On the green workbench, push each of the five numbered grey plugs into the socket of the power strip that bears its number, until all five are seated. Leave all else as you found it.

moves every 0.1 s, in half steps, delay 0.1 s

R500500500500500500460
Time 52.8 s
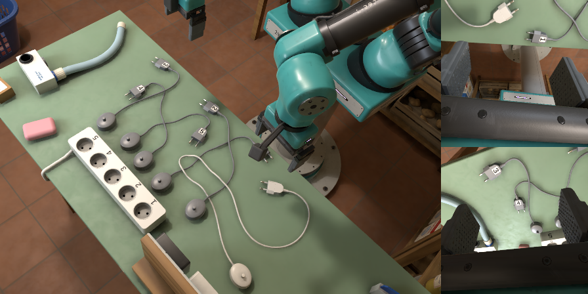C559 R495673437501600500559500419094 L547672351500600500441500581094

R509506489500502500460 L508498494
R523516470500506500460 L520496486
R539528449499522504467 L535494475
R549540434501542508500 L548494465
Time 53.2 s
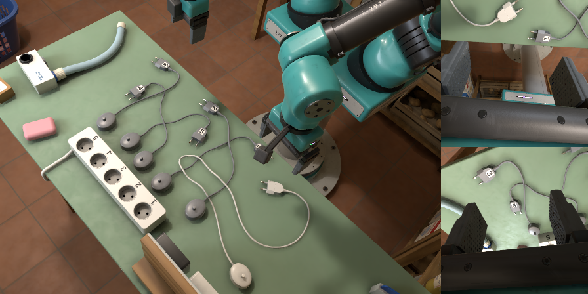C559 R498675433500600500555500417070 L550672349500600500441500581094

R551544431501556511500 L550494466
R549546437498564511500 L540494471
R541546446498566511500 L524496484
R537546450499566510500
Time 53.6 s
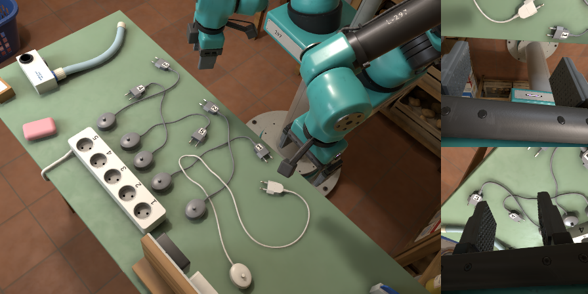C559 R509685419492600502515503401050 L560670342500600500441500581094

R533548455498566511500
R530548459500564513500
R528554464501566511500
R526558467498564511500
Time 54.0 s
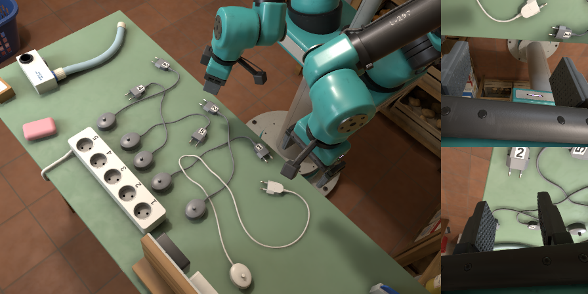C559 R516695409486599509466503406050 L560670342500600500441500581094

R522560471498550509500
R518558479499528504500
R512542486499512502500
hold
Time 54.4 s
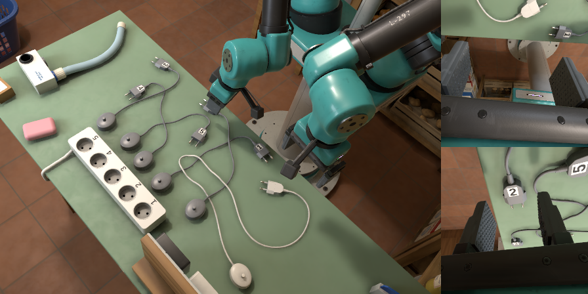C559 R520708404484598513438500421050 L560670342500600500441500581094

R500502500
hold
R500500500500500500490
R500516503
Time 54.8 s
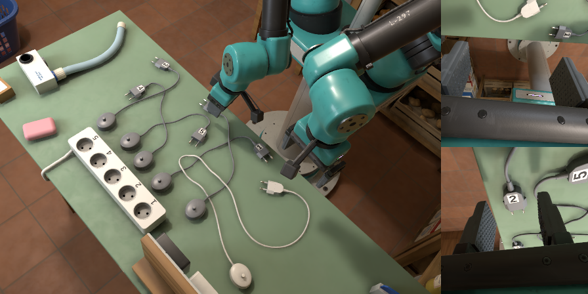C559 R520709404484598513438500422049 L560670342500600500441500581094

R498542509500498500500
R499550510500496500500
R500538506
R500524500
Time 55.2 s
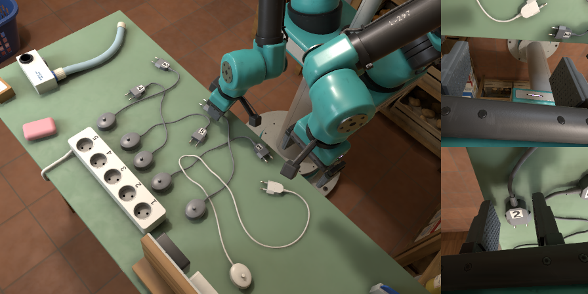C559 R521717405484598513439500421040 L560670342500600500441500581094

R500514500
R500506500
hold
hold
R500504500502500501460
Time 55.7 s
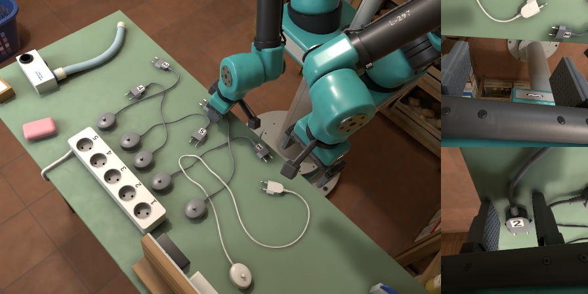C559 R520719405484598512439500421040 L560670342500600500441500581094

hold
hold
hold
hold
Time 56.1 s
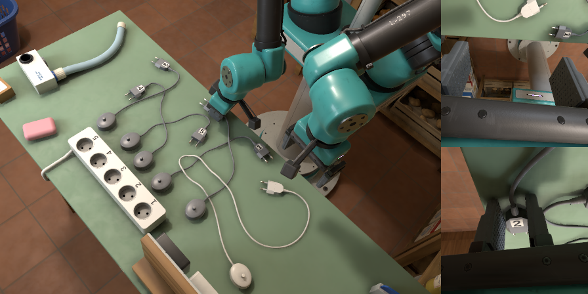C559 R521719405484598513439501421027 L560670342500600500441500581094

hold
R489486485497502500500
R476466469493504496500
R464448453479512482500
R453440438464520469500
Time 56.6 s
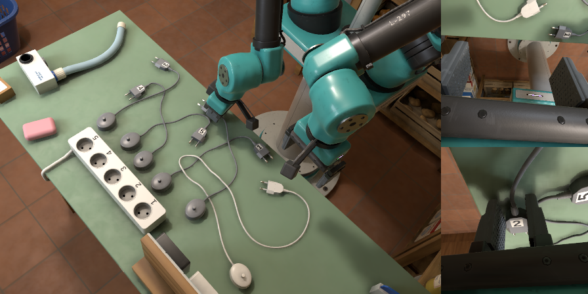C559 R518716402485598511438499422026 L560670342500600500441500581094

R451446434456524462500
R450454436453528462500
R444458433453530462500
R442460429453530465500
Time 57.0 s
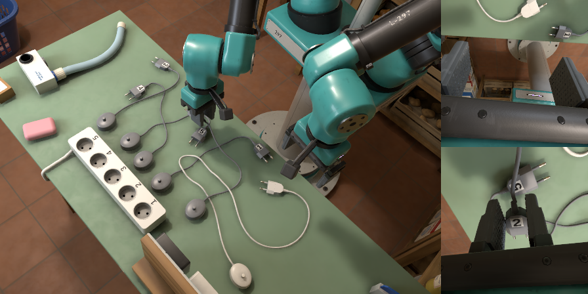C559 R508705388510598481424495435026 L560670342500600500441500581094

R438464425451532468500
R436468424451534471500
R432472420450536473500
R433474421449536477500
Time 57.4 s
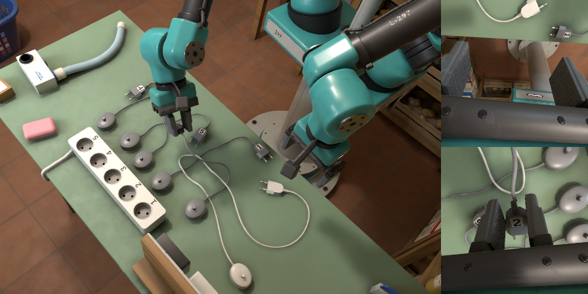C559 R494697372521580444409495458026 L560670342500600500441500581094

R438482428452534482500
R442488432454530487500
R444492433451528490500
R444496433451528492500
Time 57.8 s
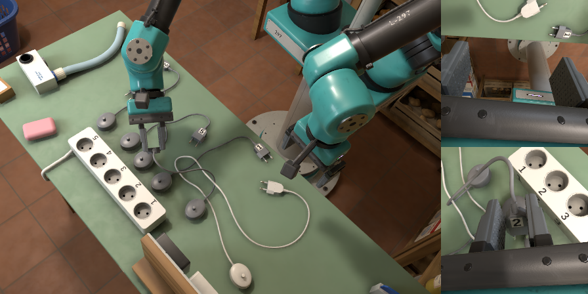C559 R480692355512552415401497484026 L560670342500600500441500581094

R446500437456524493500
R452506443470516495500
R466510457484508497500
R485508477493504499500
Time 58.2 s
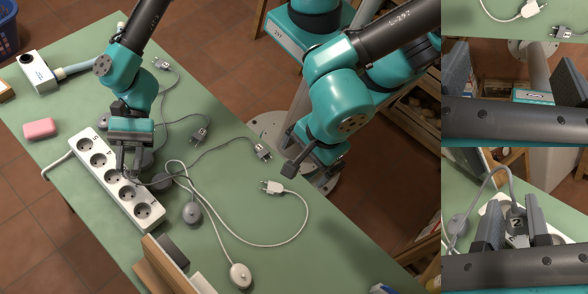C559 R467692342498524403400499502026 L560670342500600500441500581094

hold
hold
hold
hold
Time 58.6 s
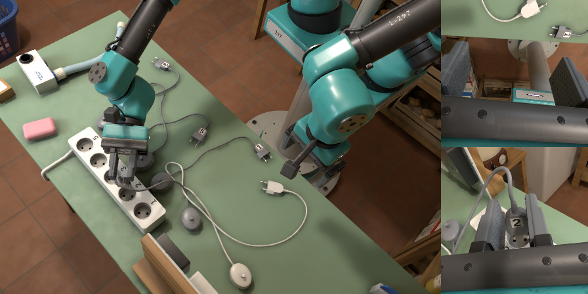C559 R465692339496521402400500504026 L560670342500600500441500581094

hold
R501502498
hold
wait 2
R505512494496500502500
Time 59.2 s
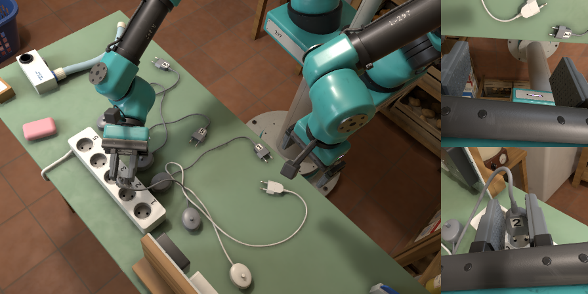C559 R466693339496521402400500504026 L560670342500600500441500581094

R510522488492502503500
R506524490
R503520497496500502500
R500518500
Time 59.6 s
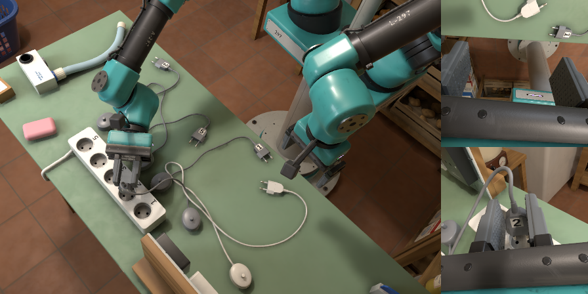C559 R467696337495518402400498505026 L560670342500600500441500581094

R500516500
R500512500
R500512500
R500508500
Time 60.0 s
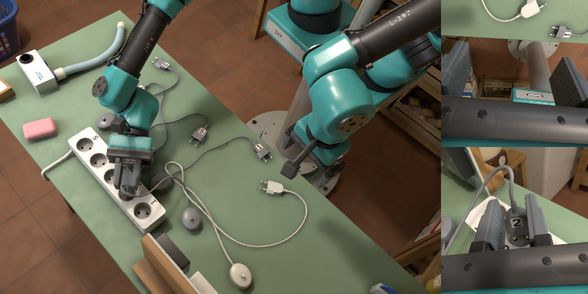C559 R467700337495517401400498504026 L560670342500600500441500581094

hold
hold
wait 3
R500504506
R501508511503500500500
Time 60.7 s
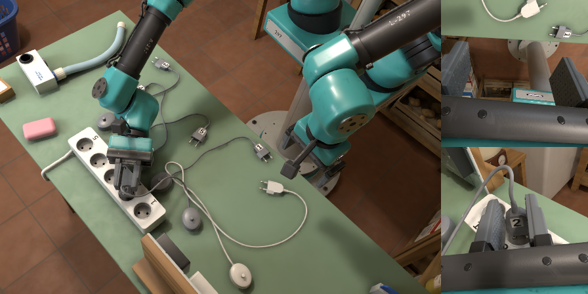C559 R467701337495516401400498504026 L560670342500600500441500581094

R501514508514500499500
R502520501525500498500
R501526498530500499500
R501528498527500499500
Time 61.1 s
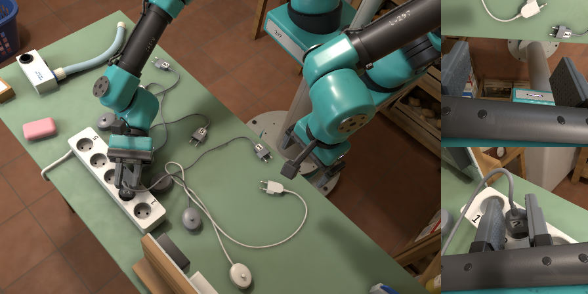C559 R467703338496525403400498504026 L560670342500600500441500581094

R500534500520502498500
R500538500514502499500
hold
hold
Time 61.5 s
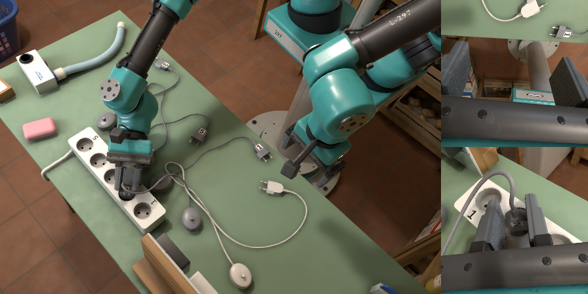C559 R467705337495536407400497504026 L560670342500600500441500581094

hold
R502514504503500500500
R502502504500500500514
R502500504
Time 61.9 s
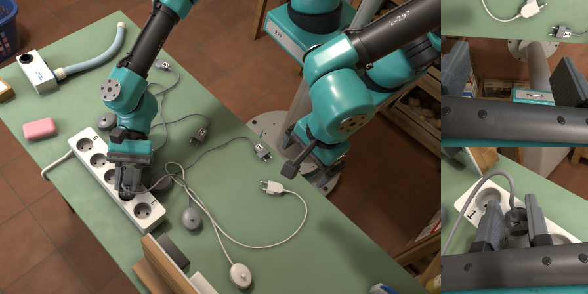C559 R467705338495536407400497504026 L560670342500600500441500581094

hold
hold
hold
hold
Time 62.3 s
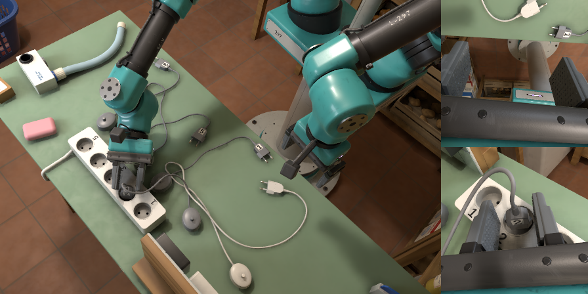C559 R467705338495536407400497504040 L560670342500600500441500581094

hold
R498498499
hold
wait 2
R504486520498500499510
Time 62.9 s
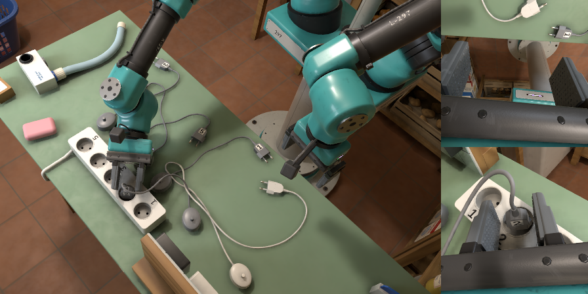C559 R467705338495536407400497504040 L560670342500600500441500581094

R512470542499498502500
R530454557497486513500
R548452557493472523500
R551456549490460533500
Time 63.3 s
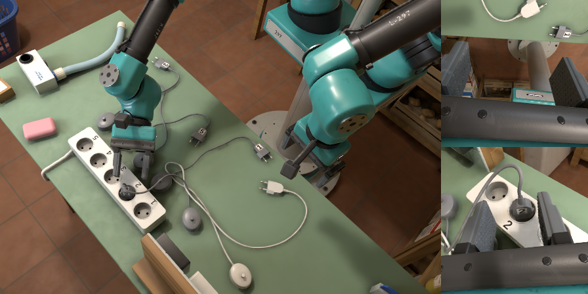C559 R470699345498535406400494500050 L560670342500600500441500581094

R547470535487454539500
R543478526486452541500
R543484524488450542500
R543486521488450542500
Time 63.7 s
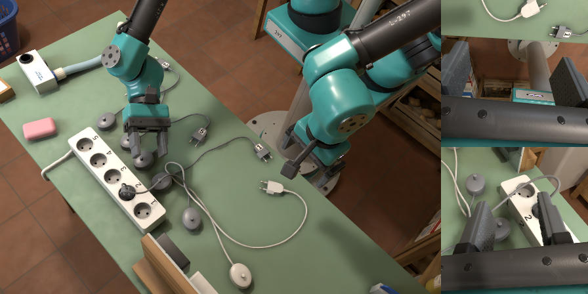C559 R481692354519529406410466472050 L560670342500600500441500581094

R544488519488450542500
R546490521488450542500
R549492523488450542500
R550496522488452542500
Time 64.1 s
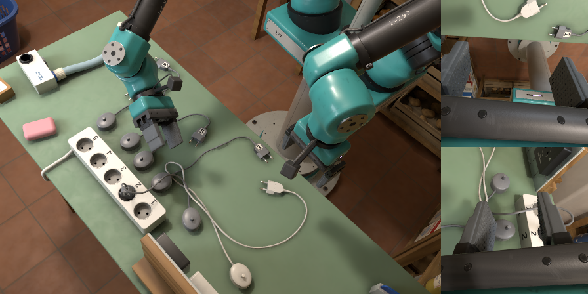C559 R490689358543530415442437448050 L560670342500600500441500581094

R551498520488452542500
R550500522488450542500
R550502522489450541500
R550504522489454541500
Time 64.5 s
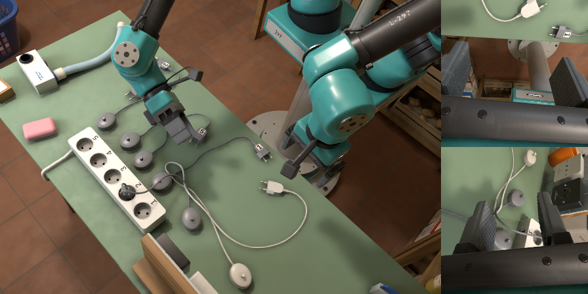C559 R501688363561540431486420442050 L560670342500600500441500581094

R551504520488454542500
R550506519489452541500
R550510519489452541500
R547512519488452542500
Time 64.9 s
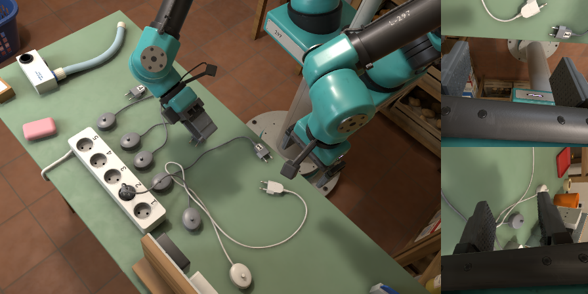C559 R512689368567554450531418453050 L560670342500600500441500581094

R547514519488452542500
R545516518489452541500
R545516518488452542500
R544518517488452542500
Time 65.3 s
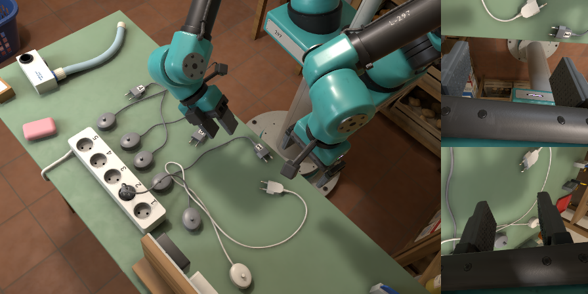C559 R522692372563571468569430479050 L560670342500600500441500581094

R541518514489454541500
R538522514488454542500
R538522514488452542500
R536524513488452542500
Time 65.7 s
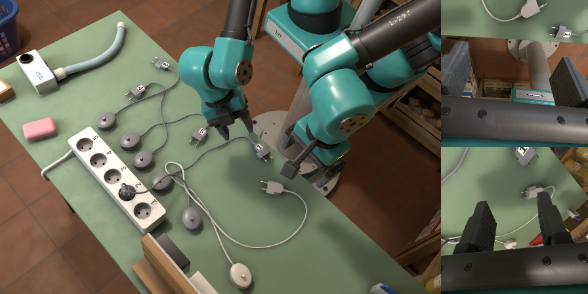C559 R531697376546586480589456514050 L560670342500600500441500581094

R535526512488454542500
R539536513488454542500
R543544511489456541500
R538550508492470528500
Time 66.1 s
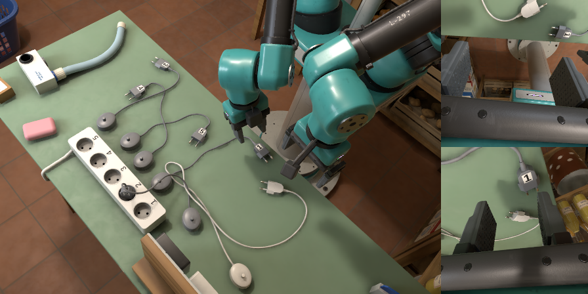C559 R540703379523596484586487549050 L560670342500600500441500581094

R526548507495486512500
R512532505
R504510501
hold
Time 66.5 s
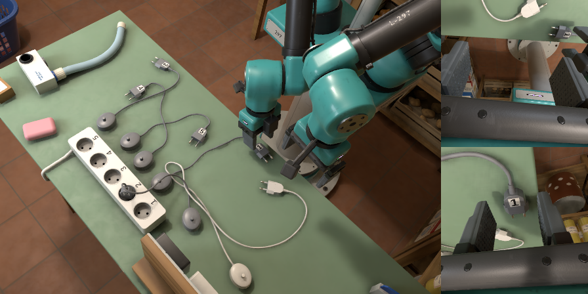C559 R546712380513598483578500562050 L560670342500600500441500581094

hold
R497514500502502501490
R494526500
R496532502501502498500
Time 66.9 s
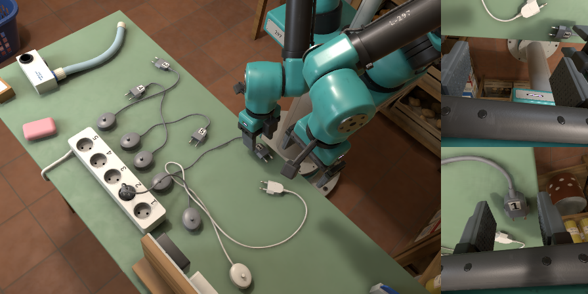C559 R545714380512598484579500562046 L560670342500600500441500581094

R499528502
R500518500
R501510498
R501506498
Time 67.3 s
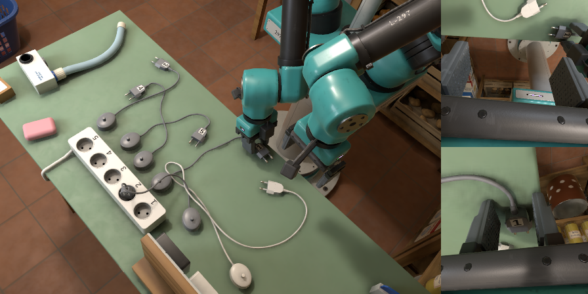C559 R545719380513598484579499561040 L560670342500600500441500581094

hold
hold
R500502500500500500460
hold
hold
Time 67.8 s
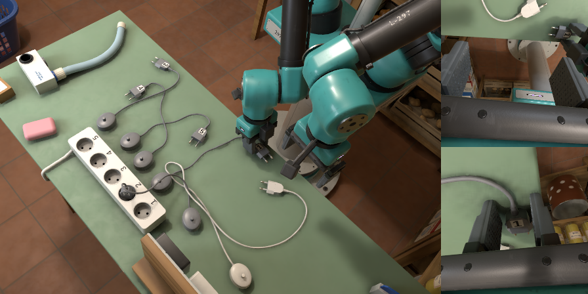C559 R545719380513598484579499561032 L560670342500600500441500581094

hold
hold
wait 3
R488484490500504497500
R473466479502510491500
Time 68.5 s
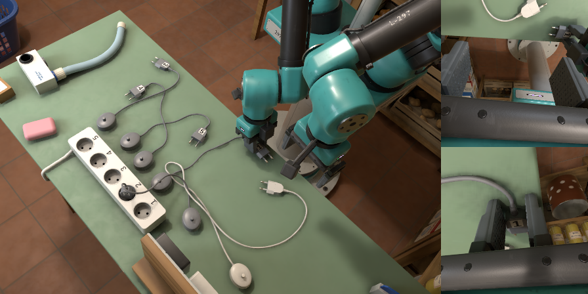C559 R545719380513598484579499561026 L560670342500600500441500581094

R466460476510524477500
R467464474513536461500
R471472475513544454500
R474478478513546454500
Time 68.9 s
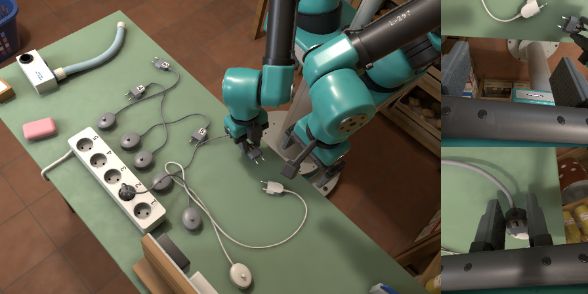C559 R538712375526595486587483546026 L560670342500600500441500581094

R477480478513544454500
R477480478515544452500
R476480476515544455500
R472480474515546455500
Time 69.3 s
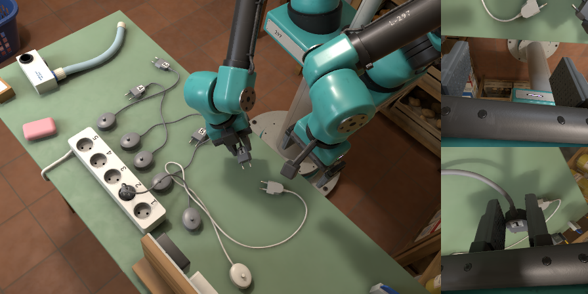C559 R533707370553583482585449512026 L560670342500600500441500581094

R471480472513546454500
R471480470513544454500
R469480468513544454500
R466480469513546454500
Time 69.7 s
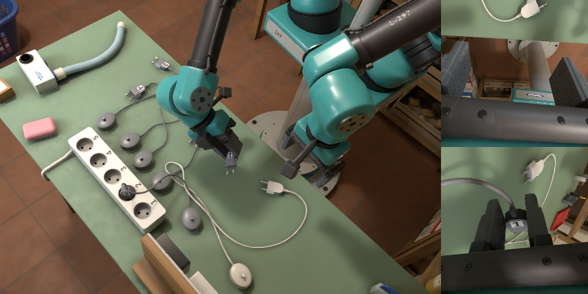C559 R527703364570565469561424479026 L560670342500600500441500581094

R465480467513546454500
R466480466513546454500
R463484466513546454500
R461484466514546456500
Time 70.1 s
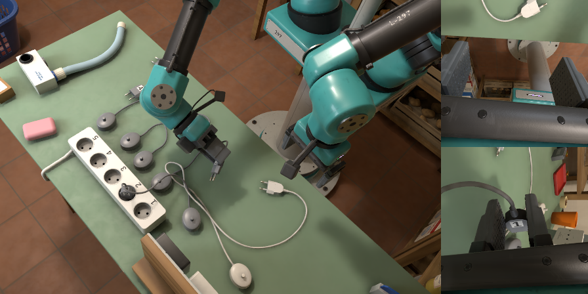C559 R520698356575543449520413455026 L560670342500600500441500581094

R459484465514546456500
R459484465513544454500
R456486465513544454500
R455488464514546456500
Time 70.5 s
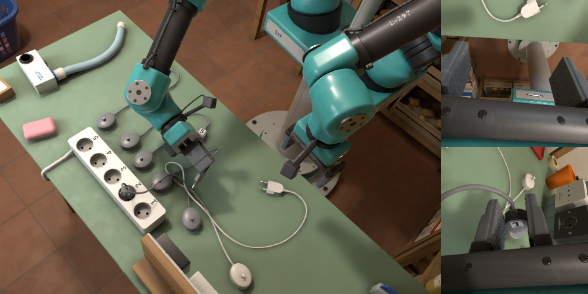C559 R511694349565525429473420447026 L560670342500600500441500581094

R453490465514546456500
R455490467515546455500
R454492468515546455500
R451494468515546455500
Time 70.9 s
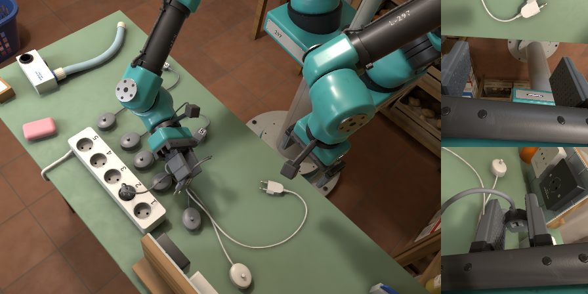C559 R501692341545515412432442456026 L560670342500600500441500581094

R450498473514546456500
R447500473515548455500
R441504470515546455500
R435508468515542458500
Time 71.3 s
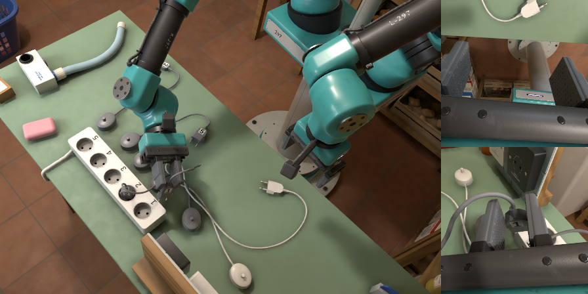C559 R489691334517514402405474480026 L560670342500600500441500581094

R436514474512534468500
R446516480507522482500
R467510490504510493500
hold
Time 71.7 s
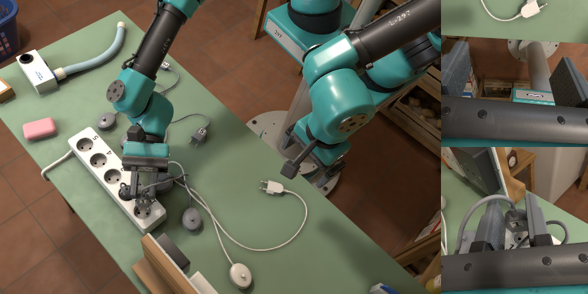C559 R476694329497520402400499503026 L560670342500600500441500581094

hold
hold
hold
R505508497510502498500
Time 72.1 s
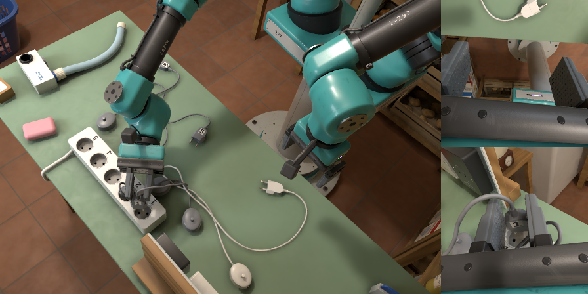C559 R475694328496521402400500504026 L560670342500600500441500581094

R510516495517502496500
R510518495513502498500
R504518498
R500518500
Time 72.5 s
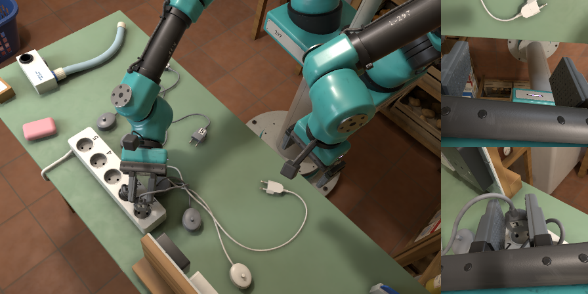C559 R476697327495529404400501505026 L560670342500600500441500581094

R499516502
R500514500
R501514498
hold
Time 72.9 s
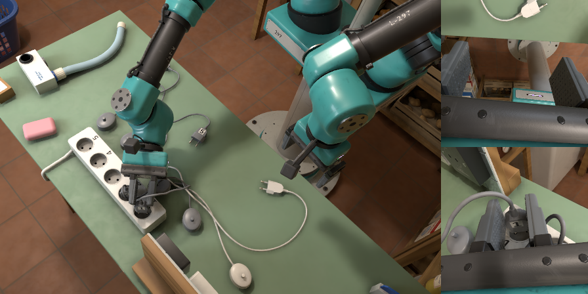C559 R476700328495529404400501505026 L560670342500600500441500581094

R500504500
hold
hold
R501512498508500499500
R501522498515500497500
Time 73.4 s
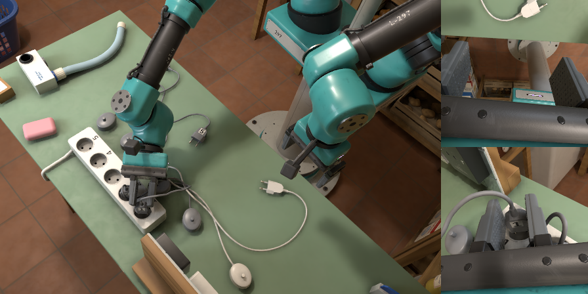C559 R476701327495529404400501505026 L560670342500600500441500581094

R501530498518500497500
R500534500517500499500
R500534500516500500500
R500538500514500499500
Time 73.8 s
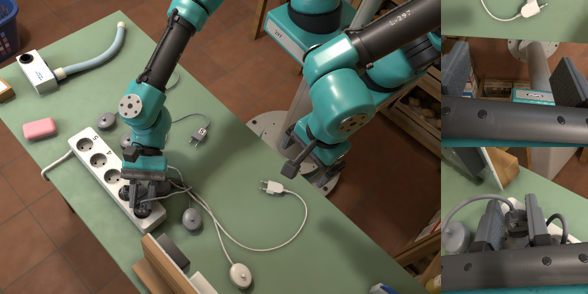C559 R476704327496538408400502505026 L560670342500600500441500581094

R500530500
L498500499
hold
hold
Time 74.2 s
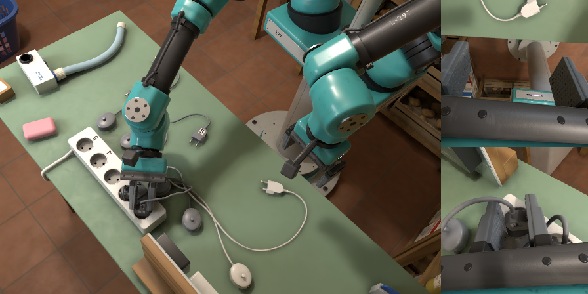C559 R476705327496542409400501505026 L560670342500600500441500581094

R502516501503500500500
R502502501500500500510
R502500501500500500505
hold
hold
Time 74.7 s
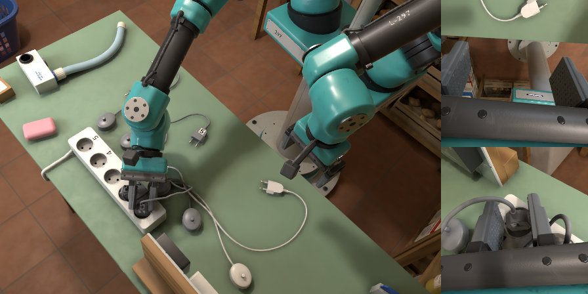C559 R477705327496541409400501505035 L560670342500600500441500581094

hold
L500500500
hold
hold
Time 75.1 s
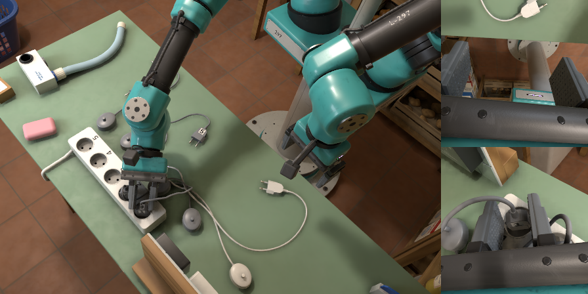C559 R476705327496542409400501505031 L560670342500600500441500581094

R500488521
R501474548
R503458579506496502500
R508452599513490506509
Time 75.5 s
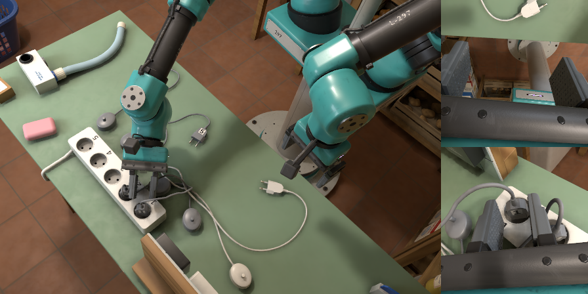C559 R476701334496542410400501505031 L560670342500600500441500581094

R509458603522484511500
R509470600532478515500
R509478600540474518510
R509482606543474521500
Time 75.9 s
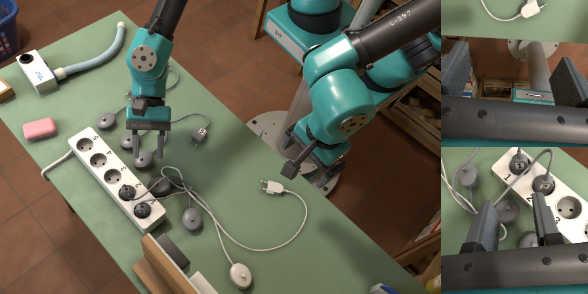C559 R478693356503558419401492491045 L560670342500600500441500581094

R511488613543472521500
R511492620544470522500
R510500627546470523500
R510506630547472525500
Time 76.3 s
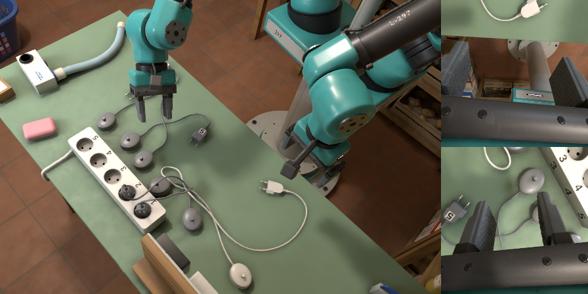C559 R481691381507581442407483466050 L560670342500600500441500581094

R507514627546472523500
R508520628547470522500
R507526627549470523500
R507532624549468526500
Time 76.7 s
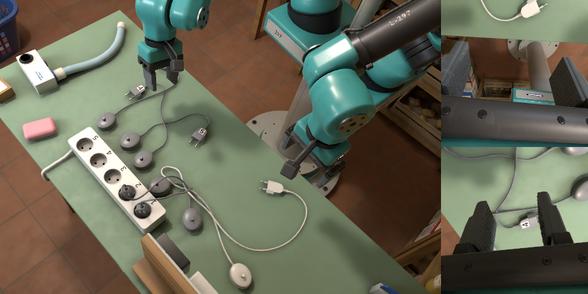C559 R483694410501596474421485441050 L560670342500600500441500581094

R505542620547468525500
R505554617546472523500
R503560600537476518500
R502560568522486511500
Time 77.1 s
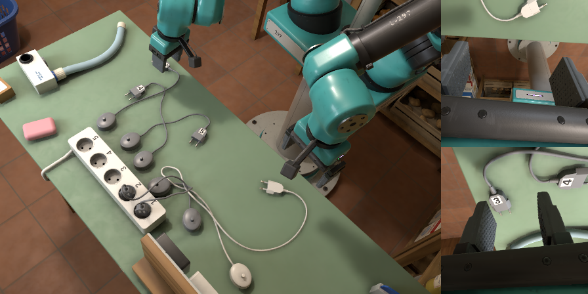C559 R484704435486599506438496421050 L560670342500600500441500581094

R501548535509494505500
R501526514
hold
hold
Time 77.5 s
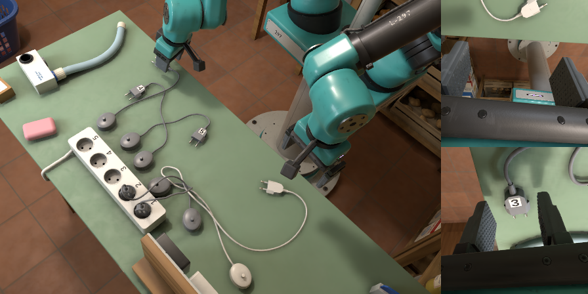C559 R484713442483598512443499418050 L560670342500600500441500581094

R503514500501498498490
R504526498501496498500
R504530498
R503526500
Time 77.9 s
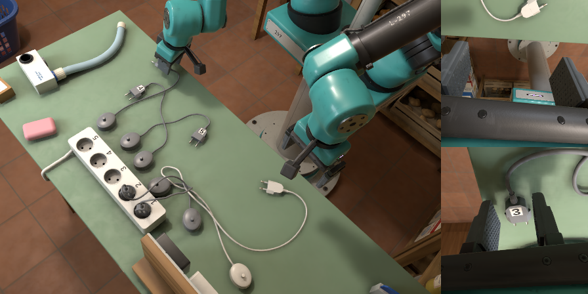C559 R485716442483598512444500417040 L560670342500600500441500581094

R500520500
R500510500
R500504500
R500504500500500500460
hold
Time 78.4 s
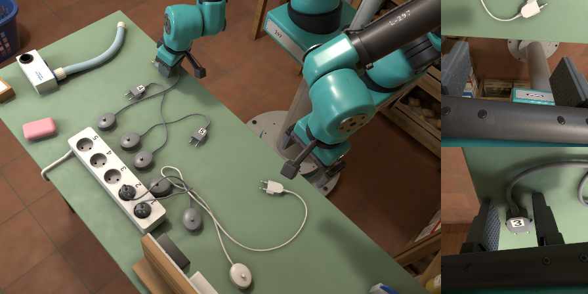C559 R485719442483598512444501417040 L560670342500600500441500581094

hold
hold
hold
hold
R497488482497500500500
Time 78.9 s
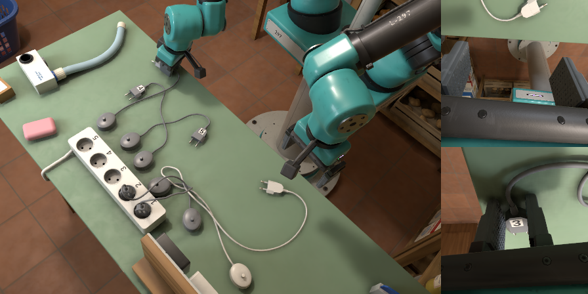C559 R485719442483598512444501417027 L560670342500600500441500581094

R494470458494502498500
R493452428482510490500
R491444406467518483500
R489446399459522480500
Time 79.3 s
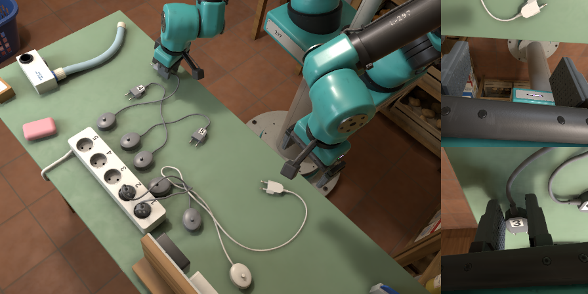C559 R484714433487599506441497419027 L560670342500600500441500581094

R488452397454526477500
R486458393453530475500
R484460386454536474500
R481464387460542473500
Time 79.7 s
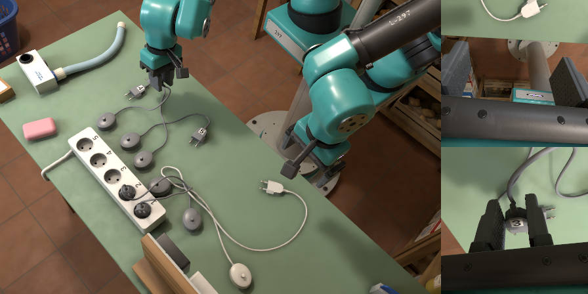C559 R481703411501597475425484436027 L560670342500600500441500581094

R479470395467548474500
R477474401472552471500
R476478408476550466500
R473484411476548464500
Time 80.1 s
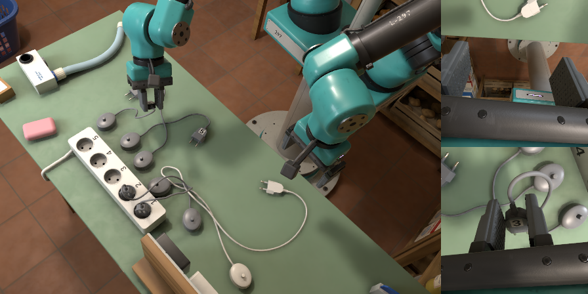C559 R477696387505586449405488470027 L560670342500600500441500581094

R471486420474546462500
R468490427470542461500
R466494432464538459500
R467498440459534462500
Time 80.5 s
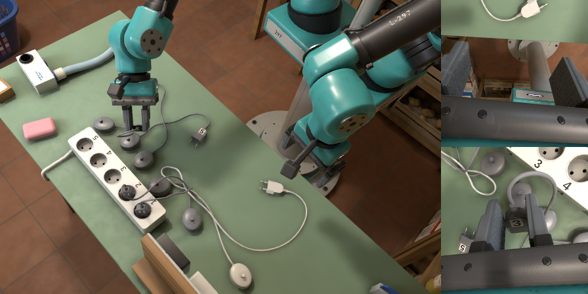C559 R470692369507572431401513504027 L560670342500600500441500581094

R468498449455528467500
R470502458453518484500
R472504462453510502500
R472504468457504519500
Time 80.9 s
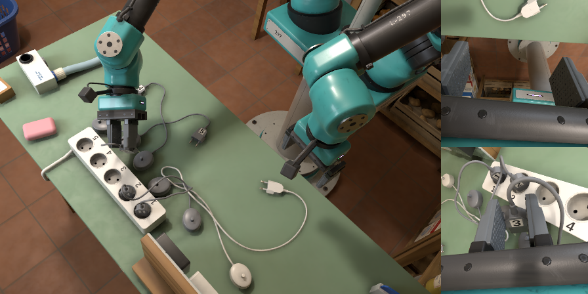C559 R463692357504545411409538516027 L560670342500600500441500581094

R471508472467498538500
R473512477480494551500
R482512484489492546500
R487510494497494534500
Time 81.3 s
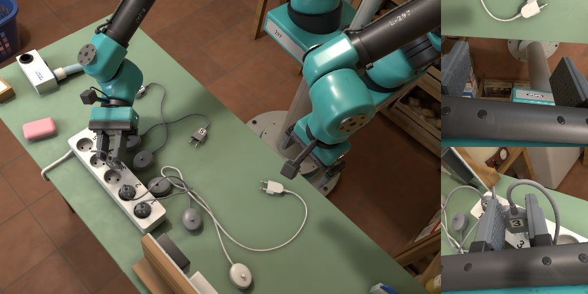C559 R457693350496523403402516508027 L560670342500600500441500581094

R493504499500496518500
hold
hold
hold
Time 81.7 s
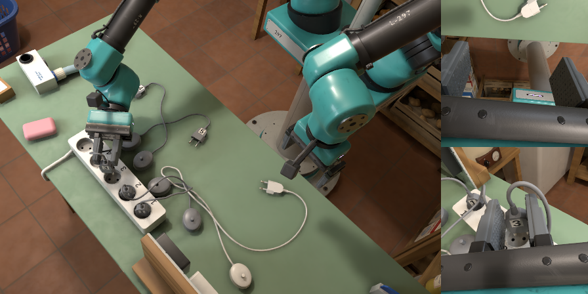C559 R455694349496521402400500504027 L560670342500600500441500581094

R503502500
R508506499497498500500
R513512498
R510518498497500500500
R504518498
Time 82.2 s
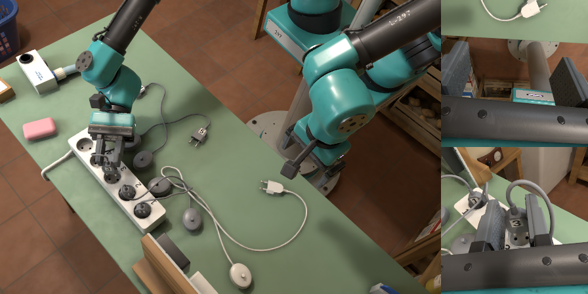C559 R457696349497520402400500503027 L560670342500600500441500581094

R500518500
R500514500
R500514500
R500514500
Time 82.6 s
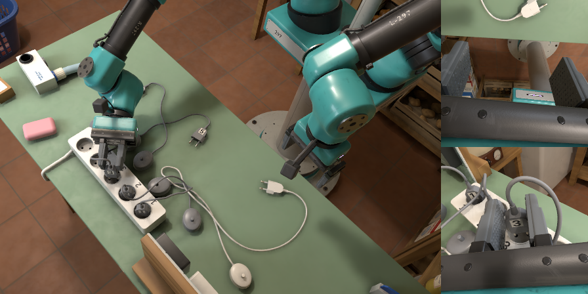C559 R457699349496519402400500504027 L560670342500600500441500581094

hold
hold
hold
R501510498511498499500
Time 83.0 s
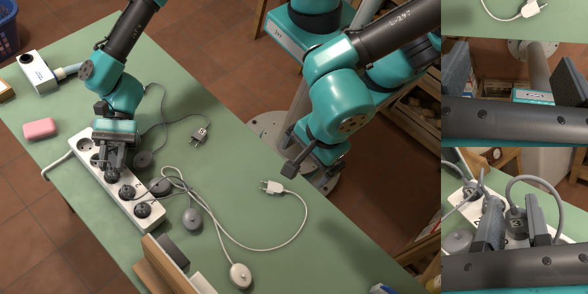C559 R457701349496519402400500504027 L560670342500600500441500581094

R501522496523498498500
R501530496525500498500
R501532498523502498500
R502534501518502500500
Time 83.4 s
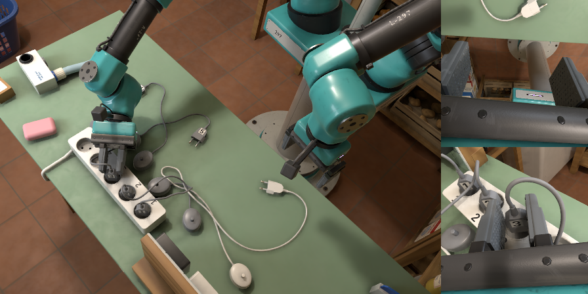C559 R457703348497529404400500503027 L560670342500600500441500581094

R502538501514500499500
R502530501
R502530501508500499500
hold
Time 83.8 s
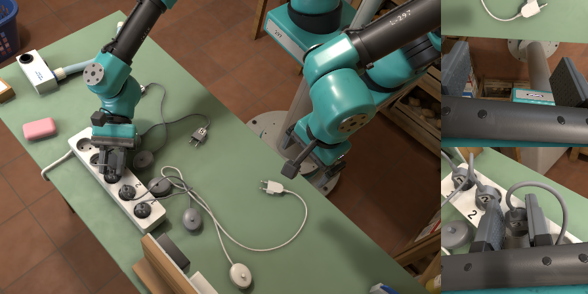C559 R457705348497536407400500503027 L560670342500600500441500581094

R502530501506500500500
hold
hold
R502516501503500500500
R502504501500500500514
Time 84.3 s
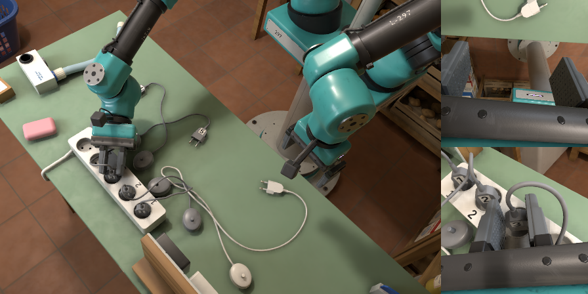C559 R457705348497537407400500503027 L560670342500600500441500581094

R502500501
R499496502500500500500
hold
R500500500
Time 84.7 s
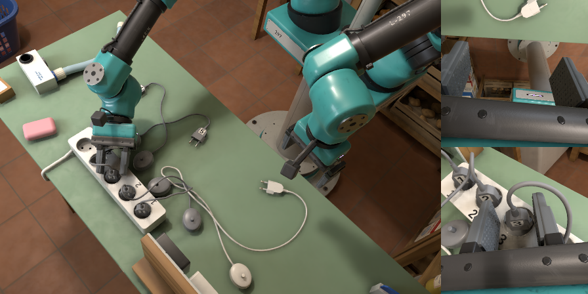C559 R457705348497536407400500503040 L560670342500600500441500581094

hold
hold
hold
R502486523500500500510
R504470548502498501500
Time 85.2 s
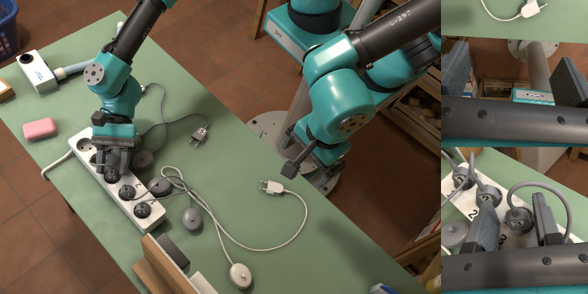C559 R457705348497536407400500503041 L560670342500600500441500581094

R506456573505486510500
R512450584510474522500
R513456580515462531500
R514472567519454540500
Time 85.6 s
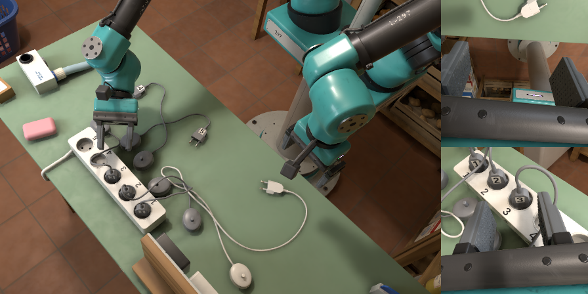C559 R459696362503540408401492494051 L560670342500600500441500581094

R514482560522450542500
R514486560522448542500
R513490559522448542500
R512494560520448544500
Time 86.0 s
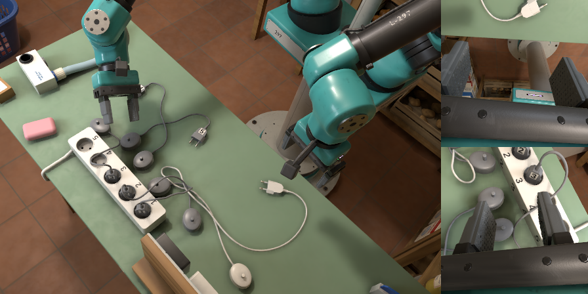C559 R462691376520555419416467457051 L560670342500600500441500581094

R513498561520450544500
R512502563522450542500
R512506560522448542500
R509512560522450542500
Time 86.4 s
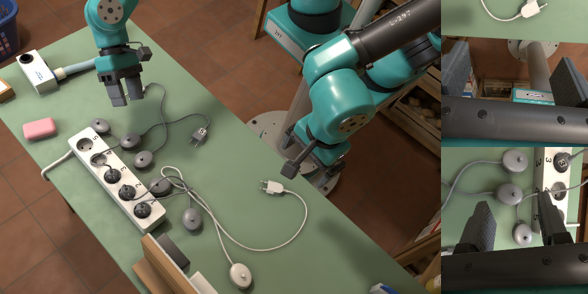C559 R465690390526574438452454425051 L560670342500600500441500581094

R510516562522450542500
R510518559520450544500
R507522556520450544500
R506524555522448542500
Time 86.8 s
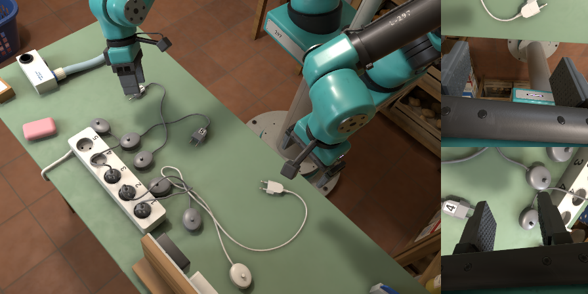C559 R467694403519589459498459409051 L560670342500600500441500581094

R505528552522450542500
R505532549520450544500
R503536542519456540500
R501538538515462534500
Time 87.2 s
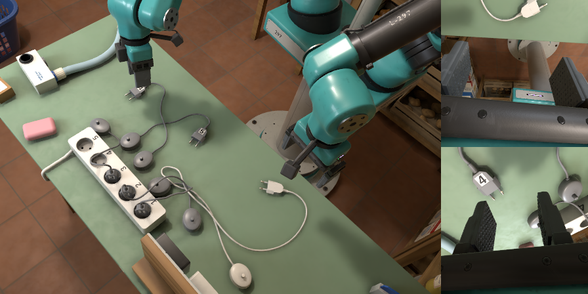C559 R468700414501597478543479412051 L560670342500600500441500581094

R504544535513466527500
R505552528508478518500
R504548517503490508500
R502530510
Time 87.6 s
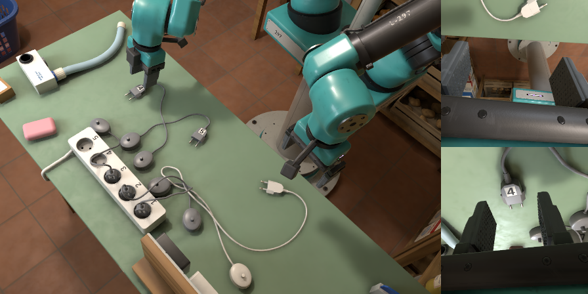C559 R469709422486598485565498424051 L560670342500600500441500581094

hold
hold
hold
hold
R497512500500500503490
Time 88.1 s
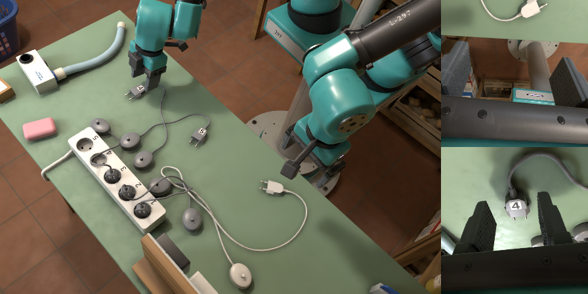C559 R469713423485598486567499425051 L560670342500600500441500581094

R496524499
R498530499
R500526500
R500520500
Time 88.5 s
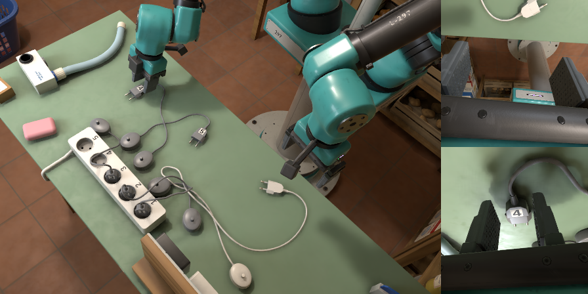C559 R469717423484598486567500425041 L560670342500600500441500581094

R500510500
R500504500
R500504500
hold
R500504500502500501460
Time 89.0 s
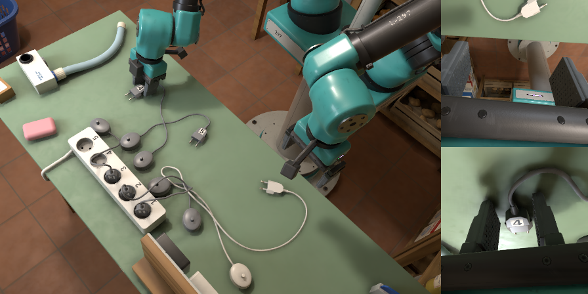C559 R469719423484598486567500425040 L560670342500600500441500581094

hold
hold
hold
hold
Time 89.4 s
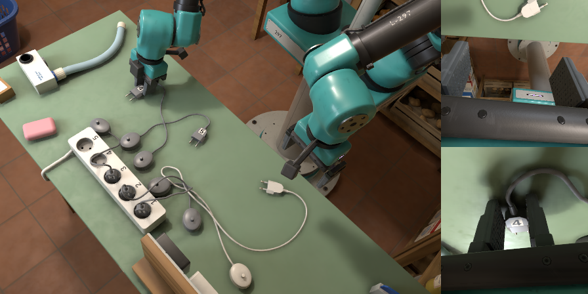C559 R469719423484598486567500425027 L560670342500600500441500581094

hold
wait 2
R496484486500504497500
R496466470498508493500
R501462462492514485500
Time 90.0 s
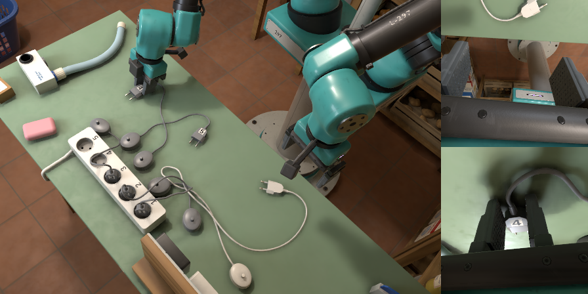C559 R468718422485598486566500425027 L560670342500600500441500581094

R501468462488522477500
R503470460488526474500
R504470453486534467500
R503472447481540460500
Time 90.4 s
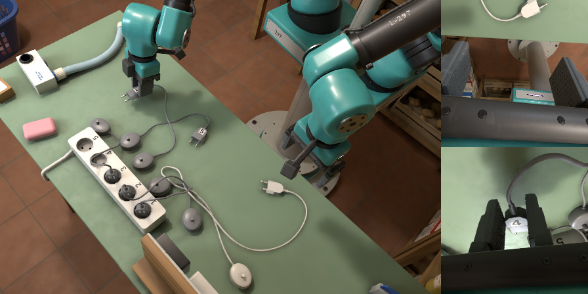C559 R468711413497598480552485416027 L560670342500600500441500581094

R501472443478542458500
R500472445478542458500
R498472441480542456500
R495474441480542456500
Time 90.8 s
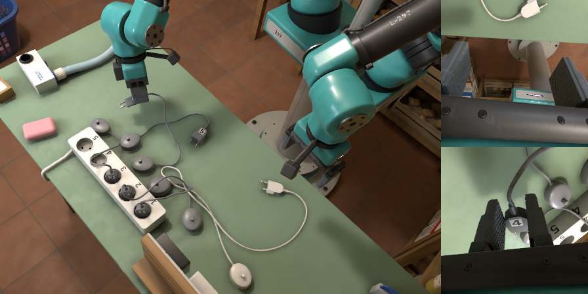C559 R469705401517592464516461409027 L560670342500600500441500581094

R494476439478544455500
R490476441478544458500
R490478441478544458500
R489482443480544456500
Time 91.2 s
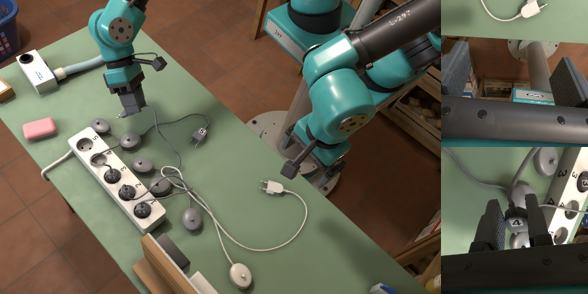C559 R468699388529577443473450418027 L560670342500600500441500581094

R486484443478544455500
R484484444478544458500
R483486449478544458500
R481490452480544456500
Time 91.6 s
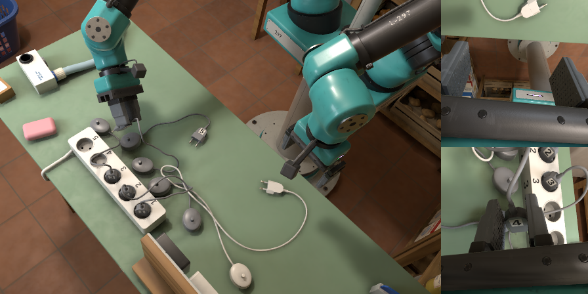C559 R465695375529556423433454442027 L560670342500600500441500581094

R478494455480544456500
R477494456480544456500
R476498461480544456500
R472500462478544458500
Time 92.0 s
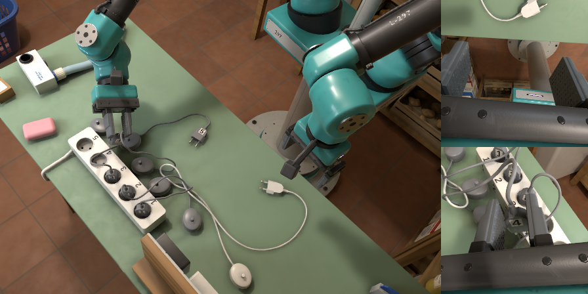C559 R461693364516536408407474474027 L560670342500600500441500581094

R468506467483536464500
R467512471490526475500
R467510483493514486500
R466508494
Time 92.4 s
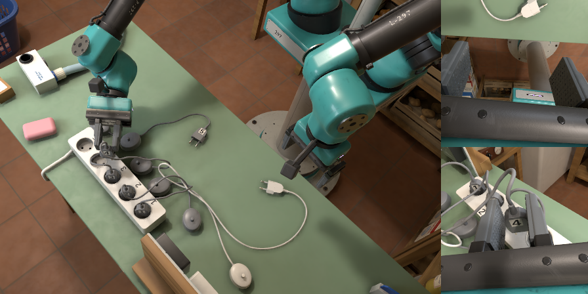C559 R454693357498522403400497501027 L560670342500600500441500581094

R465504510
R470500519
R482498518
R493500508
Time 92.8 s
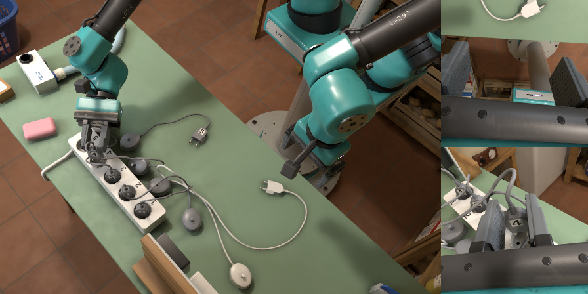C559 R447694358496521402400500504027 L560670342500600500441500581094

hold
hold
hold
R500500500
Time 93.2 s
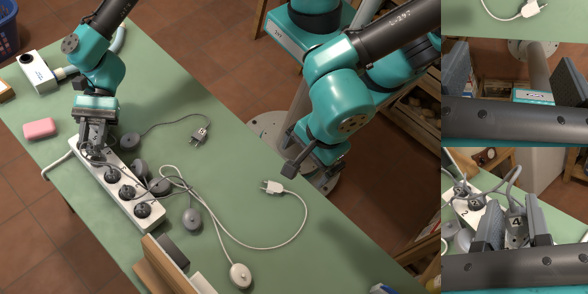C559 R446694359496521402400500504027 L560670342500600500441500581094

hold
R504506495497500497500
R507514492494500492500
R505520494494500492500
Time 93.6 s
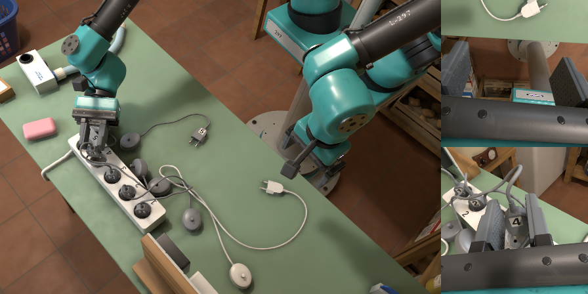C559 R447695358497519402400501503027 L560670342500600500441500581094

R503520497
R501518498
R500514500
R500514500
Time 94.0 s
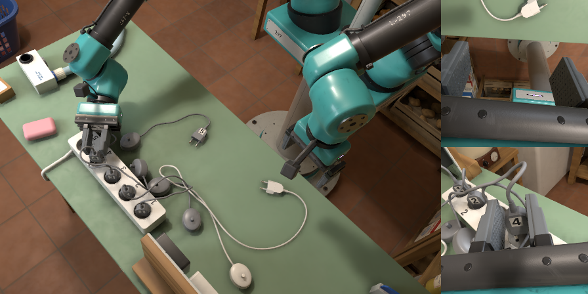C559 R447699358497517402400504504027 L560670342500600500441500581094

R500514500
R500510500
hold
hold
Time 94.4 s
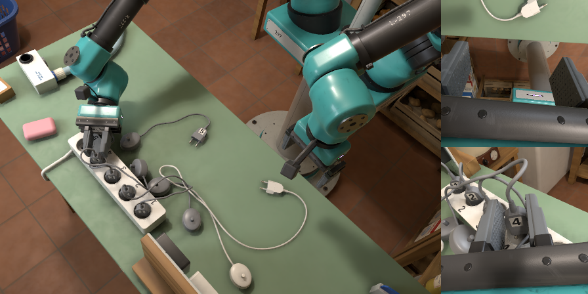C559 R448701358497517402400504503027 L560670342500600500441500581094

hold
hold
hold
R500506506
R499508510503500500500
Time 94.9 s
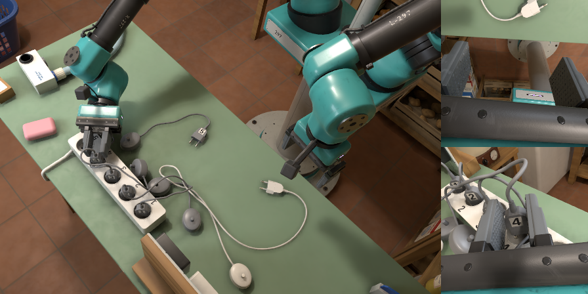C559 R448701358497517402400504503027 L560670342500600500441500581094

R499514507514500499500
R499520502524500500500
R501528498527500499500
R500532497527500499500
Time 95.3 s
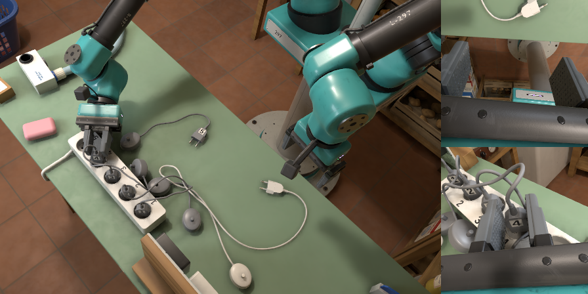C559 R448702359498525403400504503027 L560670342500600500441500581094

R498534499523500498500
R500538500514500499500
R502534501510500501500
R500528503
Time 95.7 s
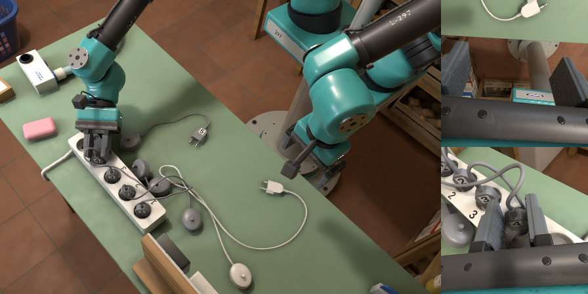C559 R447705358498536407400504503027 L560670342500600500441500581094

hold
hold
hold
hold
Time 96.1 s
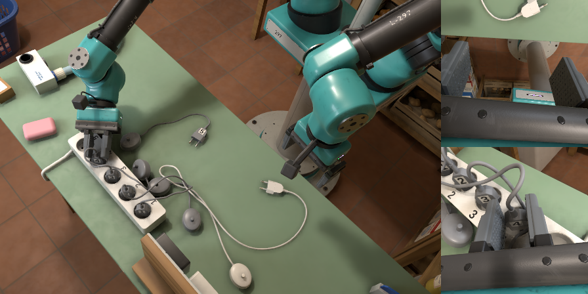C559 R447705358498537407400504503027 L560670342500600500441500581094

hold
hold
hold
hold
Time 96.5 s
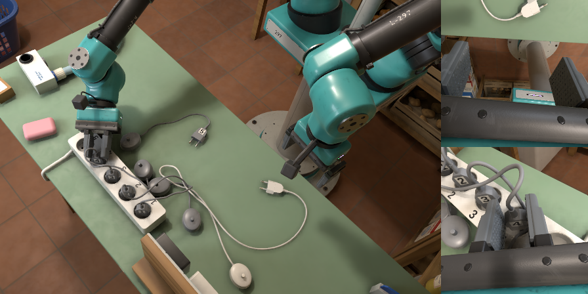C559 R447705358498537407400504503027 L560670342500600500441500581094

hold
R500514503503500500500
R500502503500500500514
R500500503
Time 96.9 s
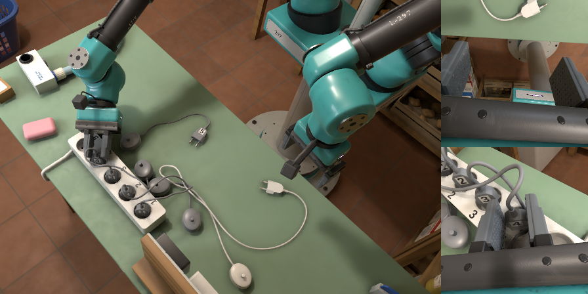C559 R447705358498537407400504503027 L560670342500600500441500581094

hold
hold
R500498500 L500500500
hold
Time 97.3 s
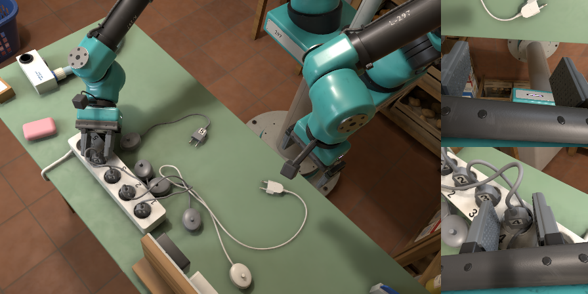C559 R447705358498537407400504503041 L560670342500600500441500581094

hold
hold
R503486521500502500510
R510470543500498503500
R528452556502484513500
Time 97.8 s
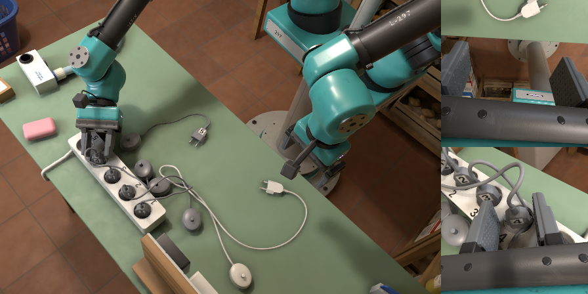C559 R448704360498537407400504504041 L560670342500600500441500581094

R547450556508470525500
R552456547510458535500
R549472535513450540500
R547482525515450541500
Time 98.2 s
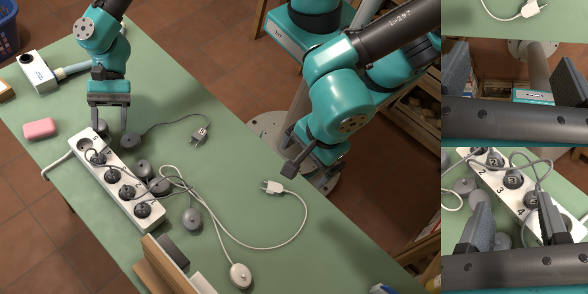C559 R456694372509541409402487484051 L560670342500600500441500581094

R549486523513448543500
R550490522513448543500
R551494520513448543500
R552496519513448543500
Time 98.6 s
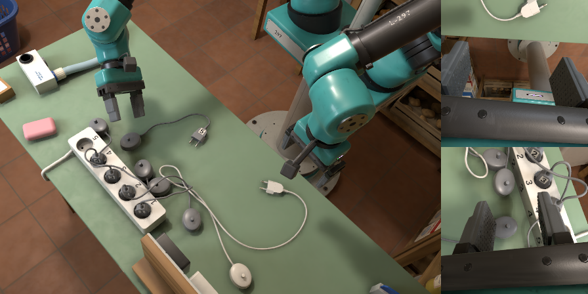C559 R466691377526556421424462448051 L560670342500600500441500581094

R555500518515448541500
R557502517513448543500
R554506517512450542500
R554510517513450543500
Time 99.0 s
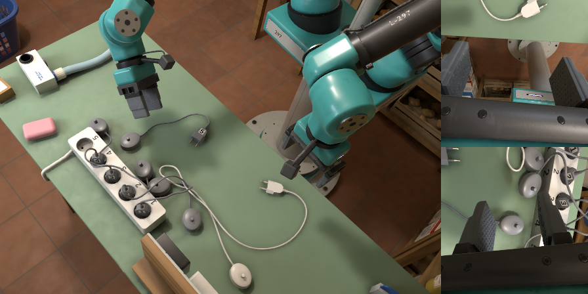C559 R478690381533572439465449421051 L560670342500600500441500581094

R555512516513450543500
R554516514513448543500
R551518515513448543500
R549520513513450543500
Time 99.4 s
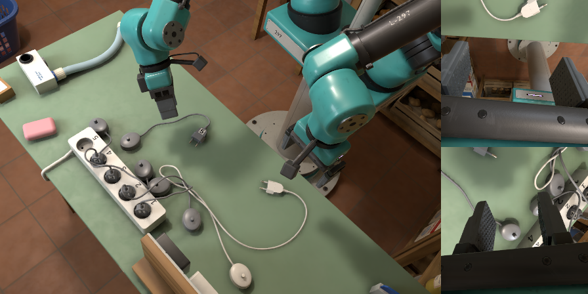C559 R490693385527587458514454412051 L560670342500600500441500581094

R548524512513450543500
R545528512512450542500
R541530511512452542500
R539534510511456539500
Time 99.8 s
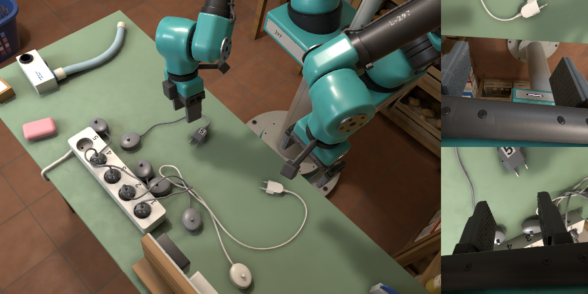C559 R500698388510596474558473423051 L560670342500600500441500581094

R536538507510462535500
R533542507508468528500
R529548503504480517500
R519544503501490508500
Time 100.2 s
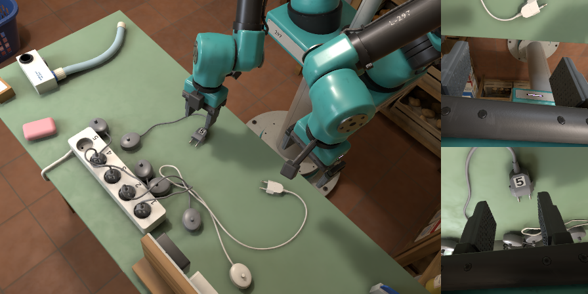C559 R509706390492598482583497444051 L560670342500600500441500581094

R509526502
hold
hold
hold
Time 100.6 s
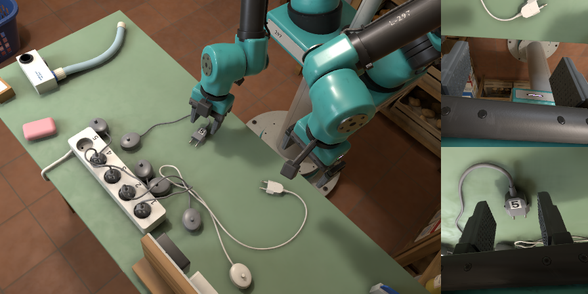C559 R511712390489598482585500448051 L560670342500600500441500581094

hold
hold
R497500500
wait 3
R501514498500500500490
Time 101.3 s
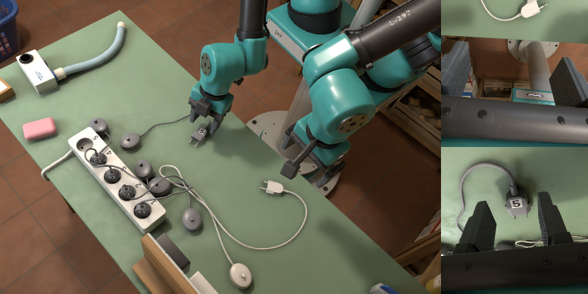C559 R511712390489598482585500447051 L560670342500600500441500581094

R501526498
R500530500
R502528501
R500520500
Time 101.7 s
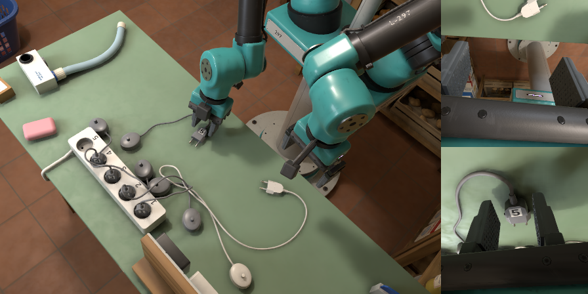C559 R511717390489598482585500447041 L560670342500600500441500581094

R500512500
R500506500
hold
R500504500500502500500
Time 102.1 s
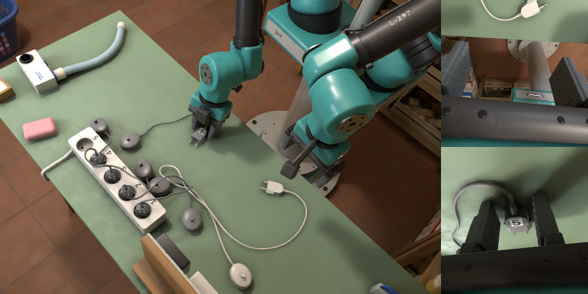C559 R511719390489598482585500447041 L560670342500600500441500581094

R500504500500502500460
hold
hold
hold
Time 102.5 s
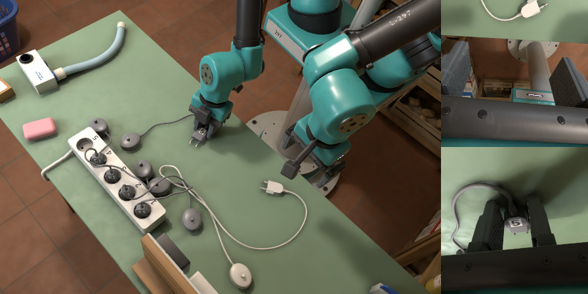C559 R511719390489598482585499447028 L560670342500600500441500581094

L500500500
hold
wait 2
R484486497500502497500
R470468492498506493500
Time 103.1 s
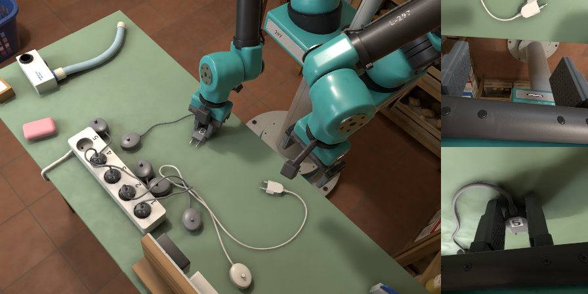C559 R511719390490598482584499446027 L560670342500600500441500581094

R468462491497516485500
R469468490495524478500
R472472489491526474500
R469474487489532467500
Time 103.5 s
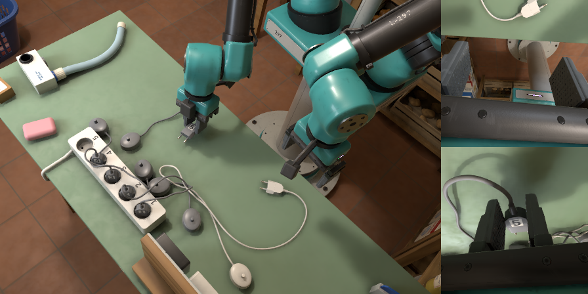C559 R504712388500598479575487436027 L560670342500600500441500581094

R468474485489538461500
R465474483488544456500
R462474483487544454500
R455476482485544456500
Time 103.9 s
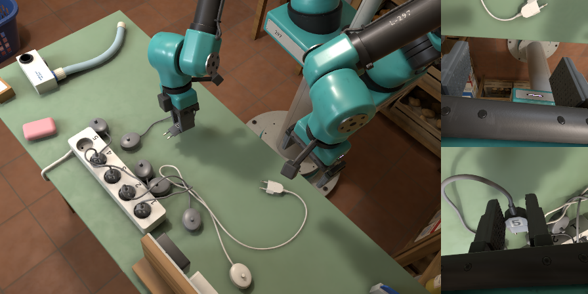C559 R496706385520592467545462419027 L560670342500600500441500581094

R453476484487542457500
R452478482487542457500
R446478483485544456500
R446480483485544456500
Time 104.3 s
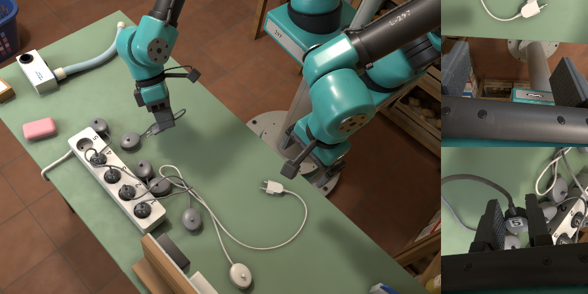C559 R486701381535579449502445416027 L560670342500600500441500581094

R443480483485544456500
R443482483487544457500
R441484483488544456500
R442486485487544457500
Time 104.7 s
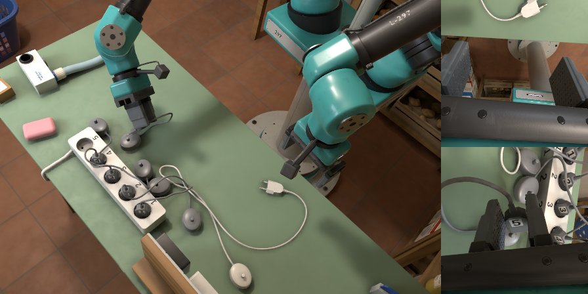C559 R474697377537560429456444429027 L560670342500600500441500581094

R439486488485544456500
R441488486485544456500
R441492486485544459500
R439494488487544457500
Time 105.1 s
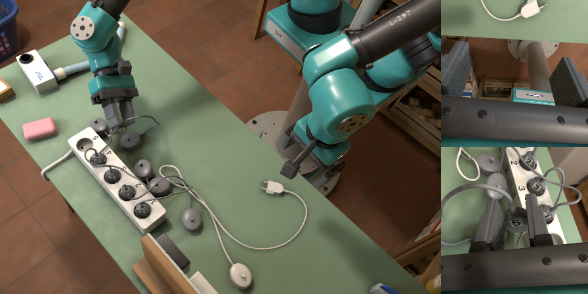C559 R460693373528541413420459456027 L560670342500600500441500581094

R441496489487544457500
R438498489487544457500
R435502489485542459500
R437506491489534467500
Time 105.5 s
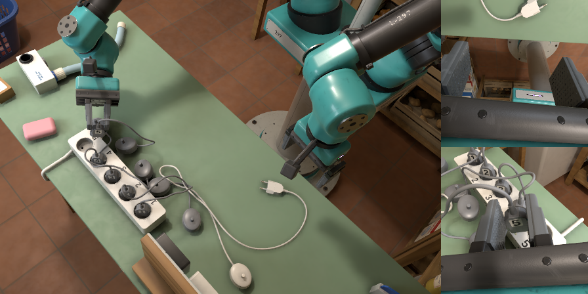C559 R447693370508526404402486489026 L560670342500600500441500581094

R445508490494522479500
R464508493496512489500
hold
R499500502500502500500
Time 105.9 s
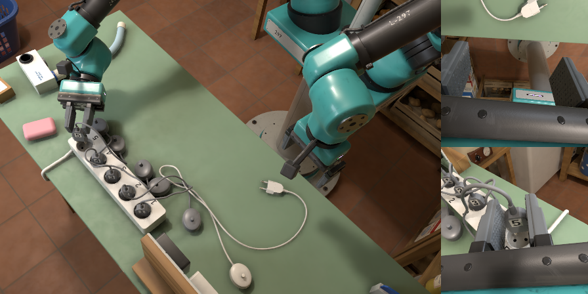C559 R437694369497520402400500503026 L560670342500600500441500581094

R500500500
hold
hold
R506508500501500496500
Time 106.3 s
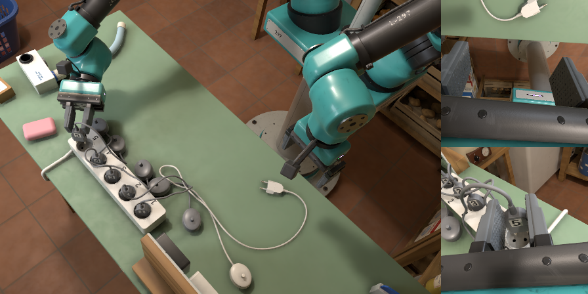C559 R437694369496521402400500504026 L560670342500600500441500581094

R508516499499500492500
R507520498500500494500
R503520500500500497500
R500516500
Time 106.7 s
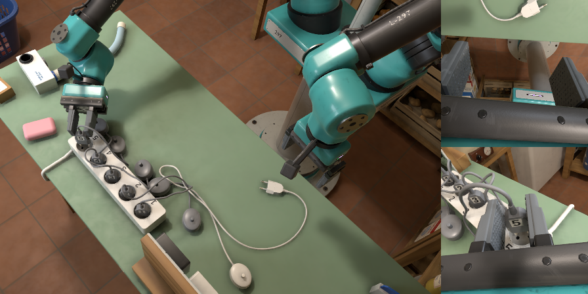C559 R438697369497521402400504504027 L560670342500600500441500581094

R499514502
R500514500
R500514500
R500510500
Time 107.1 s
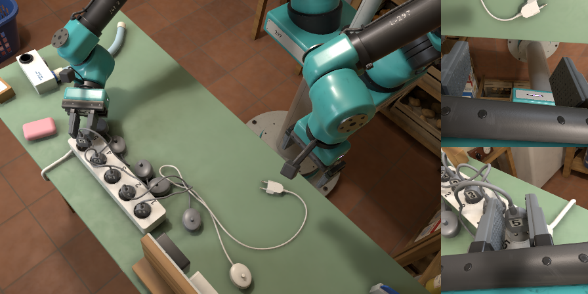C559 R438701369497521402400505504027 L560670342500600500441500581094

hold
hold
R501512498511500499500
R501522498521500500500
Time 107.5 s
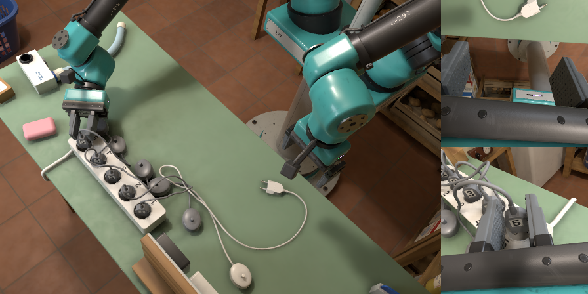C559 R438702369497521402400505504027 L560670342500600500441500581094

R501530498524498500500
R500530497521498500500
R500534500517500499500
R500538500514500499500
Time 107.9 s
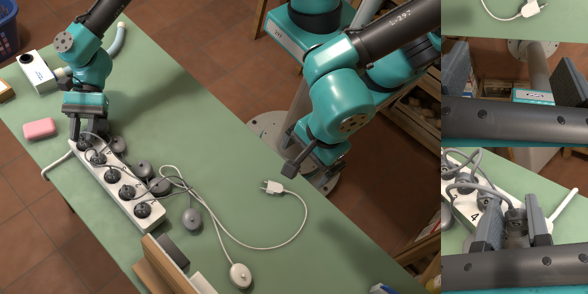C559 R438705368498535406400504504027 L560670342500600500441500581094

R500532500
hold
hold
R502516501503500500500
R502504501500500500513
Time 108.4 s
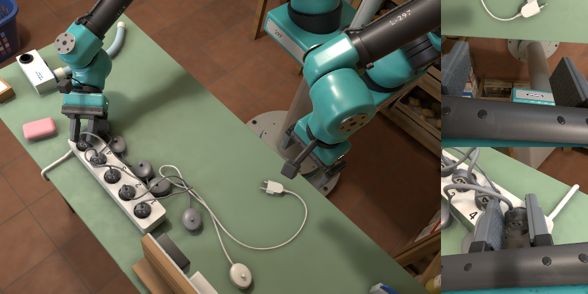C559 R438705368498537407400505504027 L560670342500600500441500581094

R502502501
hold
R500498500
R500496503500500500510
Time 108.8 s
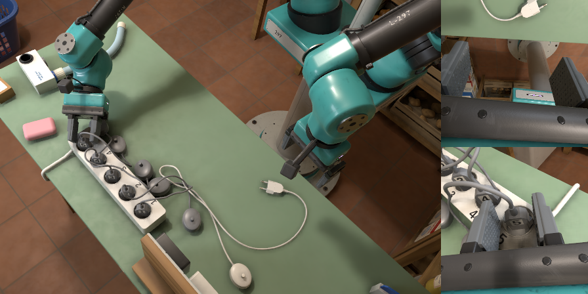C559 R438706368498537407400505504040 L560670342500600500441500581094

R501484517
R503470537
R508446555497500500500
R519428564492500501500
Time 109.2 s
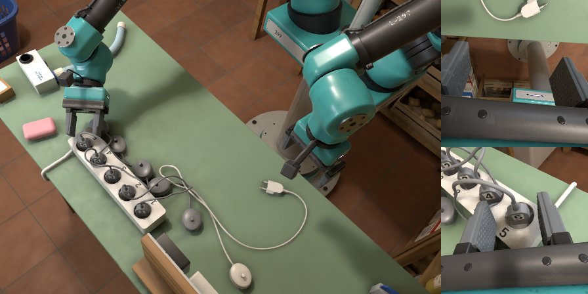C559 R438702372498536407400505504050 L560670342500600500441500581094

R525414563489500501500
R528412556487500500540
R527426539487500500540
R522446527489500501540
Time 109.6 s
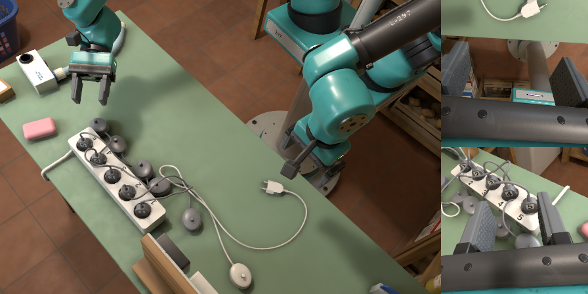C559 R443685385497529404400504505050 L560670342500600500441500581094

R512472513494498500536
hold
hold
hold
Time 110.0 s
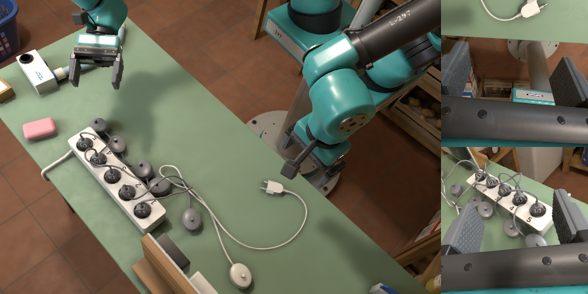C559 R446677389497525403400504504086 L560670342500600500441500581094

hold
hold
hold
hold
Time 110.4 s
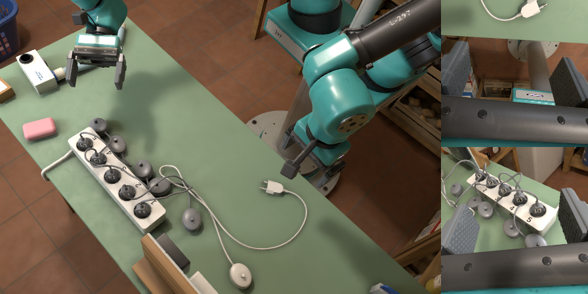C559 R446677389497525403400504504094 L560670342500600500441500581094

hold
hold
hold
hold
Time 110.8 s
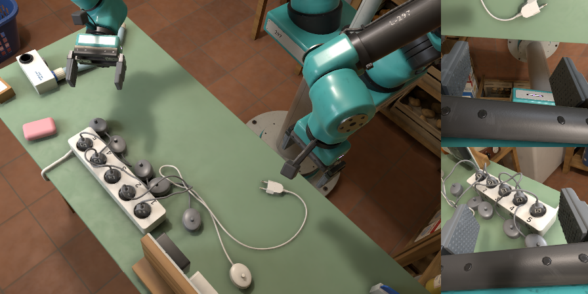C559 R446677389497525403400504504094 L560670342500600500441500581094

done
